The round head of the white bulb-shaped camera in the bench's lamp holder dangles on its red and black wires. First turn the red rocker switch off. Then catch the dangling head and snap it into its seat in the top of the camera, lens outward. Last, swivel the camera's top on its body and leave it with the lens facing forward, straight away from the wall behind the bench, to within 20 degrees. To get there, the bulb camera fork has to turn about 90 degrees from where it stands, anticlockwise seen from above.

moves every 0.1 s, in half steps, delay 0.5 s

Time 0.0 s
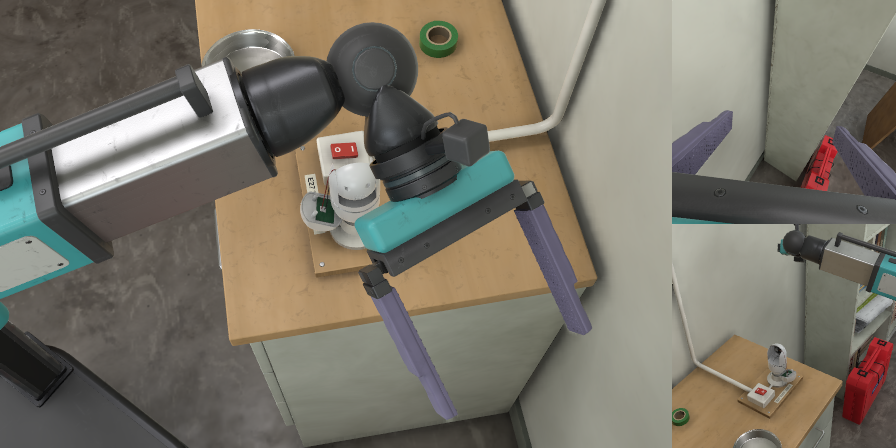C563 R526662290542556429414500449128e473627332

hold
R492510525501498502500
R479526565501498504500
R469534594501496507500
R465534602501494507500
R463532602502494506500
R463530602502494506468
R460530602502494506500
R460528602502492506460
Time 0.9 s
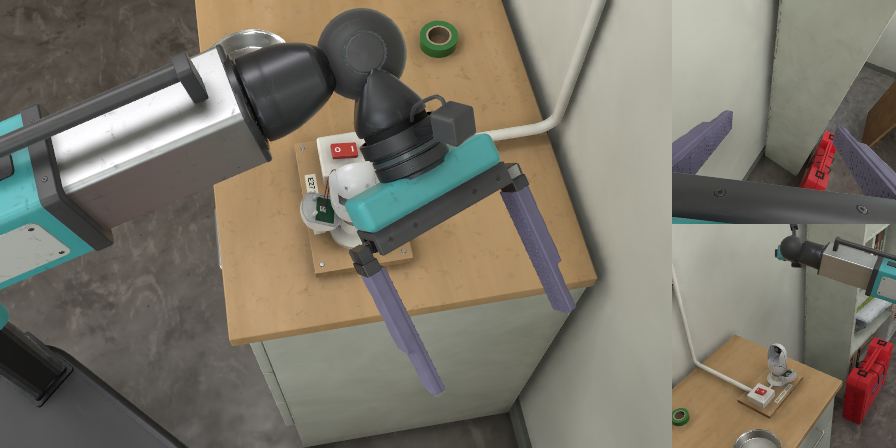C563 R522666302542558430415498448128e470629341

R457528598502492506468
R457528598503492503460
R456530597503490503468
R456530597503490503460
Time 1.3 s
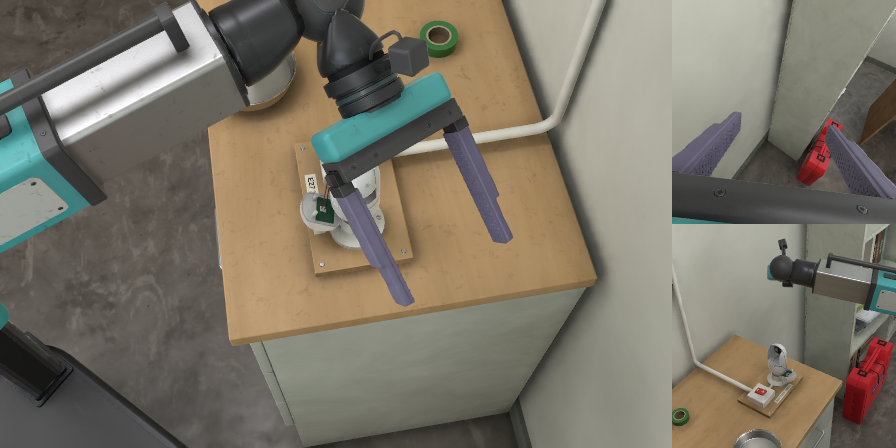C563 R515672320542560432417495444097e464633354

R455532595503488503468
R455536595501488502500
R455540593501488502500
R456542591503488500500
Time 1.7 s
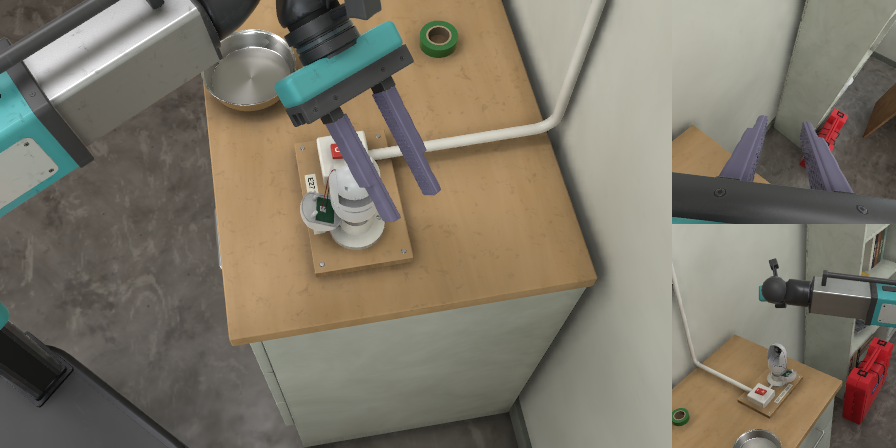C563 R504679344545562436422493438032e453638374

R458548590503486500500
R459556589503484500500
R464564585504484499500
R470572580504484499500
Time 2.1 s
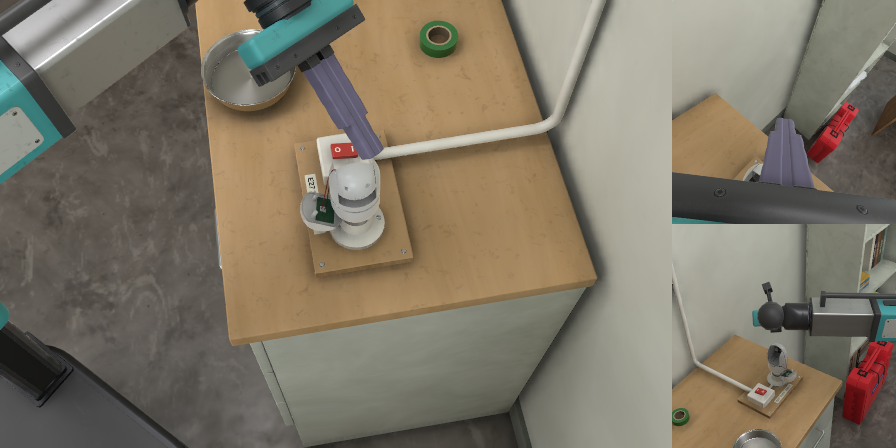C563 R496685362549563440426493433000e445642385

R477578572504484499500
R483584564506484498500
R490584553507484499500
R496582542507486499500
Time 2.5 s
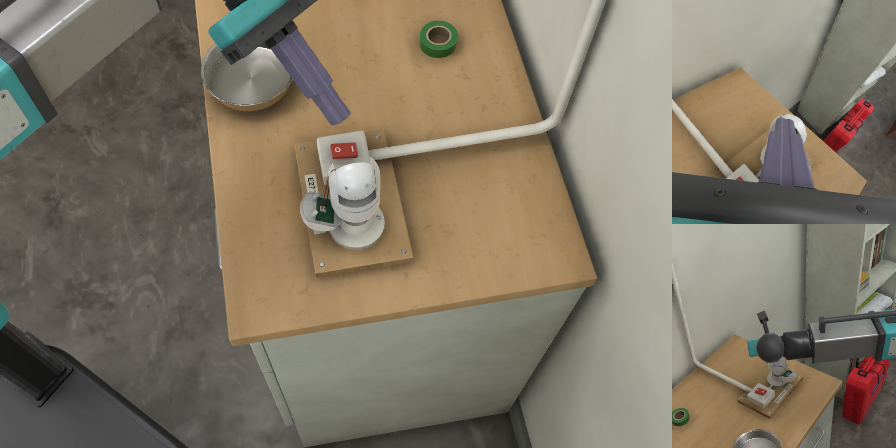C563 R487696381556563446434494425000e434650398

R499560527504490499500
hold
R501504502
hold
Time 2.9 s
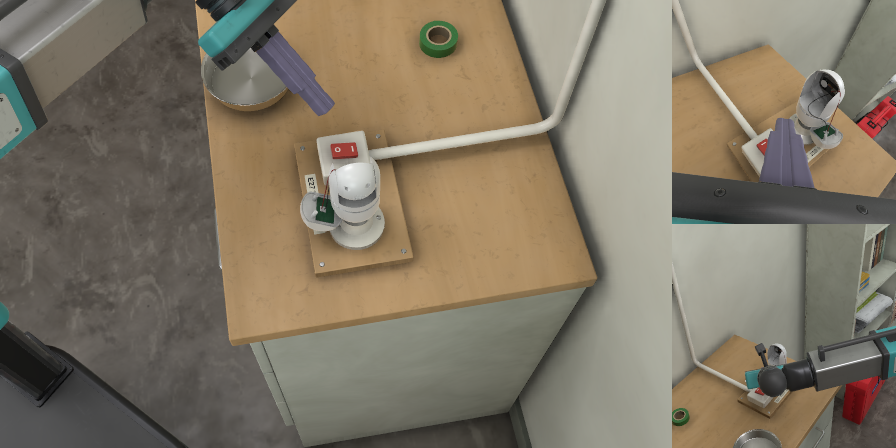C563 R482713395562563454443498418000e425664406

hold
hold
hold
hold
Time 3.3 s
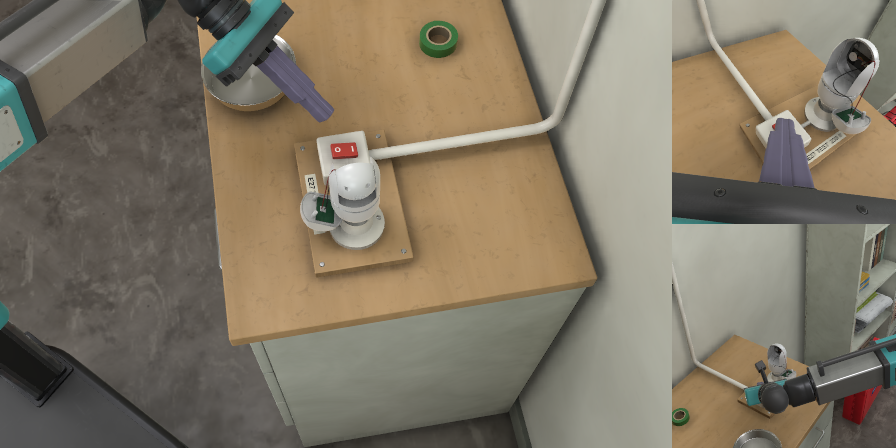C563 R482723400565564459447500415000e423674408

hold
R508520485
R515542472
R517550467
R514544473
R508534485
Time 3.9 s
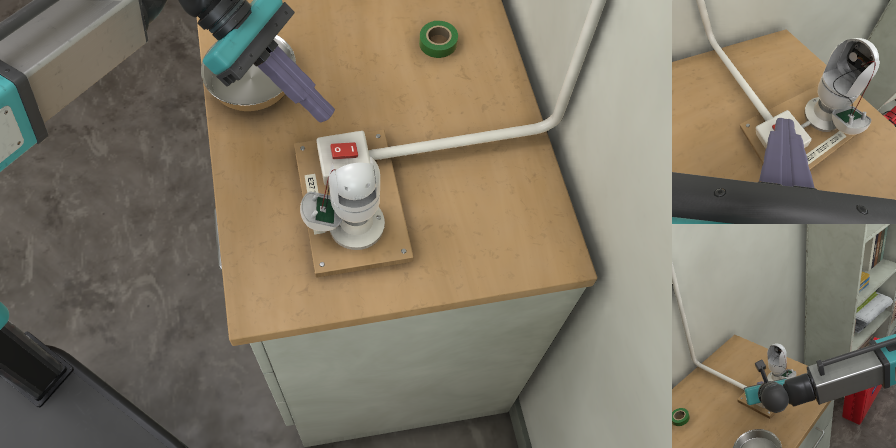C563 R482723400565564460447500415000e423673408

R503526495
R500514500
R500508500
hold
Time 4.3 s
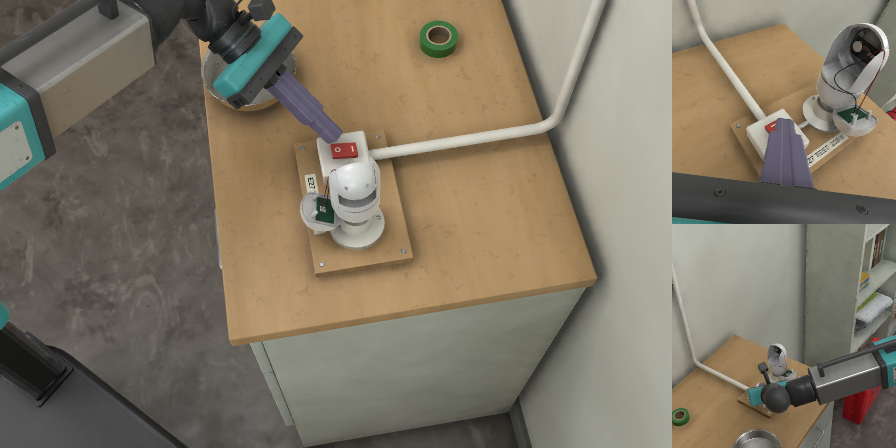C563 R485731395565564460447500415000e425679404

hold
R489480491498496501515
R475462479494492502540
R455468462490486501540
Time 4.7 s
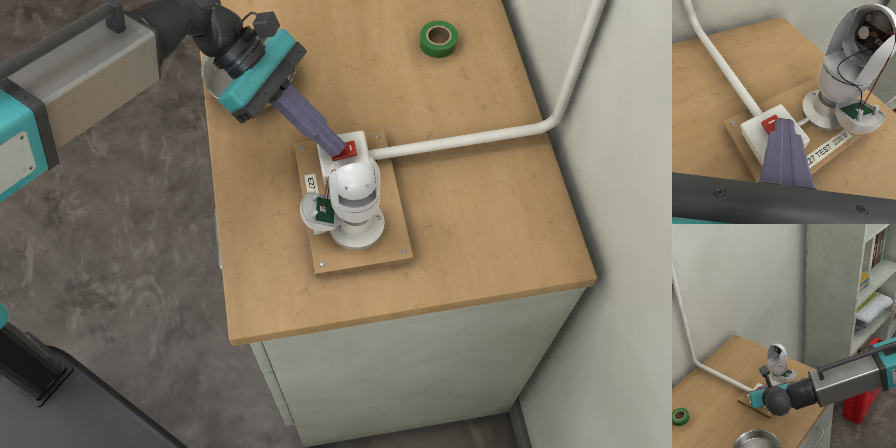C563 R486735394565564460447500415000e426684402

R445490450487480500540
R446508436484478500540
R457516427484476500540
R477522426486474499534
R493524430487476497500
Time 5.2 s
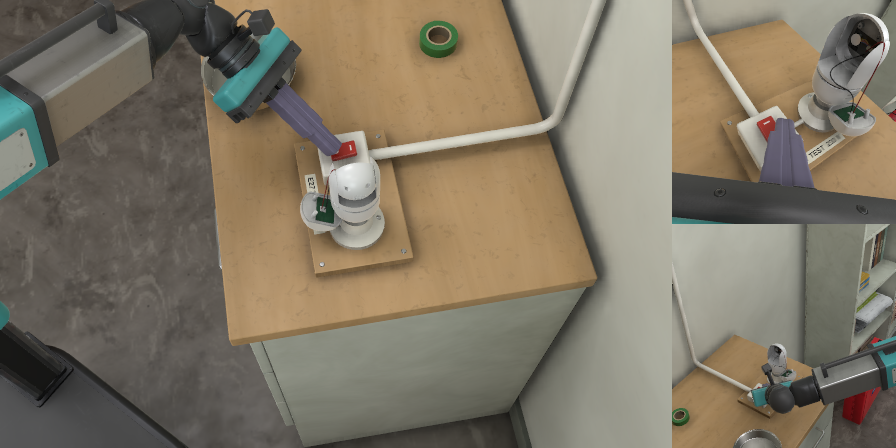C563 R483731392566564460450498414000e423681400

R502516456492486496500
hold
R500500500500500500500
hold
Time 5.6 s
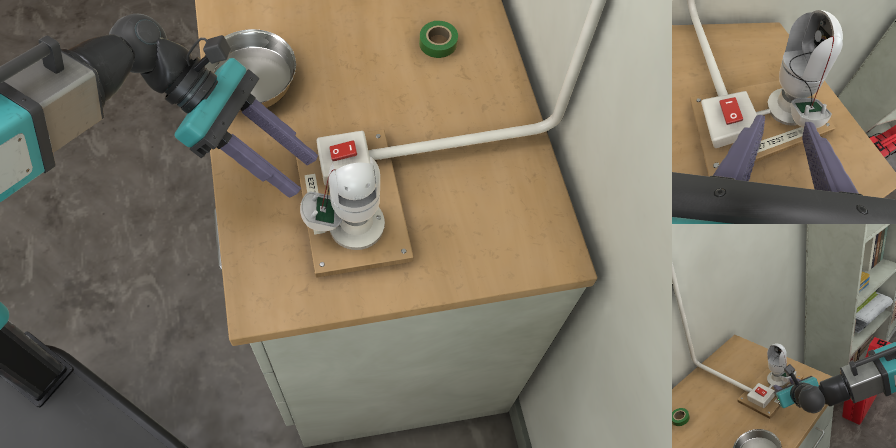C563 R472732377573559466466488407067e406684379

hold
R510506497
R519512495501500502500
R522514492
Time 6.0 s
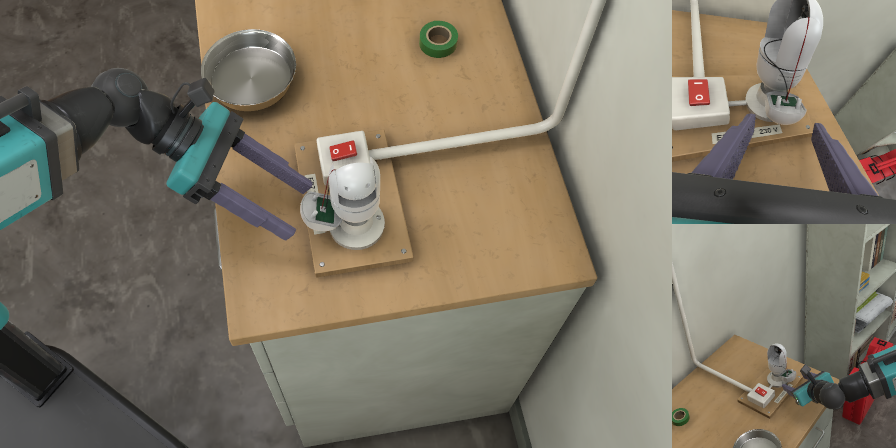C563 R472735369577556470475484405072e404687372

R518512493
R515510496
R512508495
R507506496
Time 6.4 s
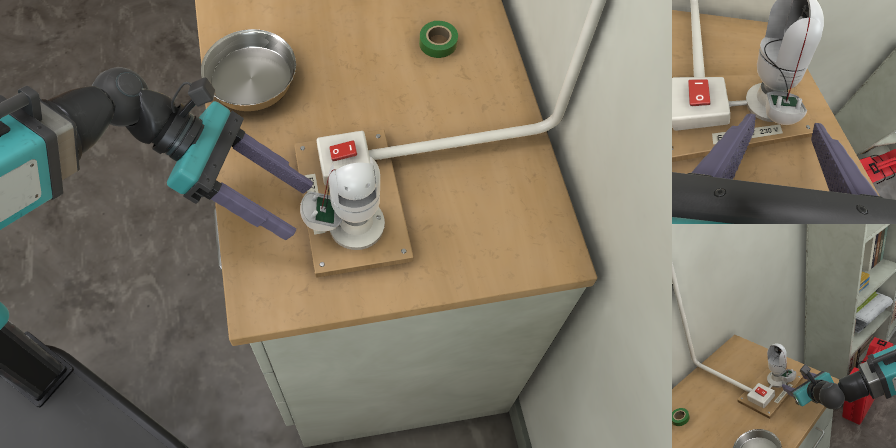C563 R473735369577557470475484405072e405687372

hold
hold
R500500500500500500460
R500500500500500500460
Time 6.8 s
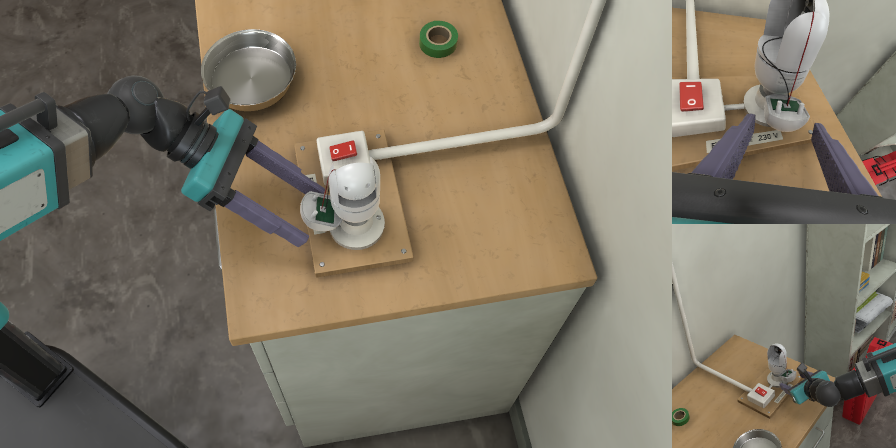C563 R476738368576557471475484404072e408689371

R500500500500500500460
hold
R500498500500500500460
R503498500500500500466
hold
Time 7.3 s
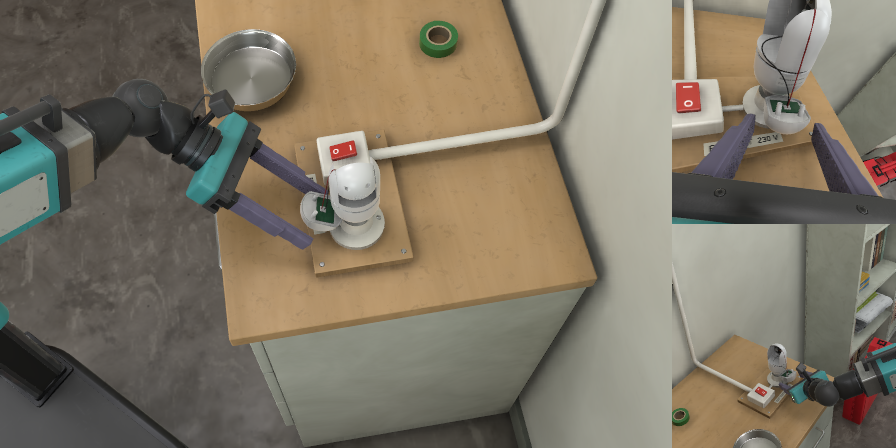C563 R477739368576557471475484404072e409689370

R500500500
hold
hold
hold
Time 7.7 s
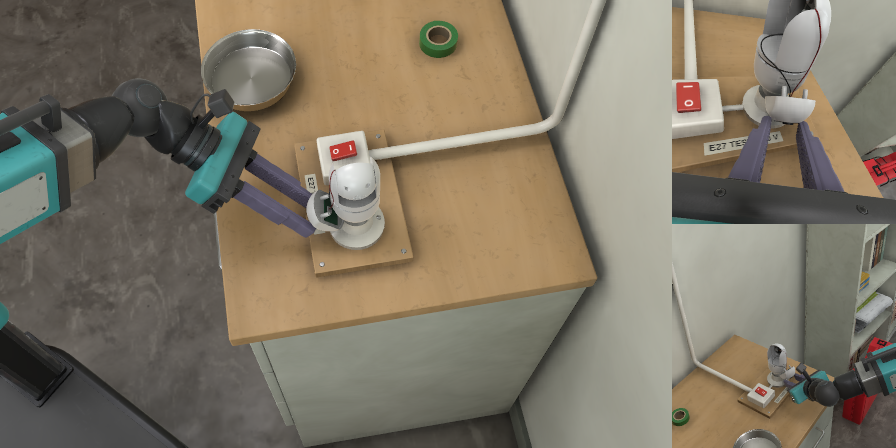C563 R477739368576557471475484404026e409689370

R490492503
R480486507
R475482508499500498500
R477482506499500498540
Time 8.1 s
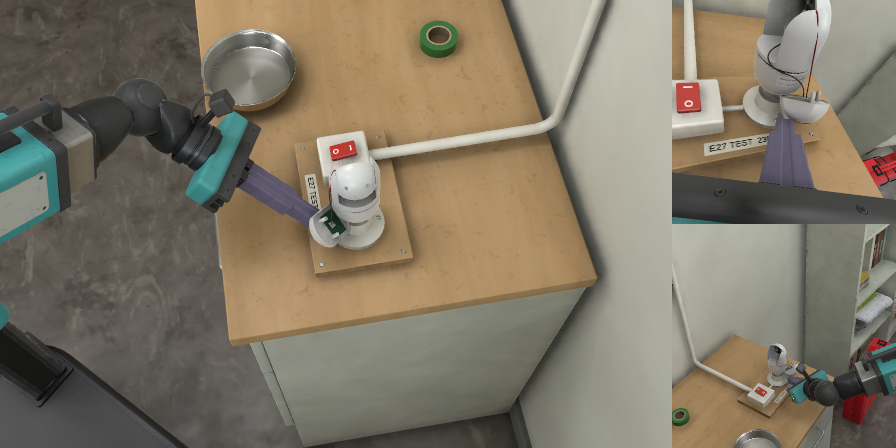C563 R477739368576557470475484405000e409689371

R485488504500500500540
R496496501500500500540
R502500499500500500540
R502500499500500500540
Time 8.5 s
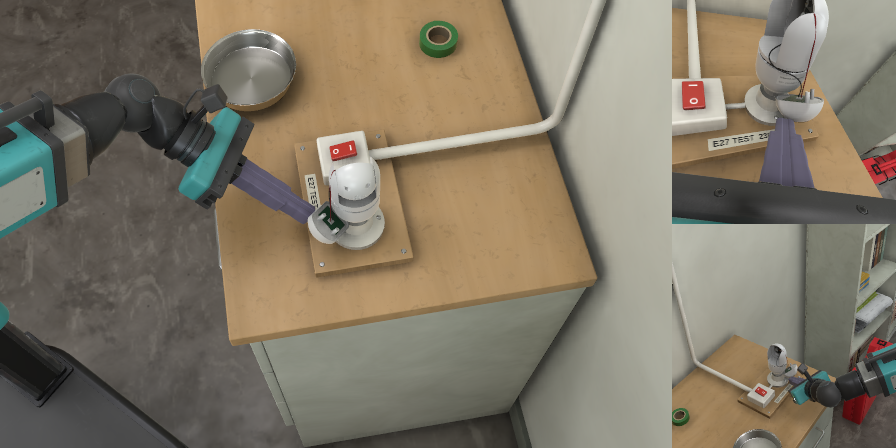C563 R475737369576557471475484404000e407688371

R500500500500500500540
R500500500500500500540
hold
hold
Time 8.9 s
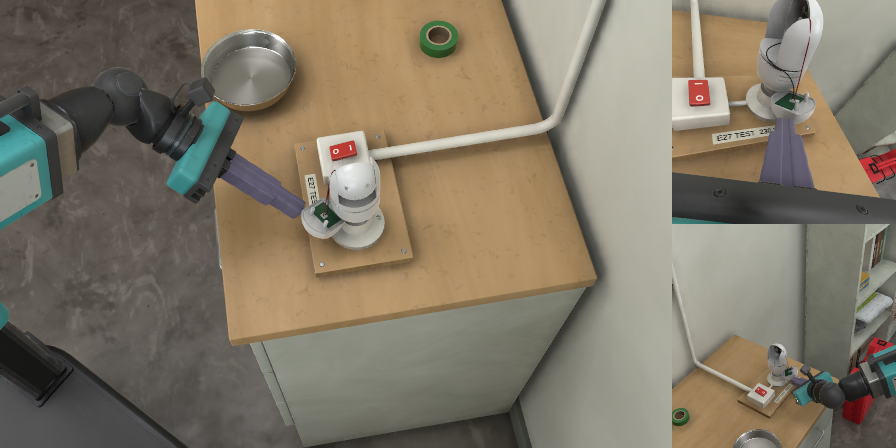C563 R472735369577557470475484405000e404686372

hold
hold
hold
hold
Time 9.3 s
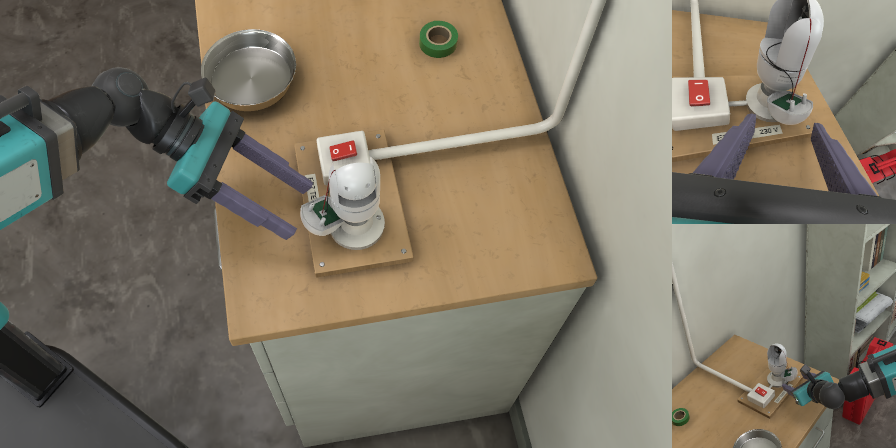C563 R472735369577557470475484405072e404686372

hold
hold
hold
hold
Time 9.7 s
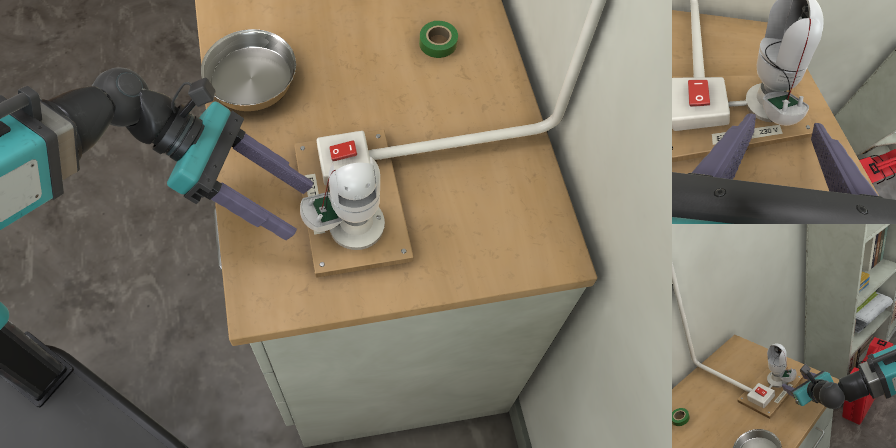C563 R472735369577557470475484405072e404686371

hold
hold
hold
hold
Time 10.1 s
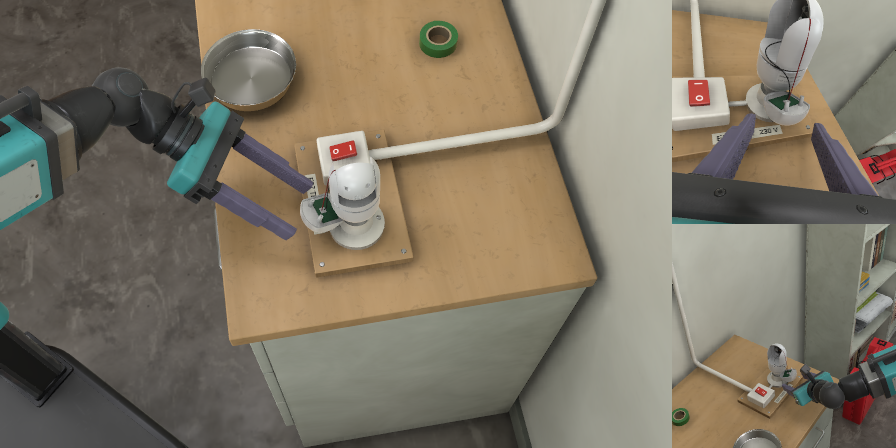C563 R472735369577557470475484405072e404686371

hold
hold
hold
hold
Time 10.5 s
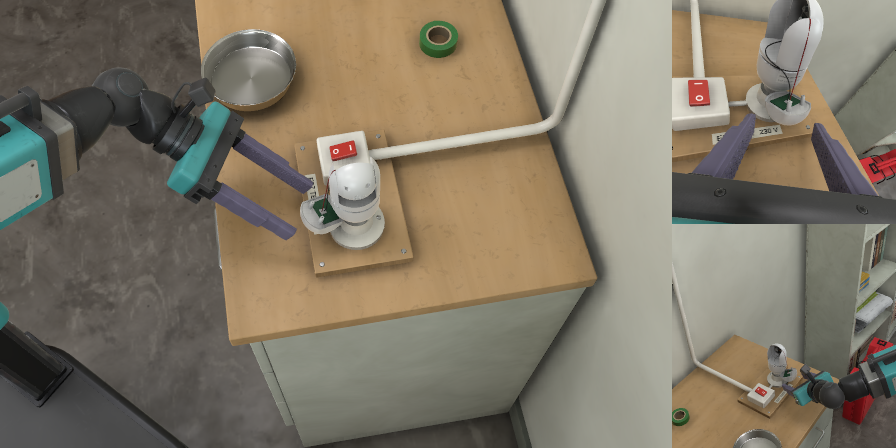C563 R472735369577557470475484405072e404686371

hold
hold
hold
hold
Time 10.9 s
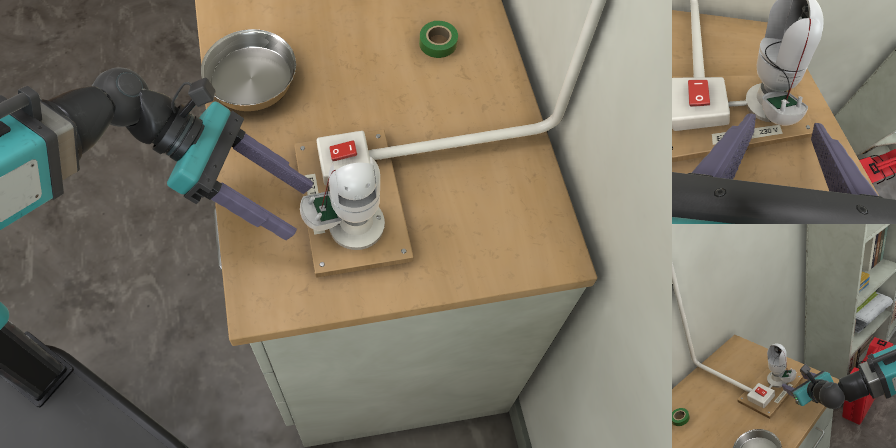C563 R472735369577557470475484405072e404686371

hold
hold
hold
hold
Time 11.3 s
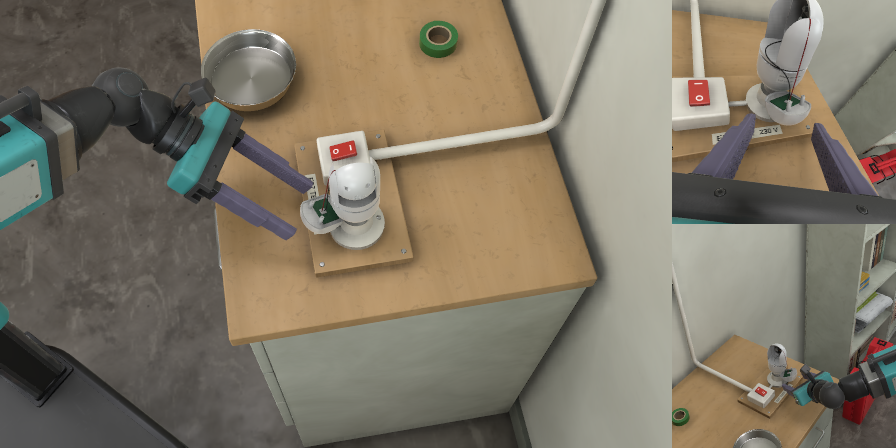C563 R472735369577557470475484405072e404686371

hold
hold
hold
hold
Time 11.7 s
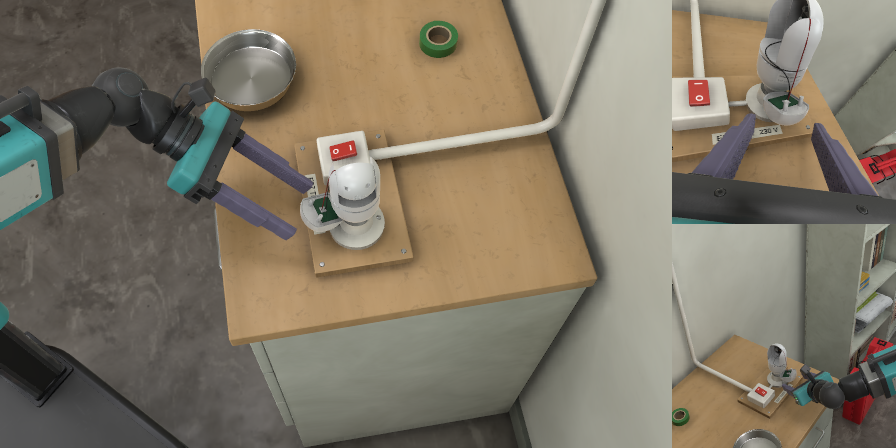C563 R472735369577557470475484405072e404686371

hold
hold
hold
R502500499499496514500
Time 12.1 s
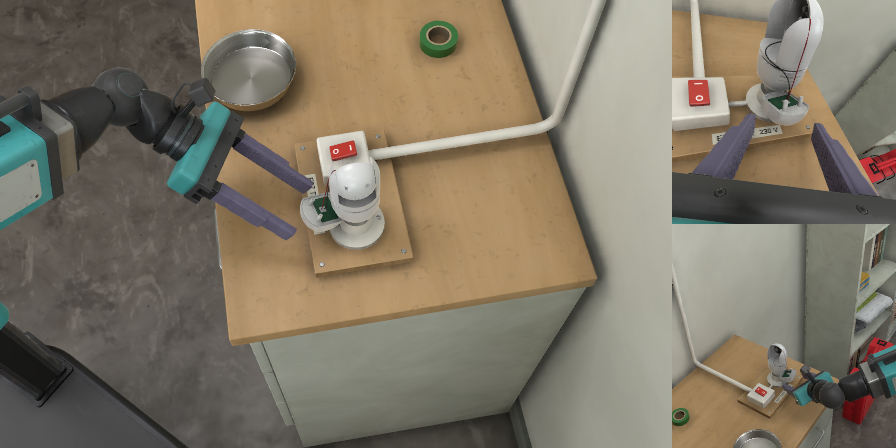C563 R472735369577557470475484405072e404686371

R503500497496492529500
R505496496497490537500
R505492496500488537500
R503488495501484536500
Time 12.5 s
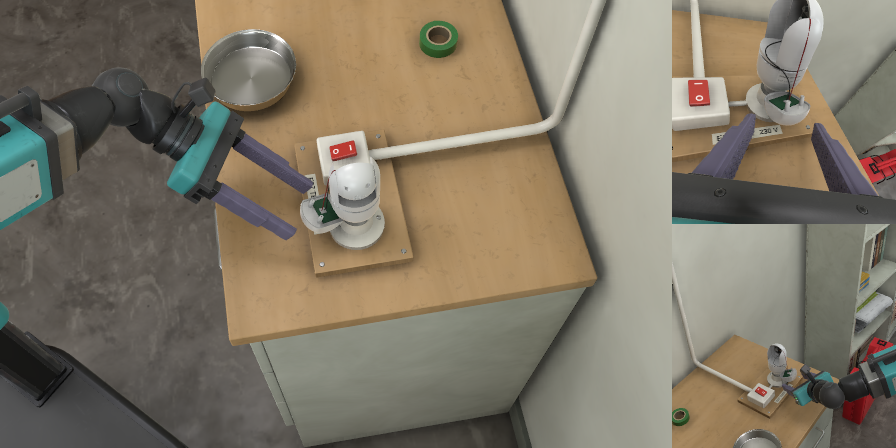C563 R472735369577557470475484405072e404686371

R503486495503482534500
R504486492504482533500
R504486492507480530500
R505486493507478528500
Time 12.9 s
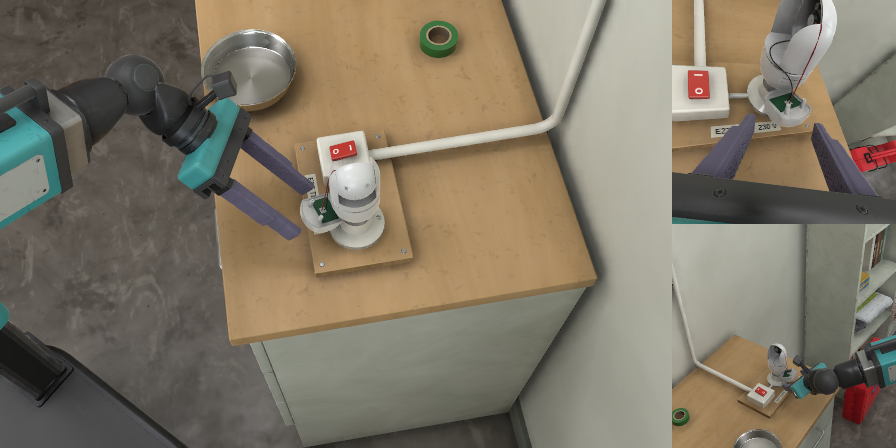C563 R473734369563573474486478404072e413677369

R505488493511476525500
R505492493514474523500
R505494493515474521500
R507502496516476516500
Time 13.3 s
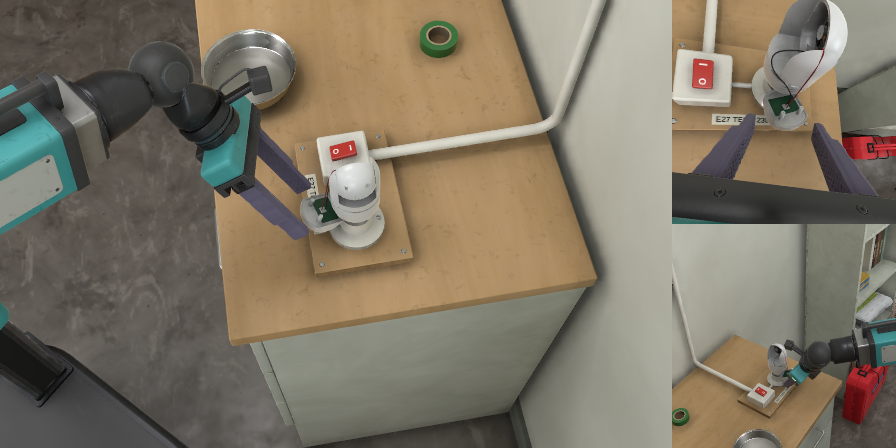C563 R473732368549585482502479402072e420669364

R509510498515480511500
R509520498509486508500
R508526501
R508528504
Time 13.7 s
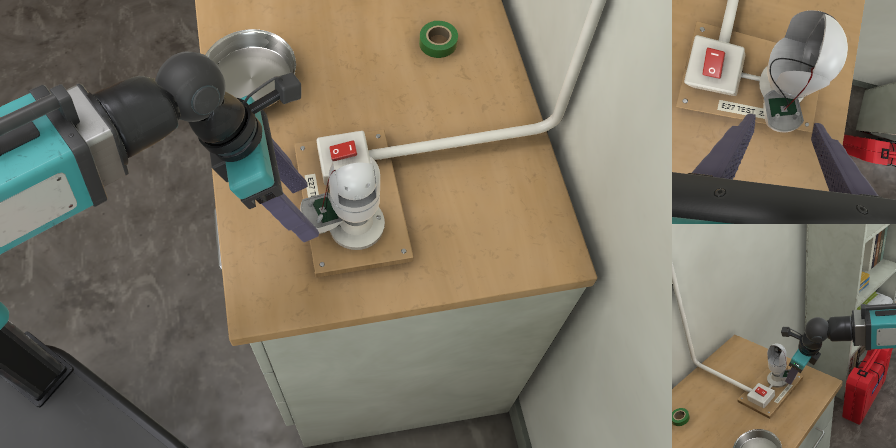C563 R474729366533594499525491404072e431661352

R507524502
hold
hold
R500500500
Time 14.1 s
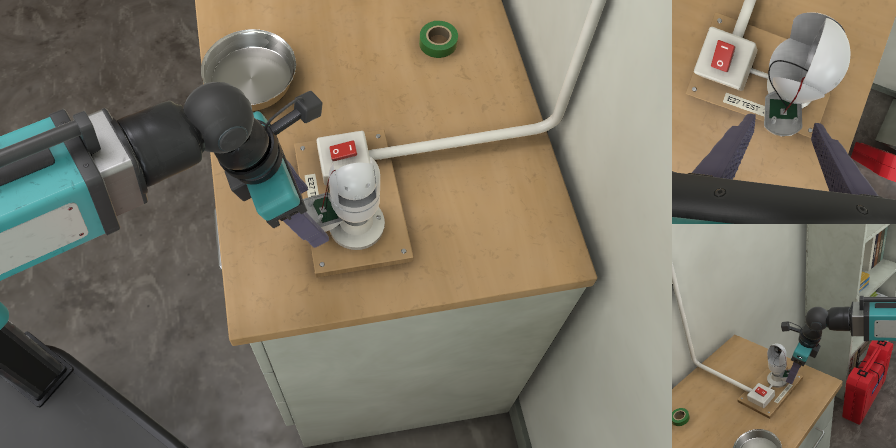C563 R476733366527596509536499407072e437663347

R500500500500500500460
R500500500500500500460
R500500500500500500460
hold
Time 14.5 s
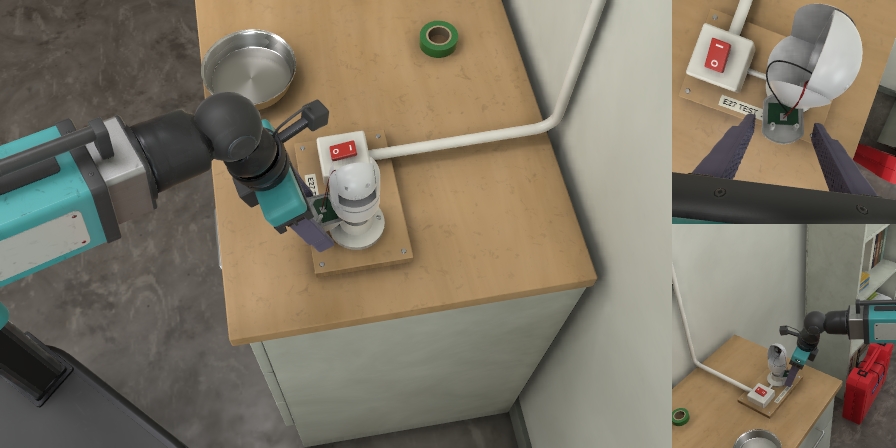C563 R477736366527596509535499406072e437665347

R500500500500500500460
R500500500500500500460
R500500500500500500490
R500500500500500500490
R500500500500500500490
hold
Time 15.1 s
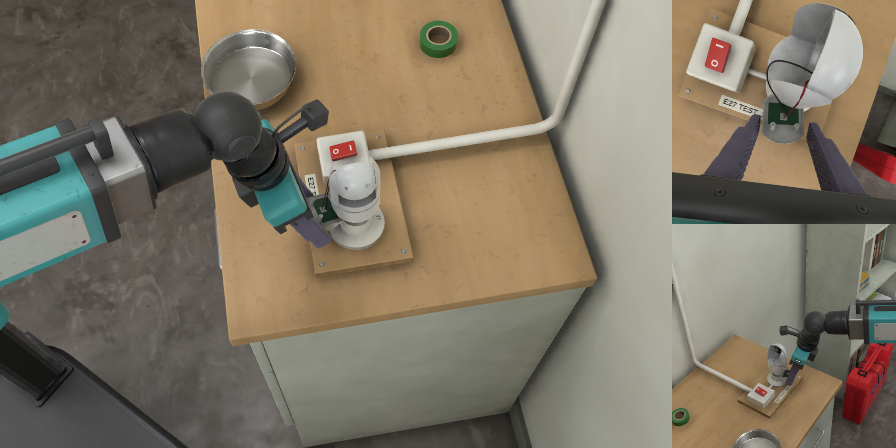C563 R477736366527596509535499406049e437665347

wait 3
R500498500496514498500
R498496501490528498500
R497496503487534497500
R498498504487534497500
R500498503487534497500
R500498503487534497500
R500500503489534496500
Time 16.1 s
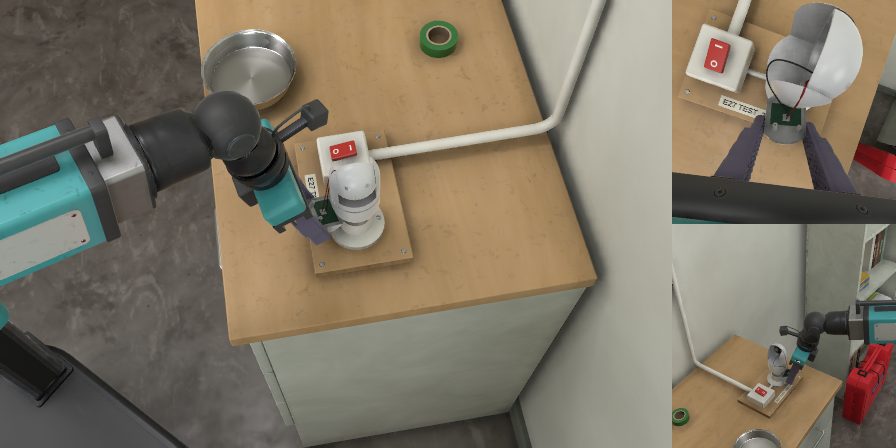C563 R477736366528596506529497404048e436665350

R501500502488534495500
R500500503486534496500
R501500504487534497500
R503502503487534497500
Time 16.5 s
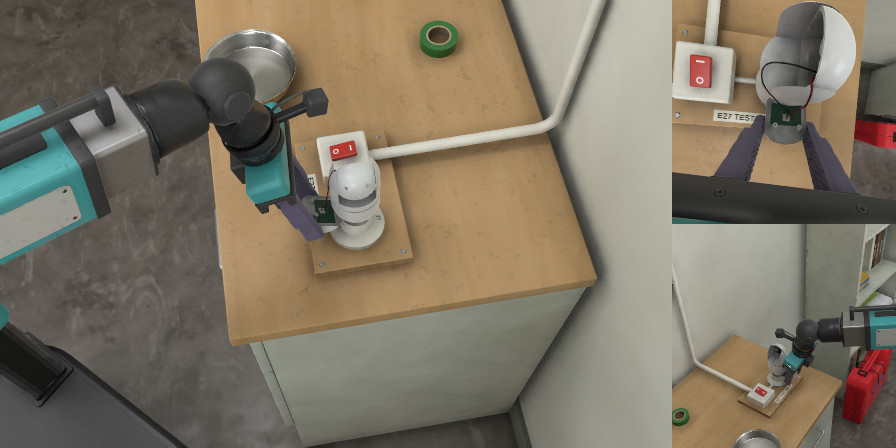C563 R477736367529595490504488401048e437665361

R504502502489532496524
R501502502493520498500
hold
hold
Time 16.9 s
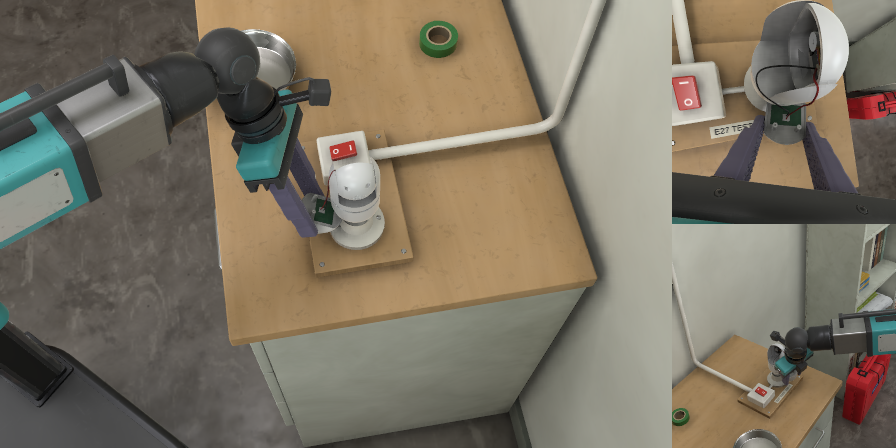C563 R477736367528593476482480404048e438667369

R500500500
hold
R500500500500500497500
R502502499497496487500
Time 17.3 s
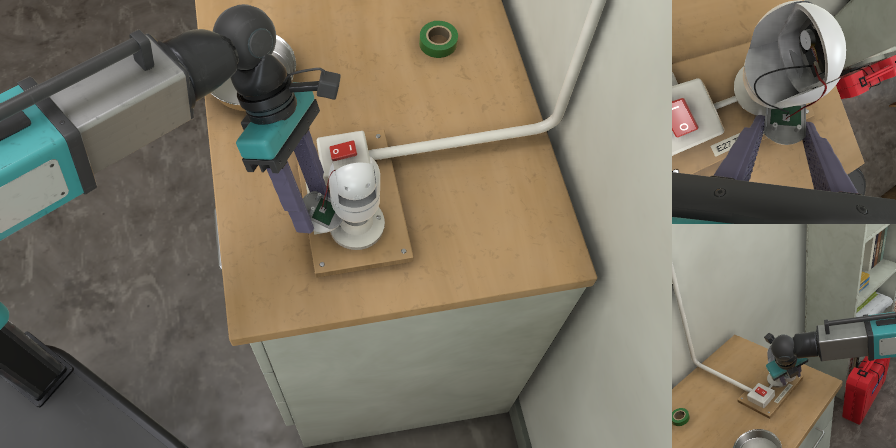C563 R477736368523590464462474411052e442669377

R500504497492490475500
R500506497490488466500
R500504500490488464500
R500504500492488465500
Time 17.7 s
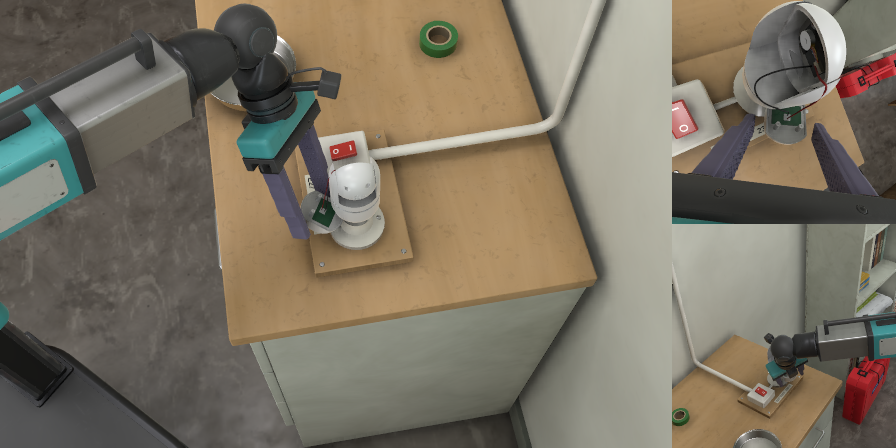C563 R477736368523590463462474411072e442669377

R500502500490486466500
R500502500490486466500
R499502498490488466500
R499502498490488466500
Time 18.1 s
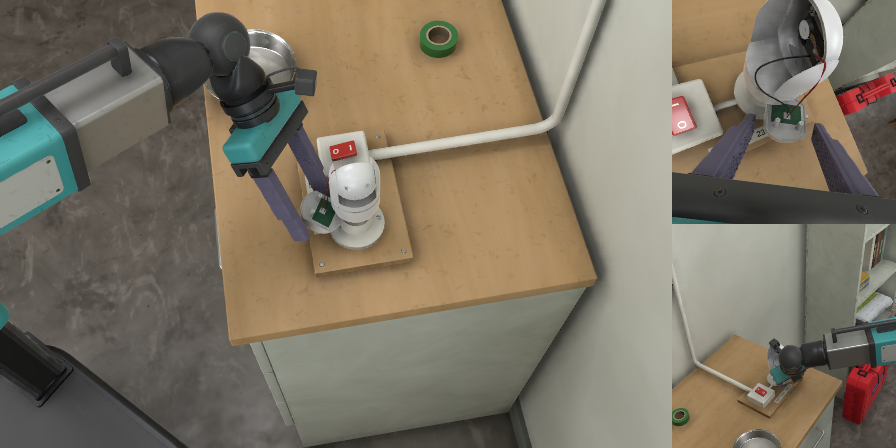C563 R477737368538584461463476410072e433673378

R498502501491488468500
R498500501496492480500
hold
hold
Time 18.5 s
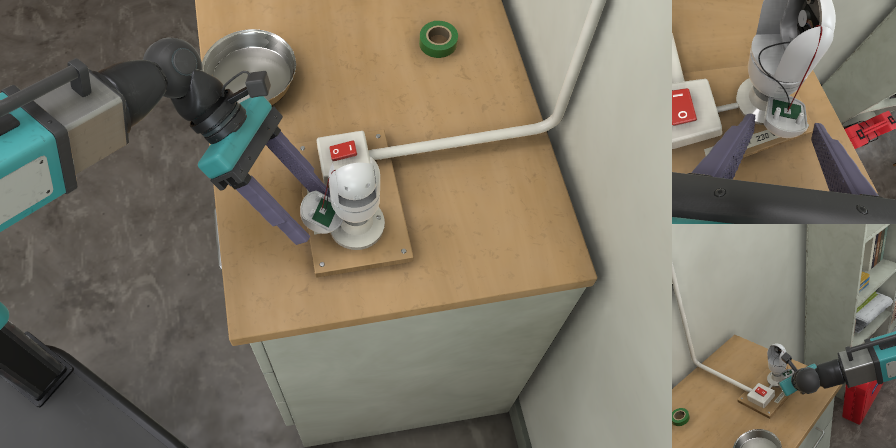C563 R477738368561569461466479409072e418682377

hold
R503502500511504501500
R507506499521506500500
R512508498521506500500
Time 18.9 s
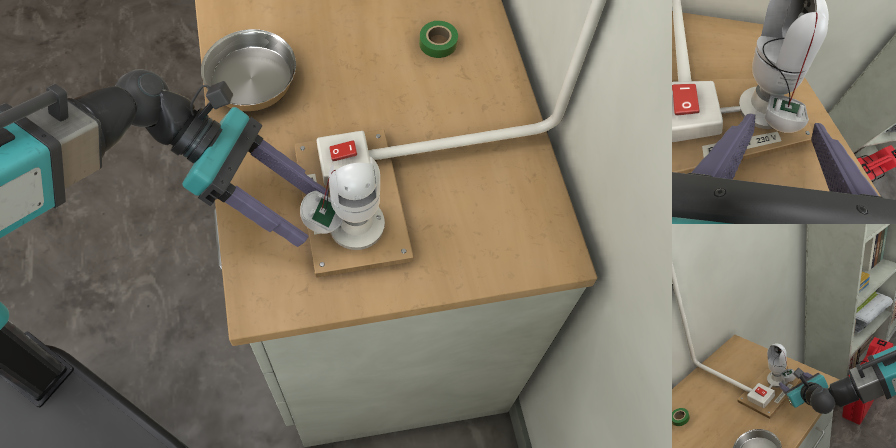C563 R477738368577552463468481407072e408692375

R512508498516504500500
hold
R502500499503500500500
hold
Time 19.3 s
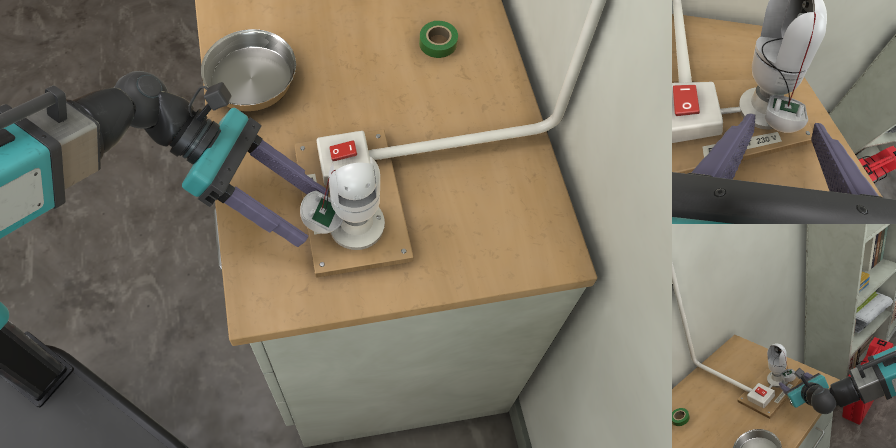C563 R477738368577553464468483407072e409692375

R502500499500500500460
R502500499500500500460
R500500500500500500460
hold
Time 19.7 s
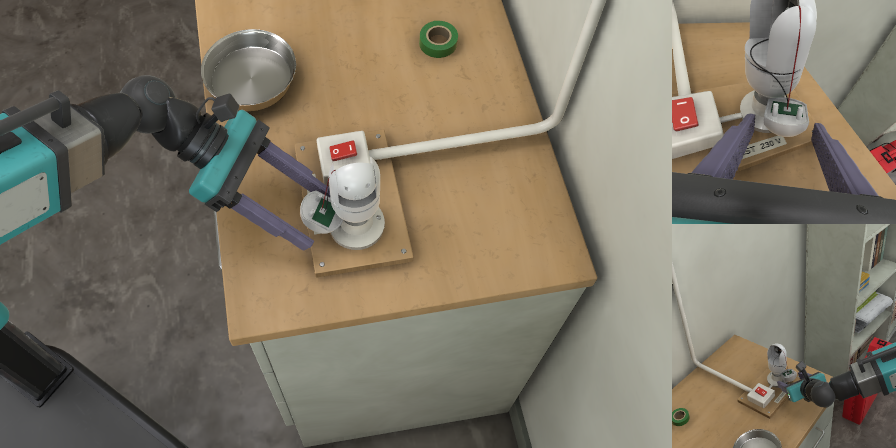C563 R479739368576557468465494407072e411690372

R500500500500500500460
R500500500500500500490
R500500500500500500490
R500500500500500500490
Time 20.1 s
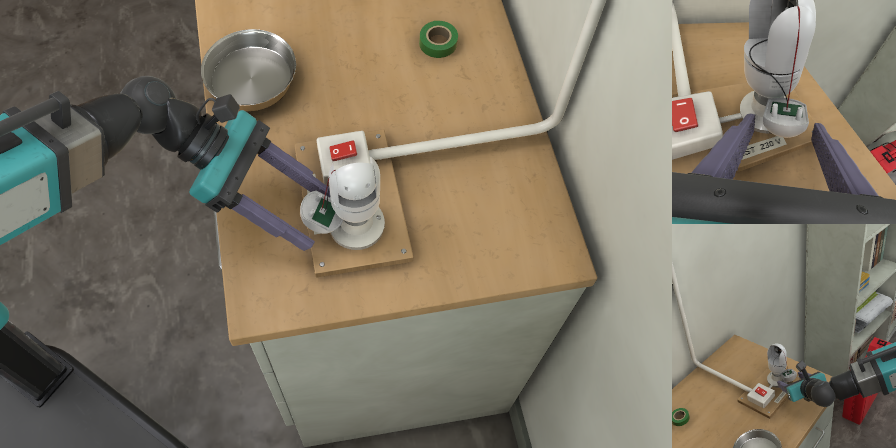C563 R479739367576557468465494407072e411690372

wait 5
R491492505509508508500
R481484511520518515500
R479476518525522518500
R482474523523522518500
R486472527523522518500
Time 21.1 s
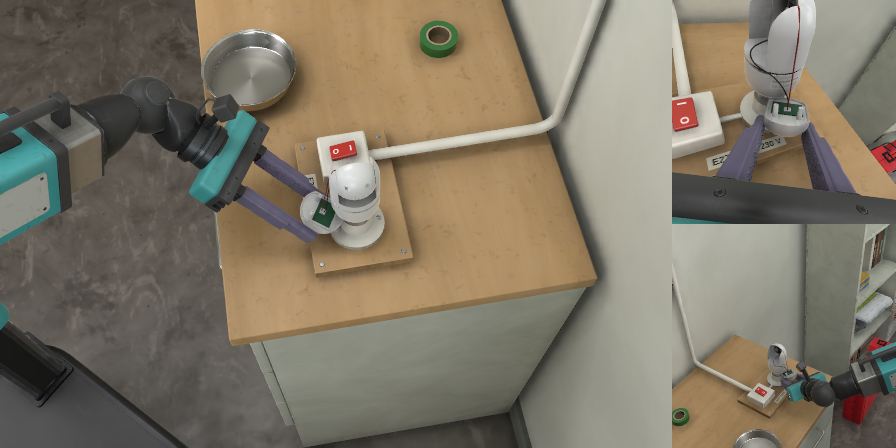C563 R479739368576557468465495407046e411690372

R490470532524522519500
R494468534525522518500
R497466537524522516500
R499464540523522518500
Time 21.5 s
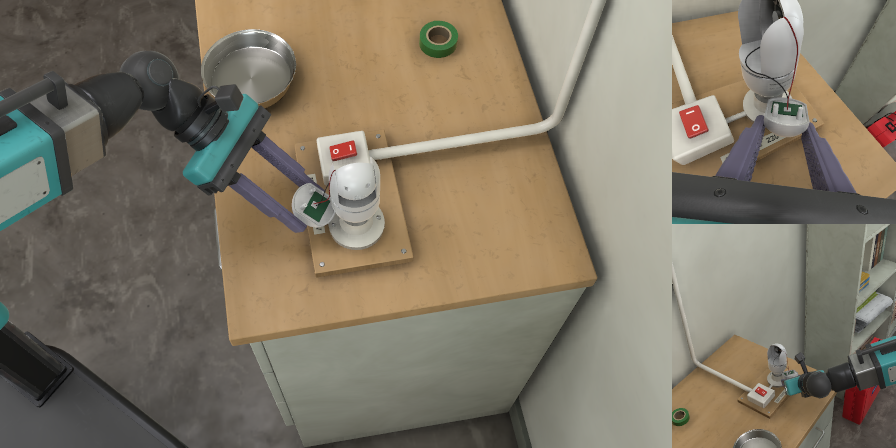C563 R475736370565569468454503411046e413682374

R503462541524522519500
R508460543525522518500
R512462545524522516500
R514466545523522518500
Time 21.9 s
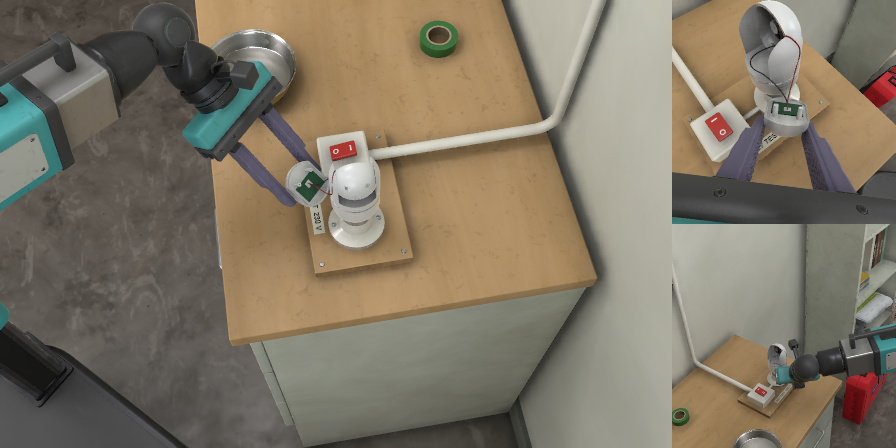C563 R473729377551581472439511421046e420670378

R522470545523522518500
R526476543525522518500
R529480541525522518500
R534484537525522518500
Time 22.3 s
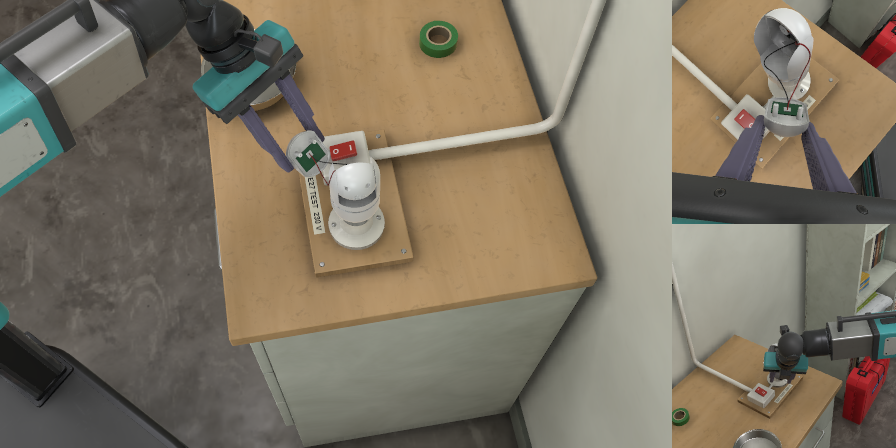C563 R474720387534592481424514436046e433654383

R534484531524522516500
R529488522524522516500
R522492508524522516500
R517496483524522516500
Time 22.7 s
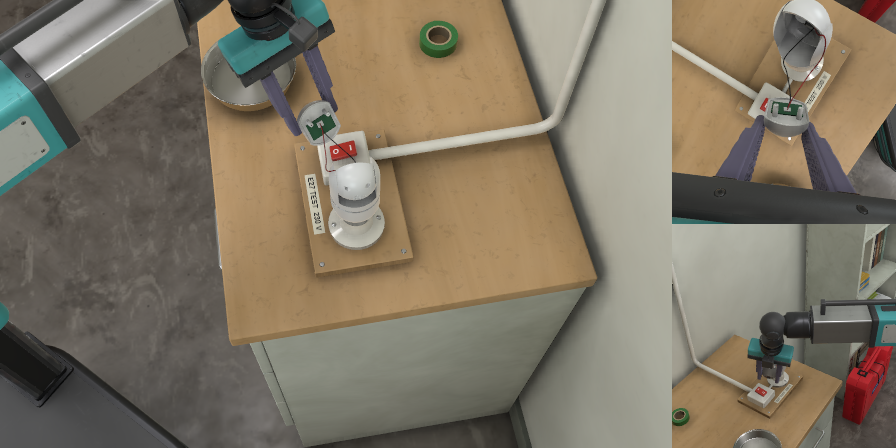C563 R478715395520598492414514450046e444648385

R513500460523520518500
R512504443520518515500
R513504437516514513500
R510502440509510508500
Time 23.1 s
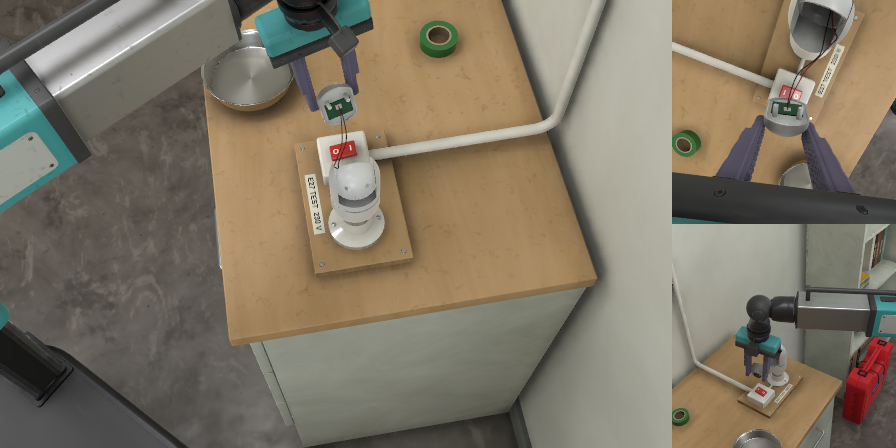C563 R485712401506599509405509469046e461644380

R509502451505506503500
R504502471
hold
R502498499498500501500
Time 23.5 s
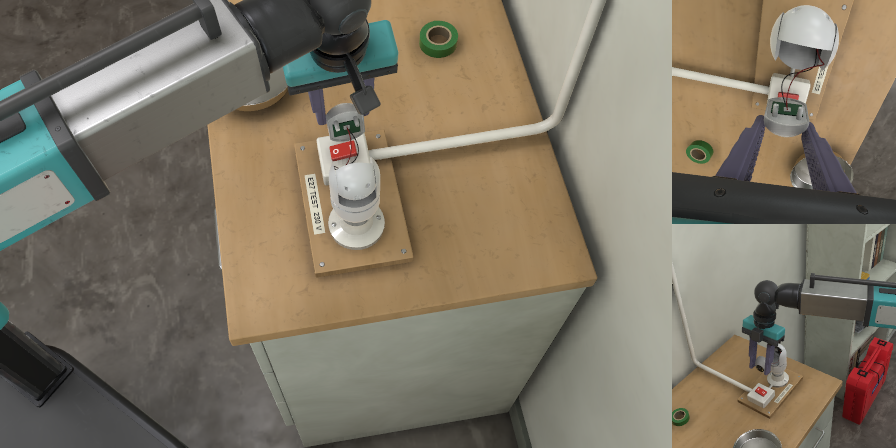C563 R488713393499598522402503481046e467645367

hold
hold
R501502489
R502504477501502502500
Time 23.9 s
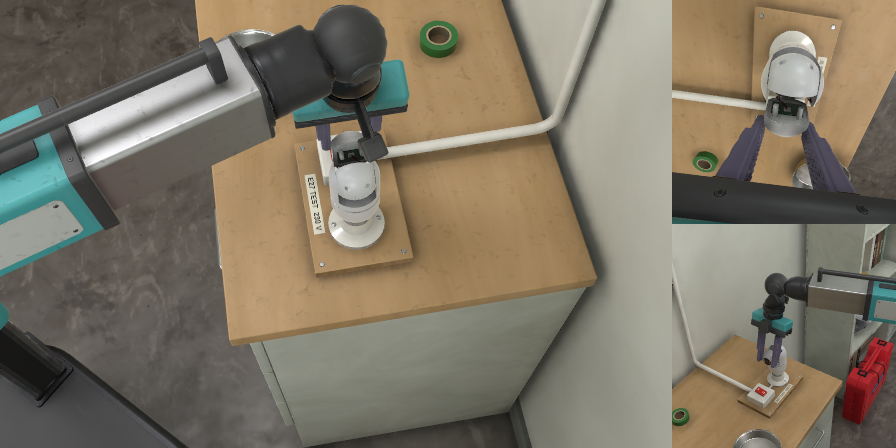C563 R489713384497597526401501485046e469646355

R504504476
R502502480
R503500485
R503500487
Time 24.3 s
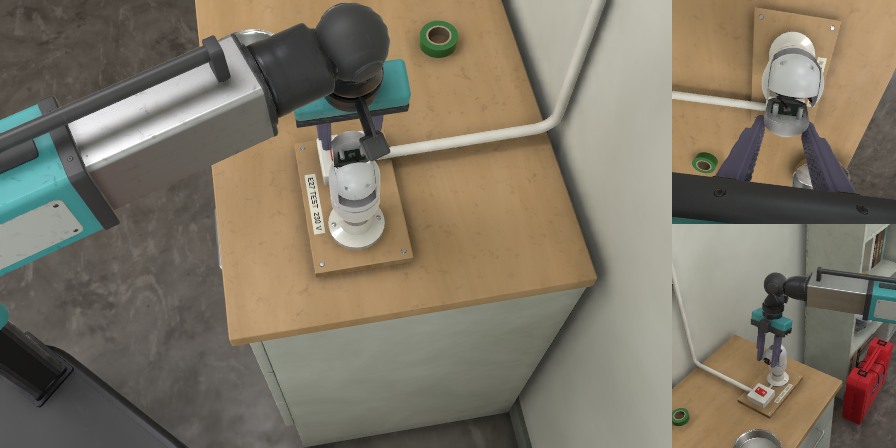C563 R489713384496597525401500485046e470646355

R504498486
R503500485
R503500485
hold
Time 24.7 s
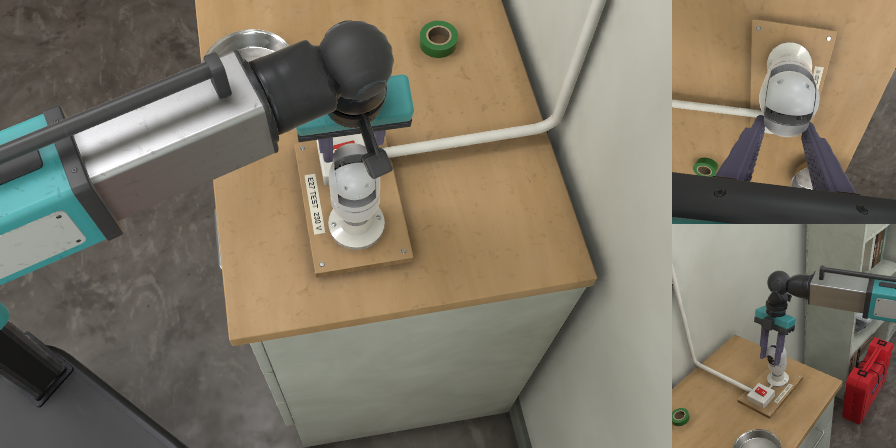C563 R490714379496596526401499486046e470647350

hold
R503500495497502500500
R503500497497504500540
R502500499499504498540
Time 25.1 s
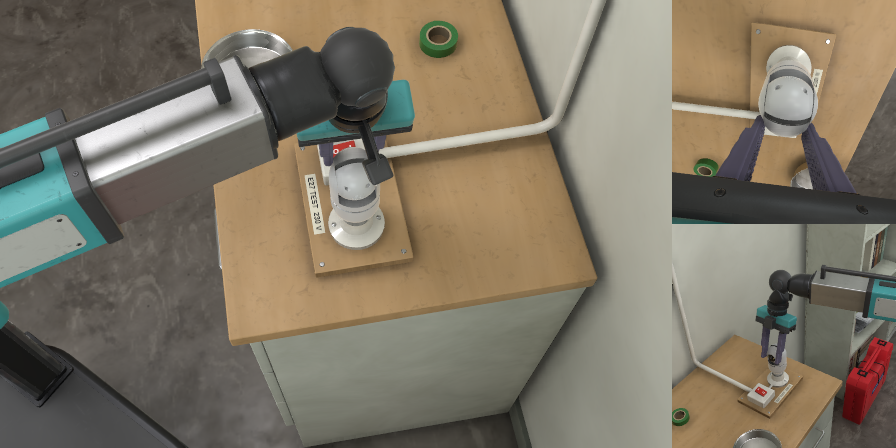C563 R490714378496596527401499486046e470647349

R502500499499502498540
R502500499497500500540
R500500500498500501520
R500500500500500500500
hold
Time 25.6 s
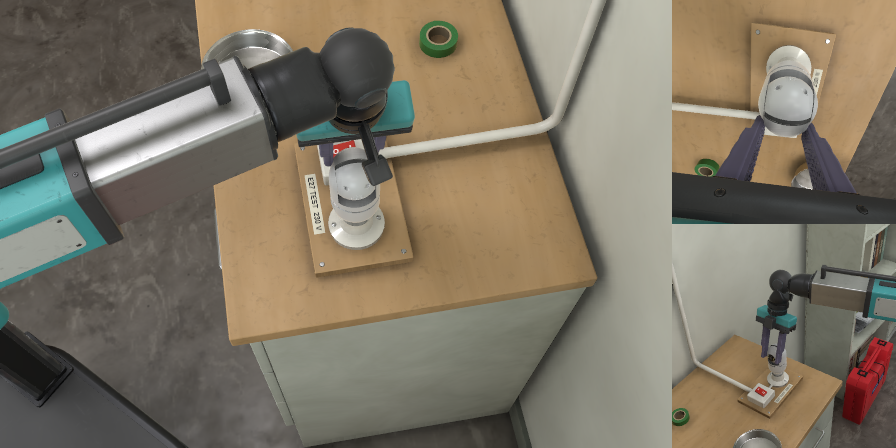C563 R490714378496596527401499488046e470647349

hold
R502500499497500500500
R503502485486498499500
R504502468473498496500
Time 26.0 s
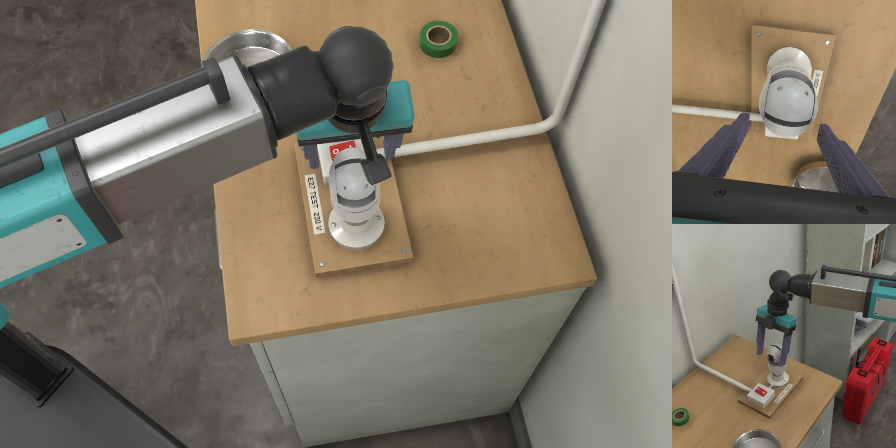C563 R490714378496597526401499488086e470647350

R505502459465498495500
R505502459465504495500
R504502473477536498500
R501500489490570501500
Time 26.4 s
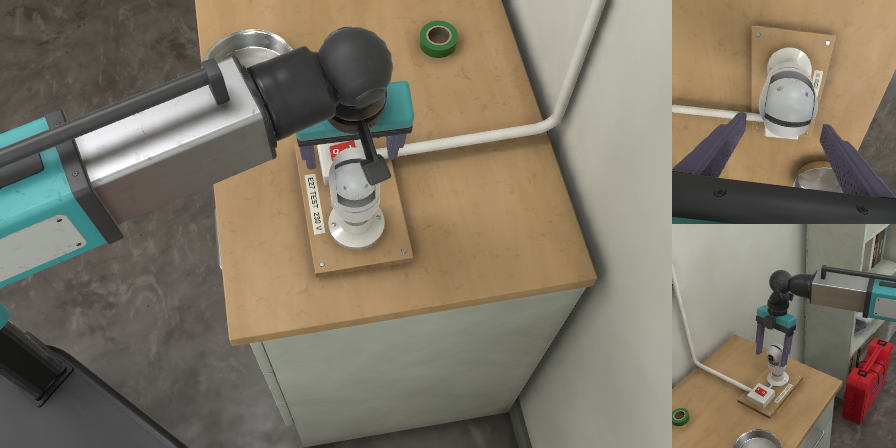C563 R490714378497597525401500488094e470647350

R500500497498586501500
R500500500500588500500
R500500500500590500500
R500500500500590500500
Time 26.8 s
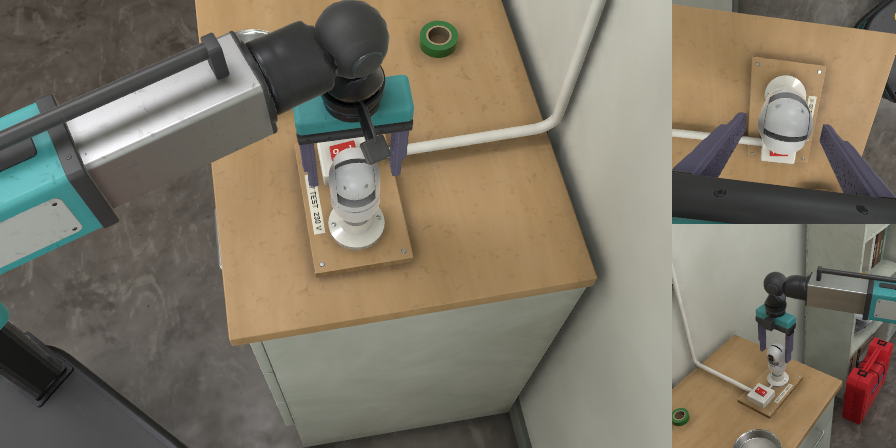C563 R491714371499600504401500488094e470645356

R500500500500590500500
R500500500500590500500
R500500500500590500500
R500500500500572500500
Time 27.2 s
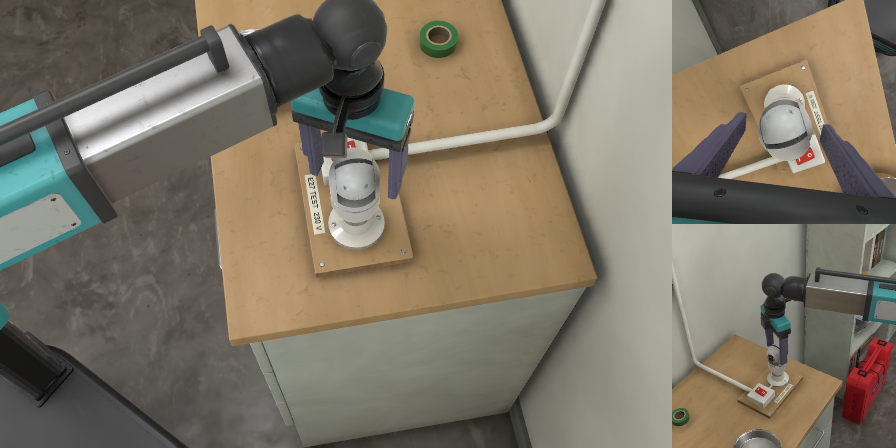C563 R492714369500600500410500543094e469645358

R500500500500538500500
hold
hold
R500500500500500500460
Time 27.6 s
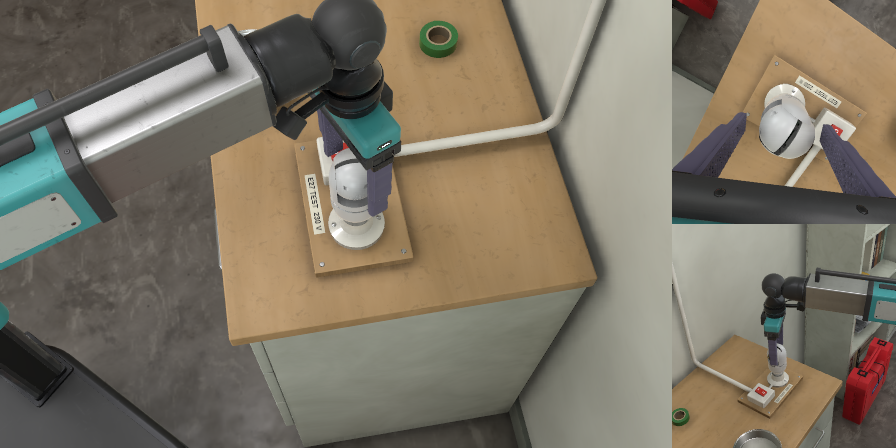C563 R492714369500600500462500593094e469645358

hold
hold
hold
hold
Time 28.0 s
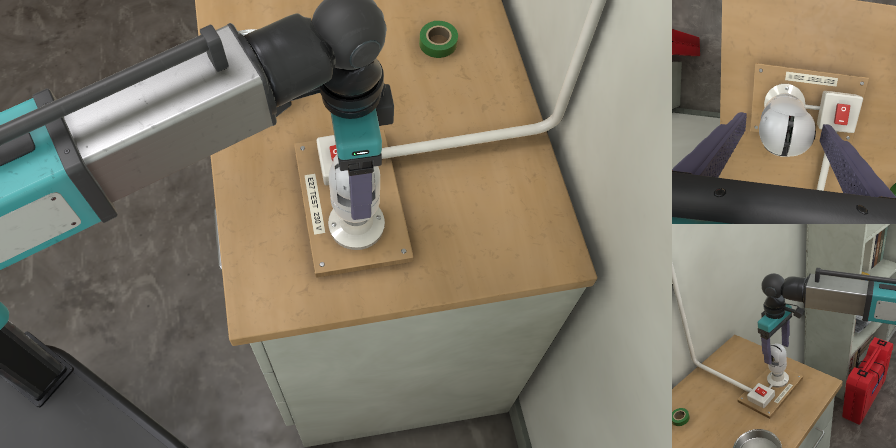C563 R491715369500600500487500599094e469645358

hold
hold
hold
hold
R502498499
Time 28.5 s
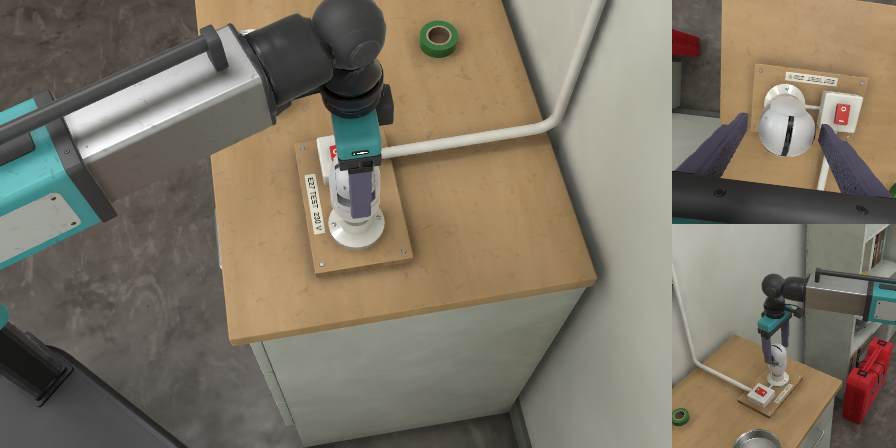C563 R491715369500600500487500599069e469645358

R502498499503500500504
hold
hold
hold
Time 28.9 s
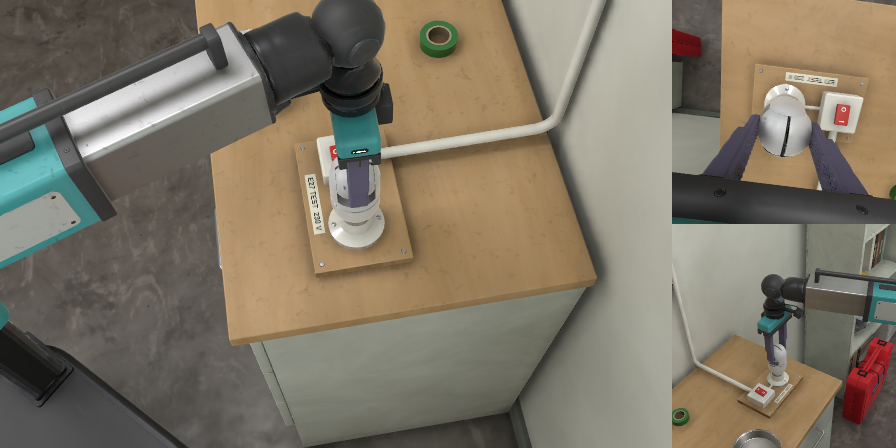C563 R491715370500600499487501599060e469645358

hold
hold
hold
hold
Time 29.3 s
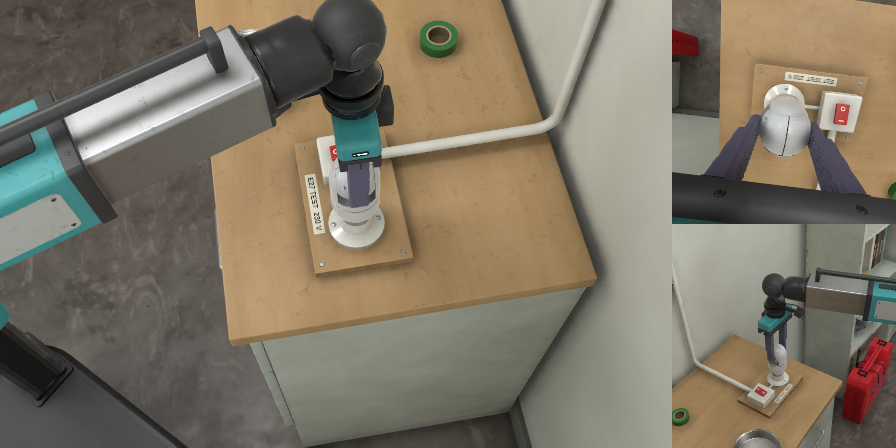C563 R491715369500600500487500599059e469645357

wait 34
R500500500500462500500
R500500500500424500500
R500500500500408500500
R500500500499408498500
R500500500499406498500
R500500500500406500500
R500500500500408500500
R500500497499408498500
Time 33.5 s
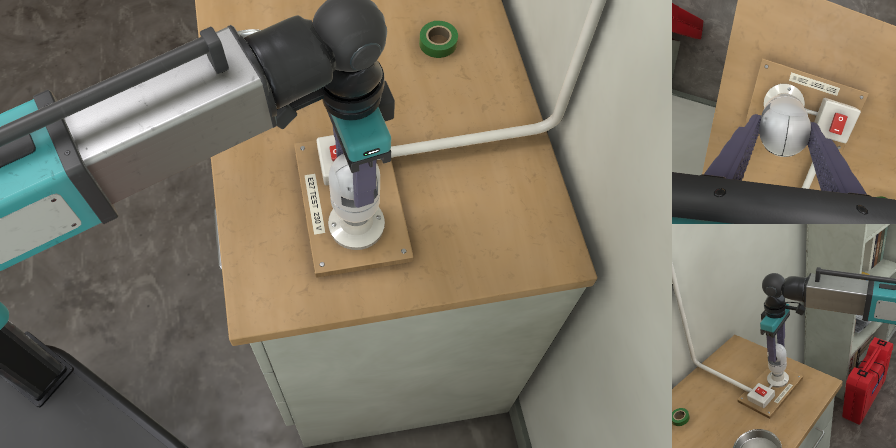C563 R492715369500600501461499592059e469645357

R500500497499408498500
R500500497499436498500
hold
hold
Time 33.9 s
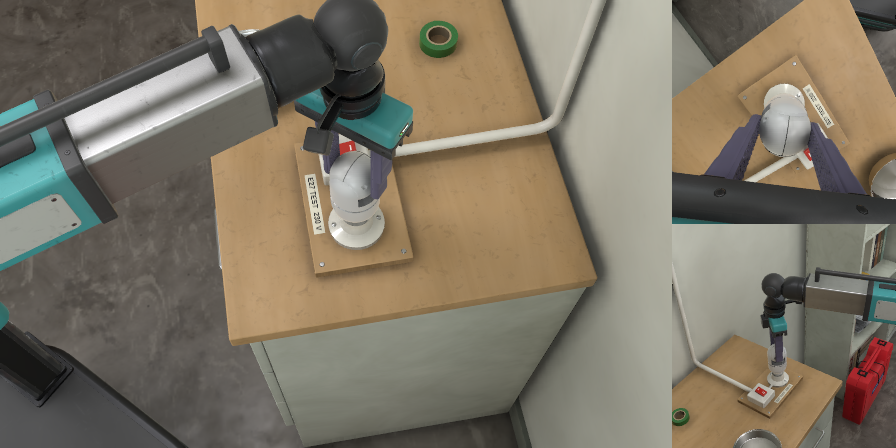C563 R492715370500600501412499547059e470645358

hold
R500500497500500500535
hold
hold
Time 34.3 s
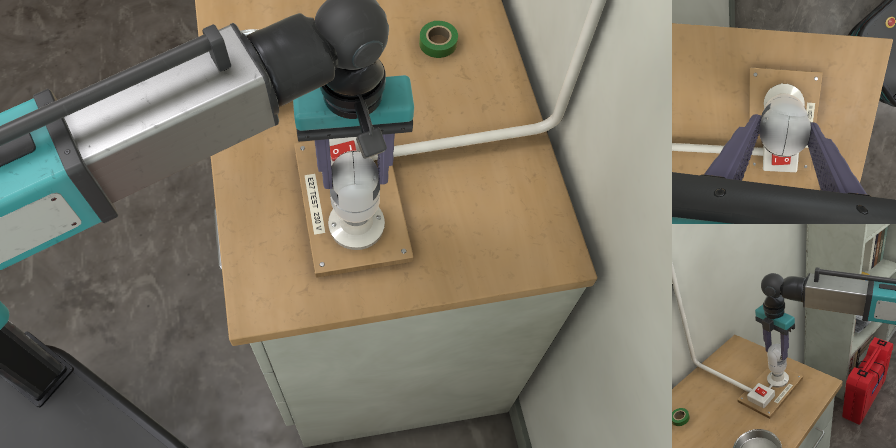C563 R492715370499600500401499489058e470645358

hold
hold
hold
R500488500
R500462500
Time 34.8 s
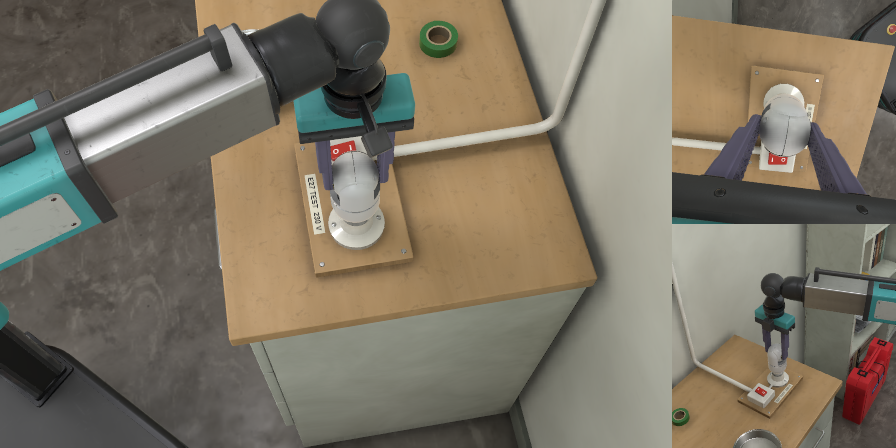C563 R492715370499600500401499487058e470645358

R497438500
R490430498
R482430497
R476428496
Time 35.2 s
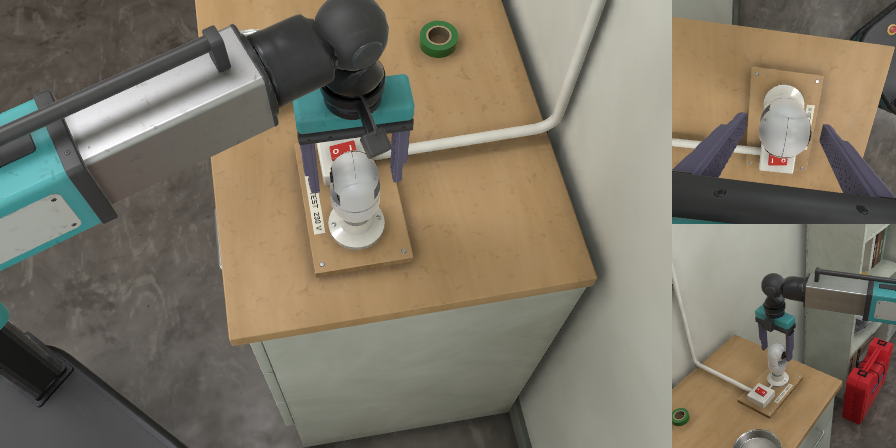C563 R492714369500600500401500487093e470644358

R477438498
R487466497
R496492498500500500500
hold
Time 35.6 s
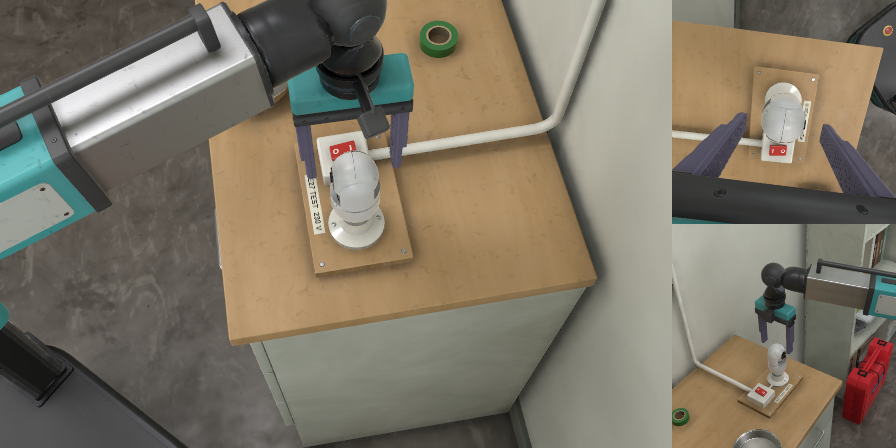C563 R490702369500600500401500487093e468633357

R501500502
hold
R500500500
hold
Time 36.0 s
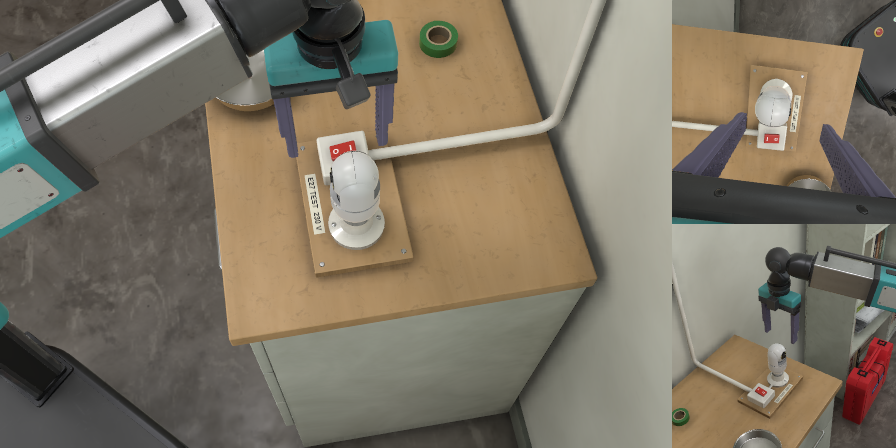C563 R487692369500600500401500487093e465626357

R500502500
hold
hold
hold
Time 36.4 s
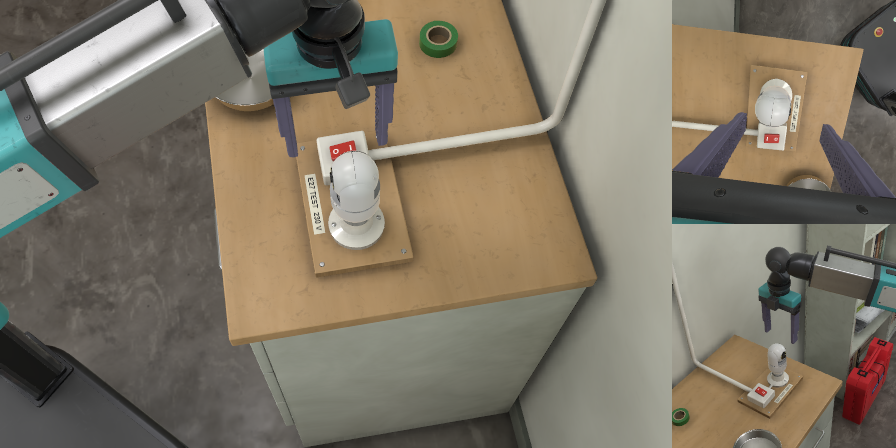C563 R487692369500600500401500487093e465626357

hold
hold
hold
hold
hold
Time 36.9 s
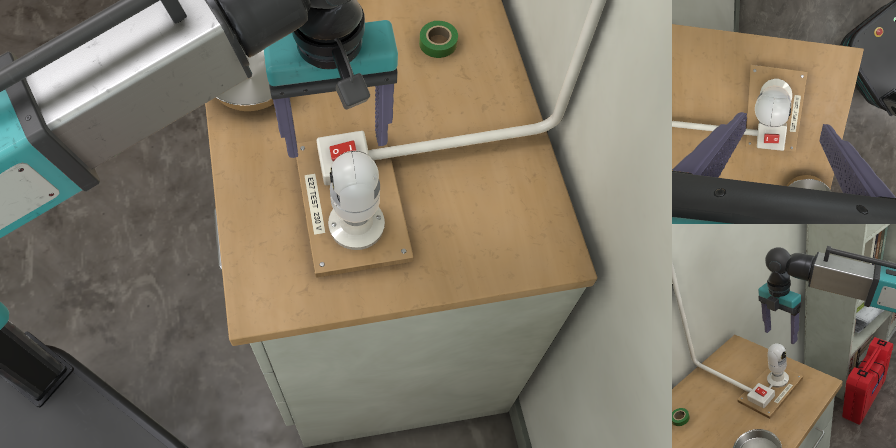C563 R487692369500600500401500487093e465626357

hold
hold
hold
hold
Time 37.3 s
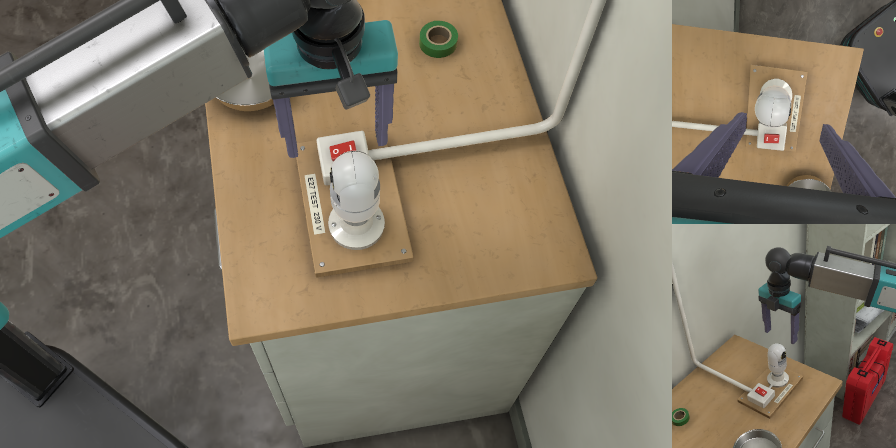C563 R487692369500600500401500487093e465626357

hold
hold
hold
hold
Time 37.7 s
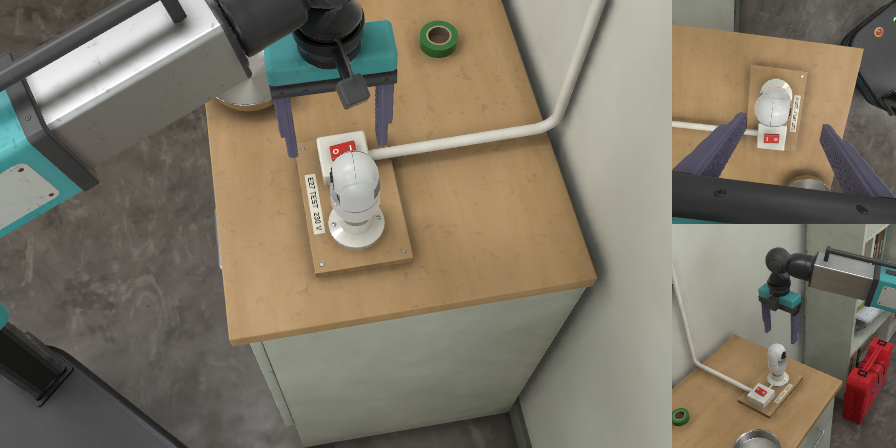C563 R487692369500600500401500487093e465626357

done
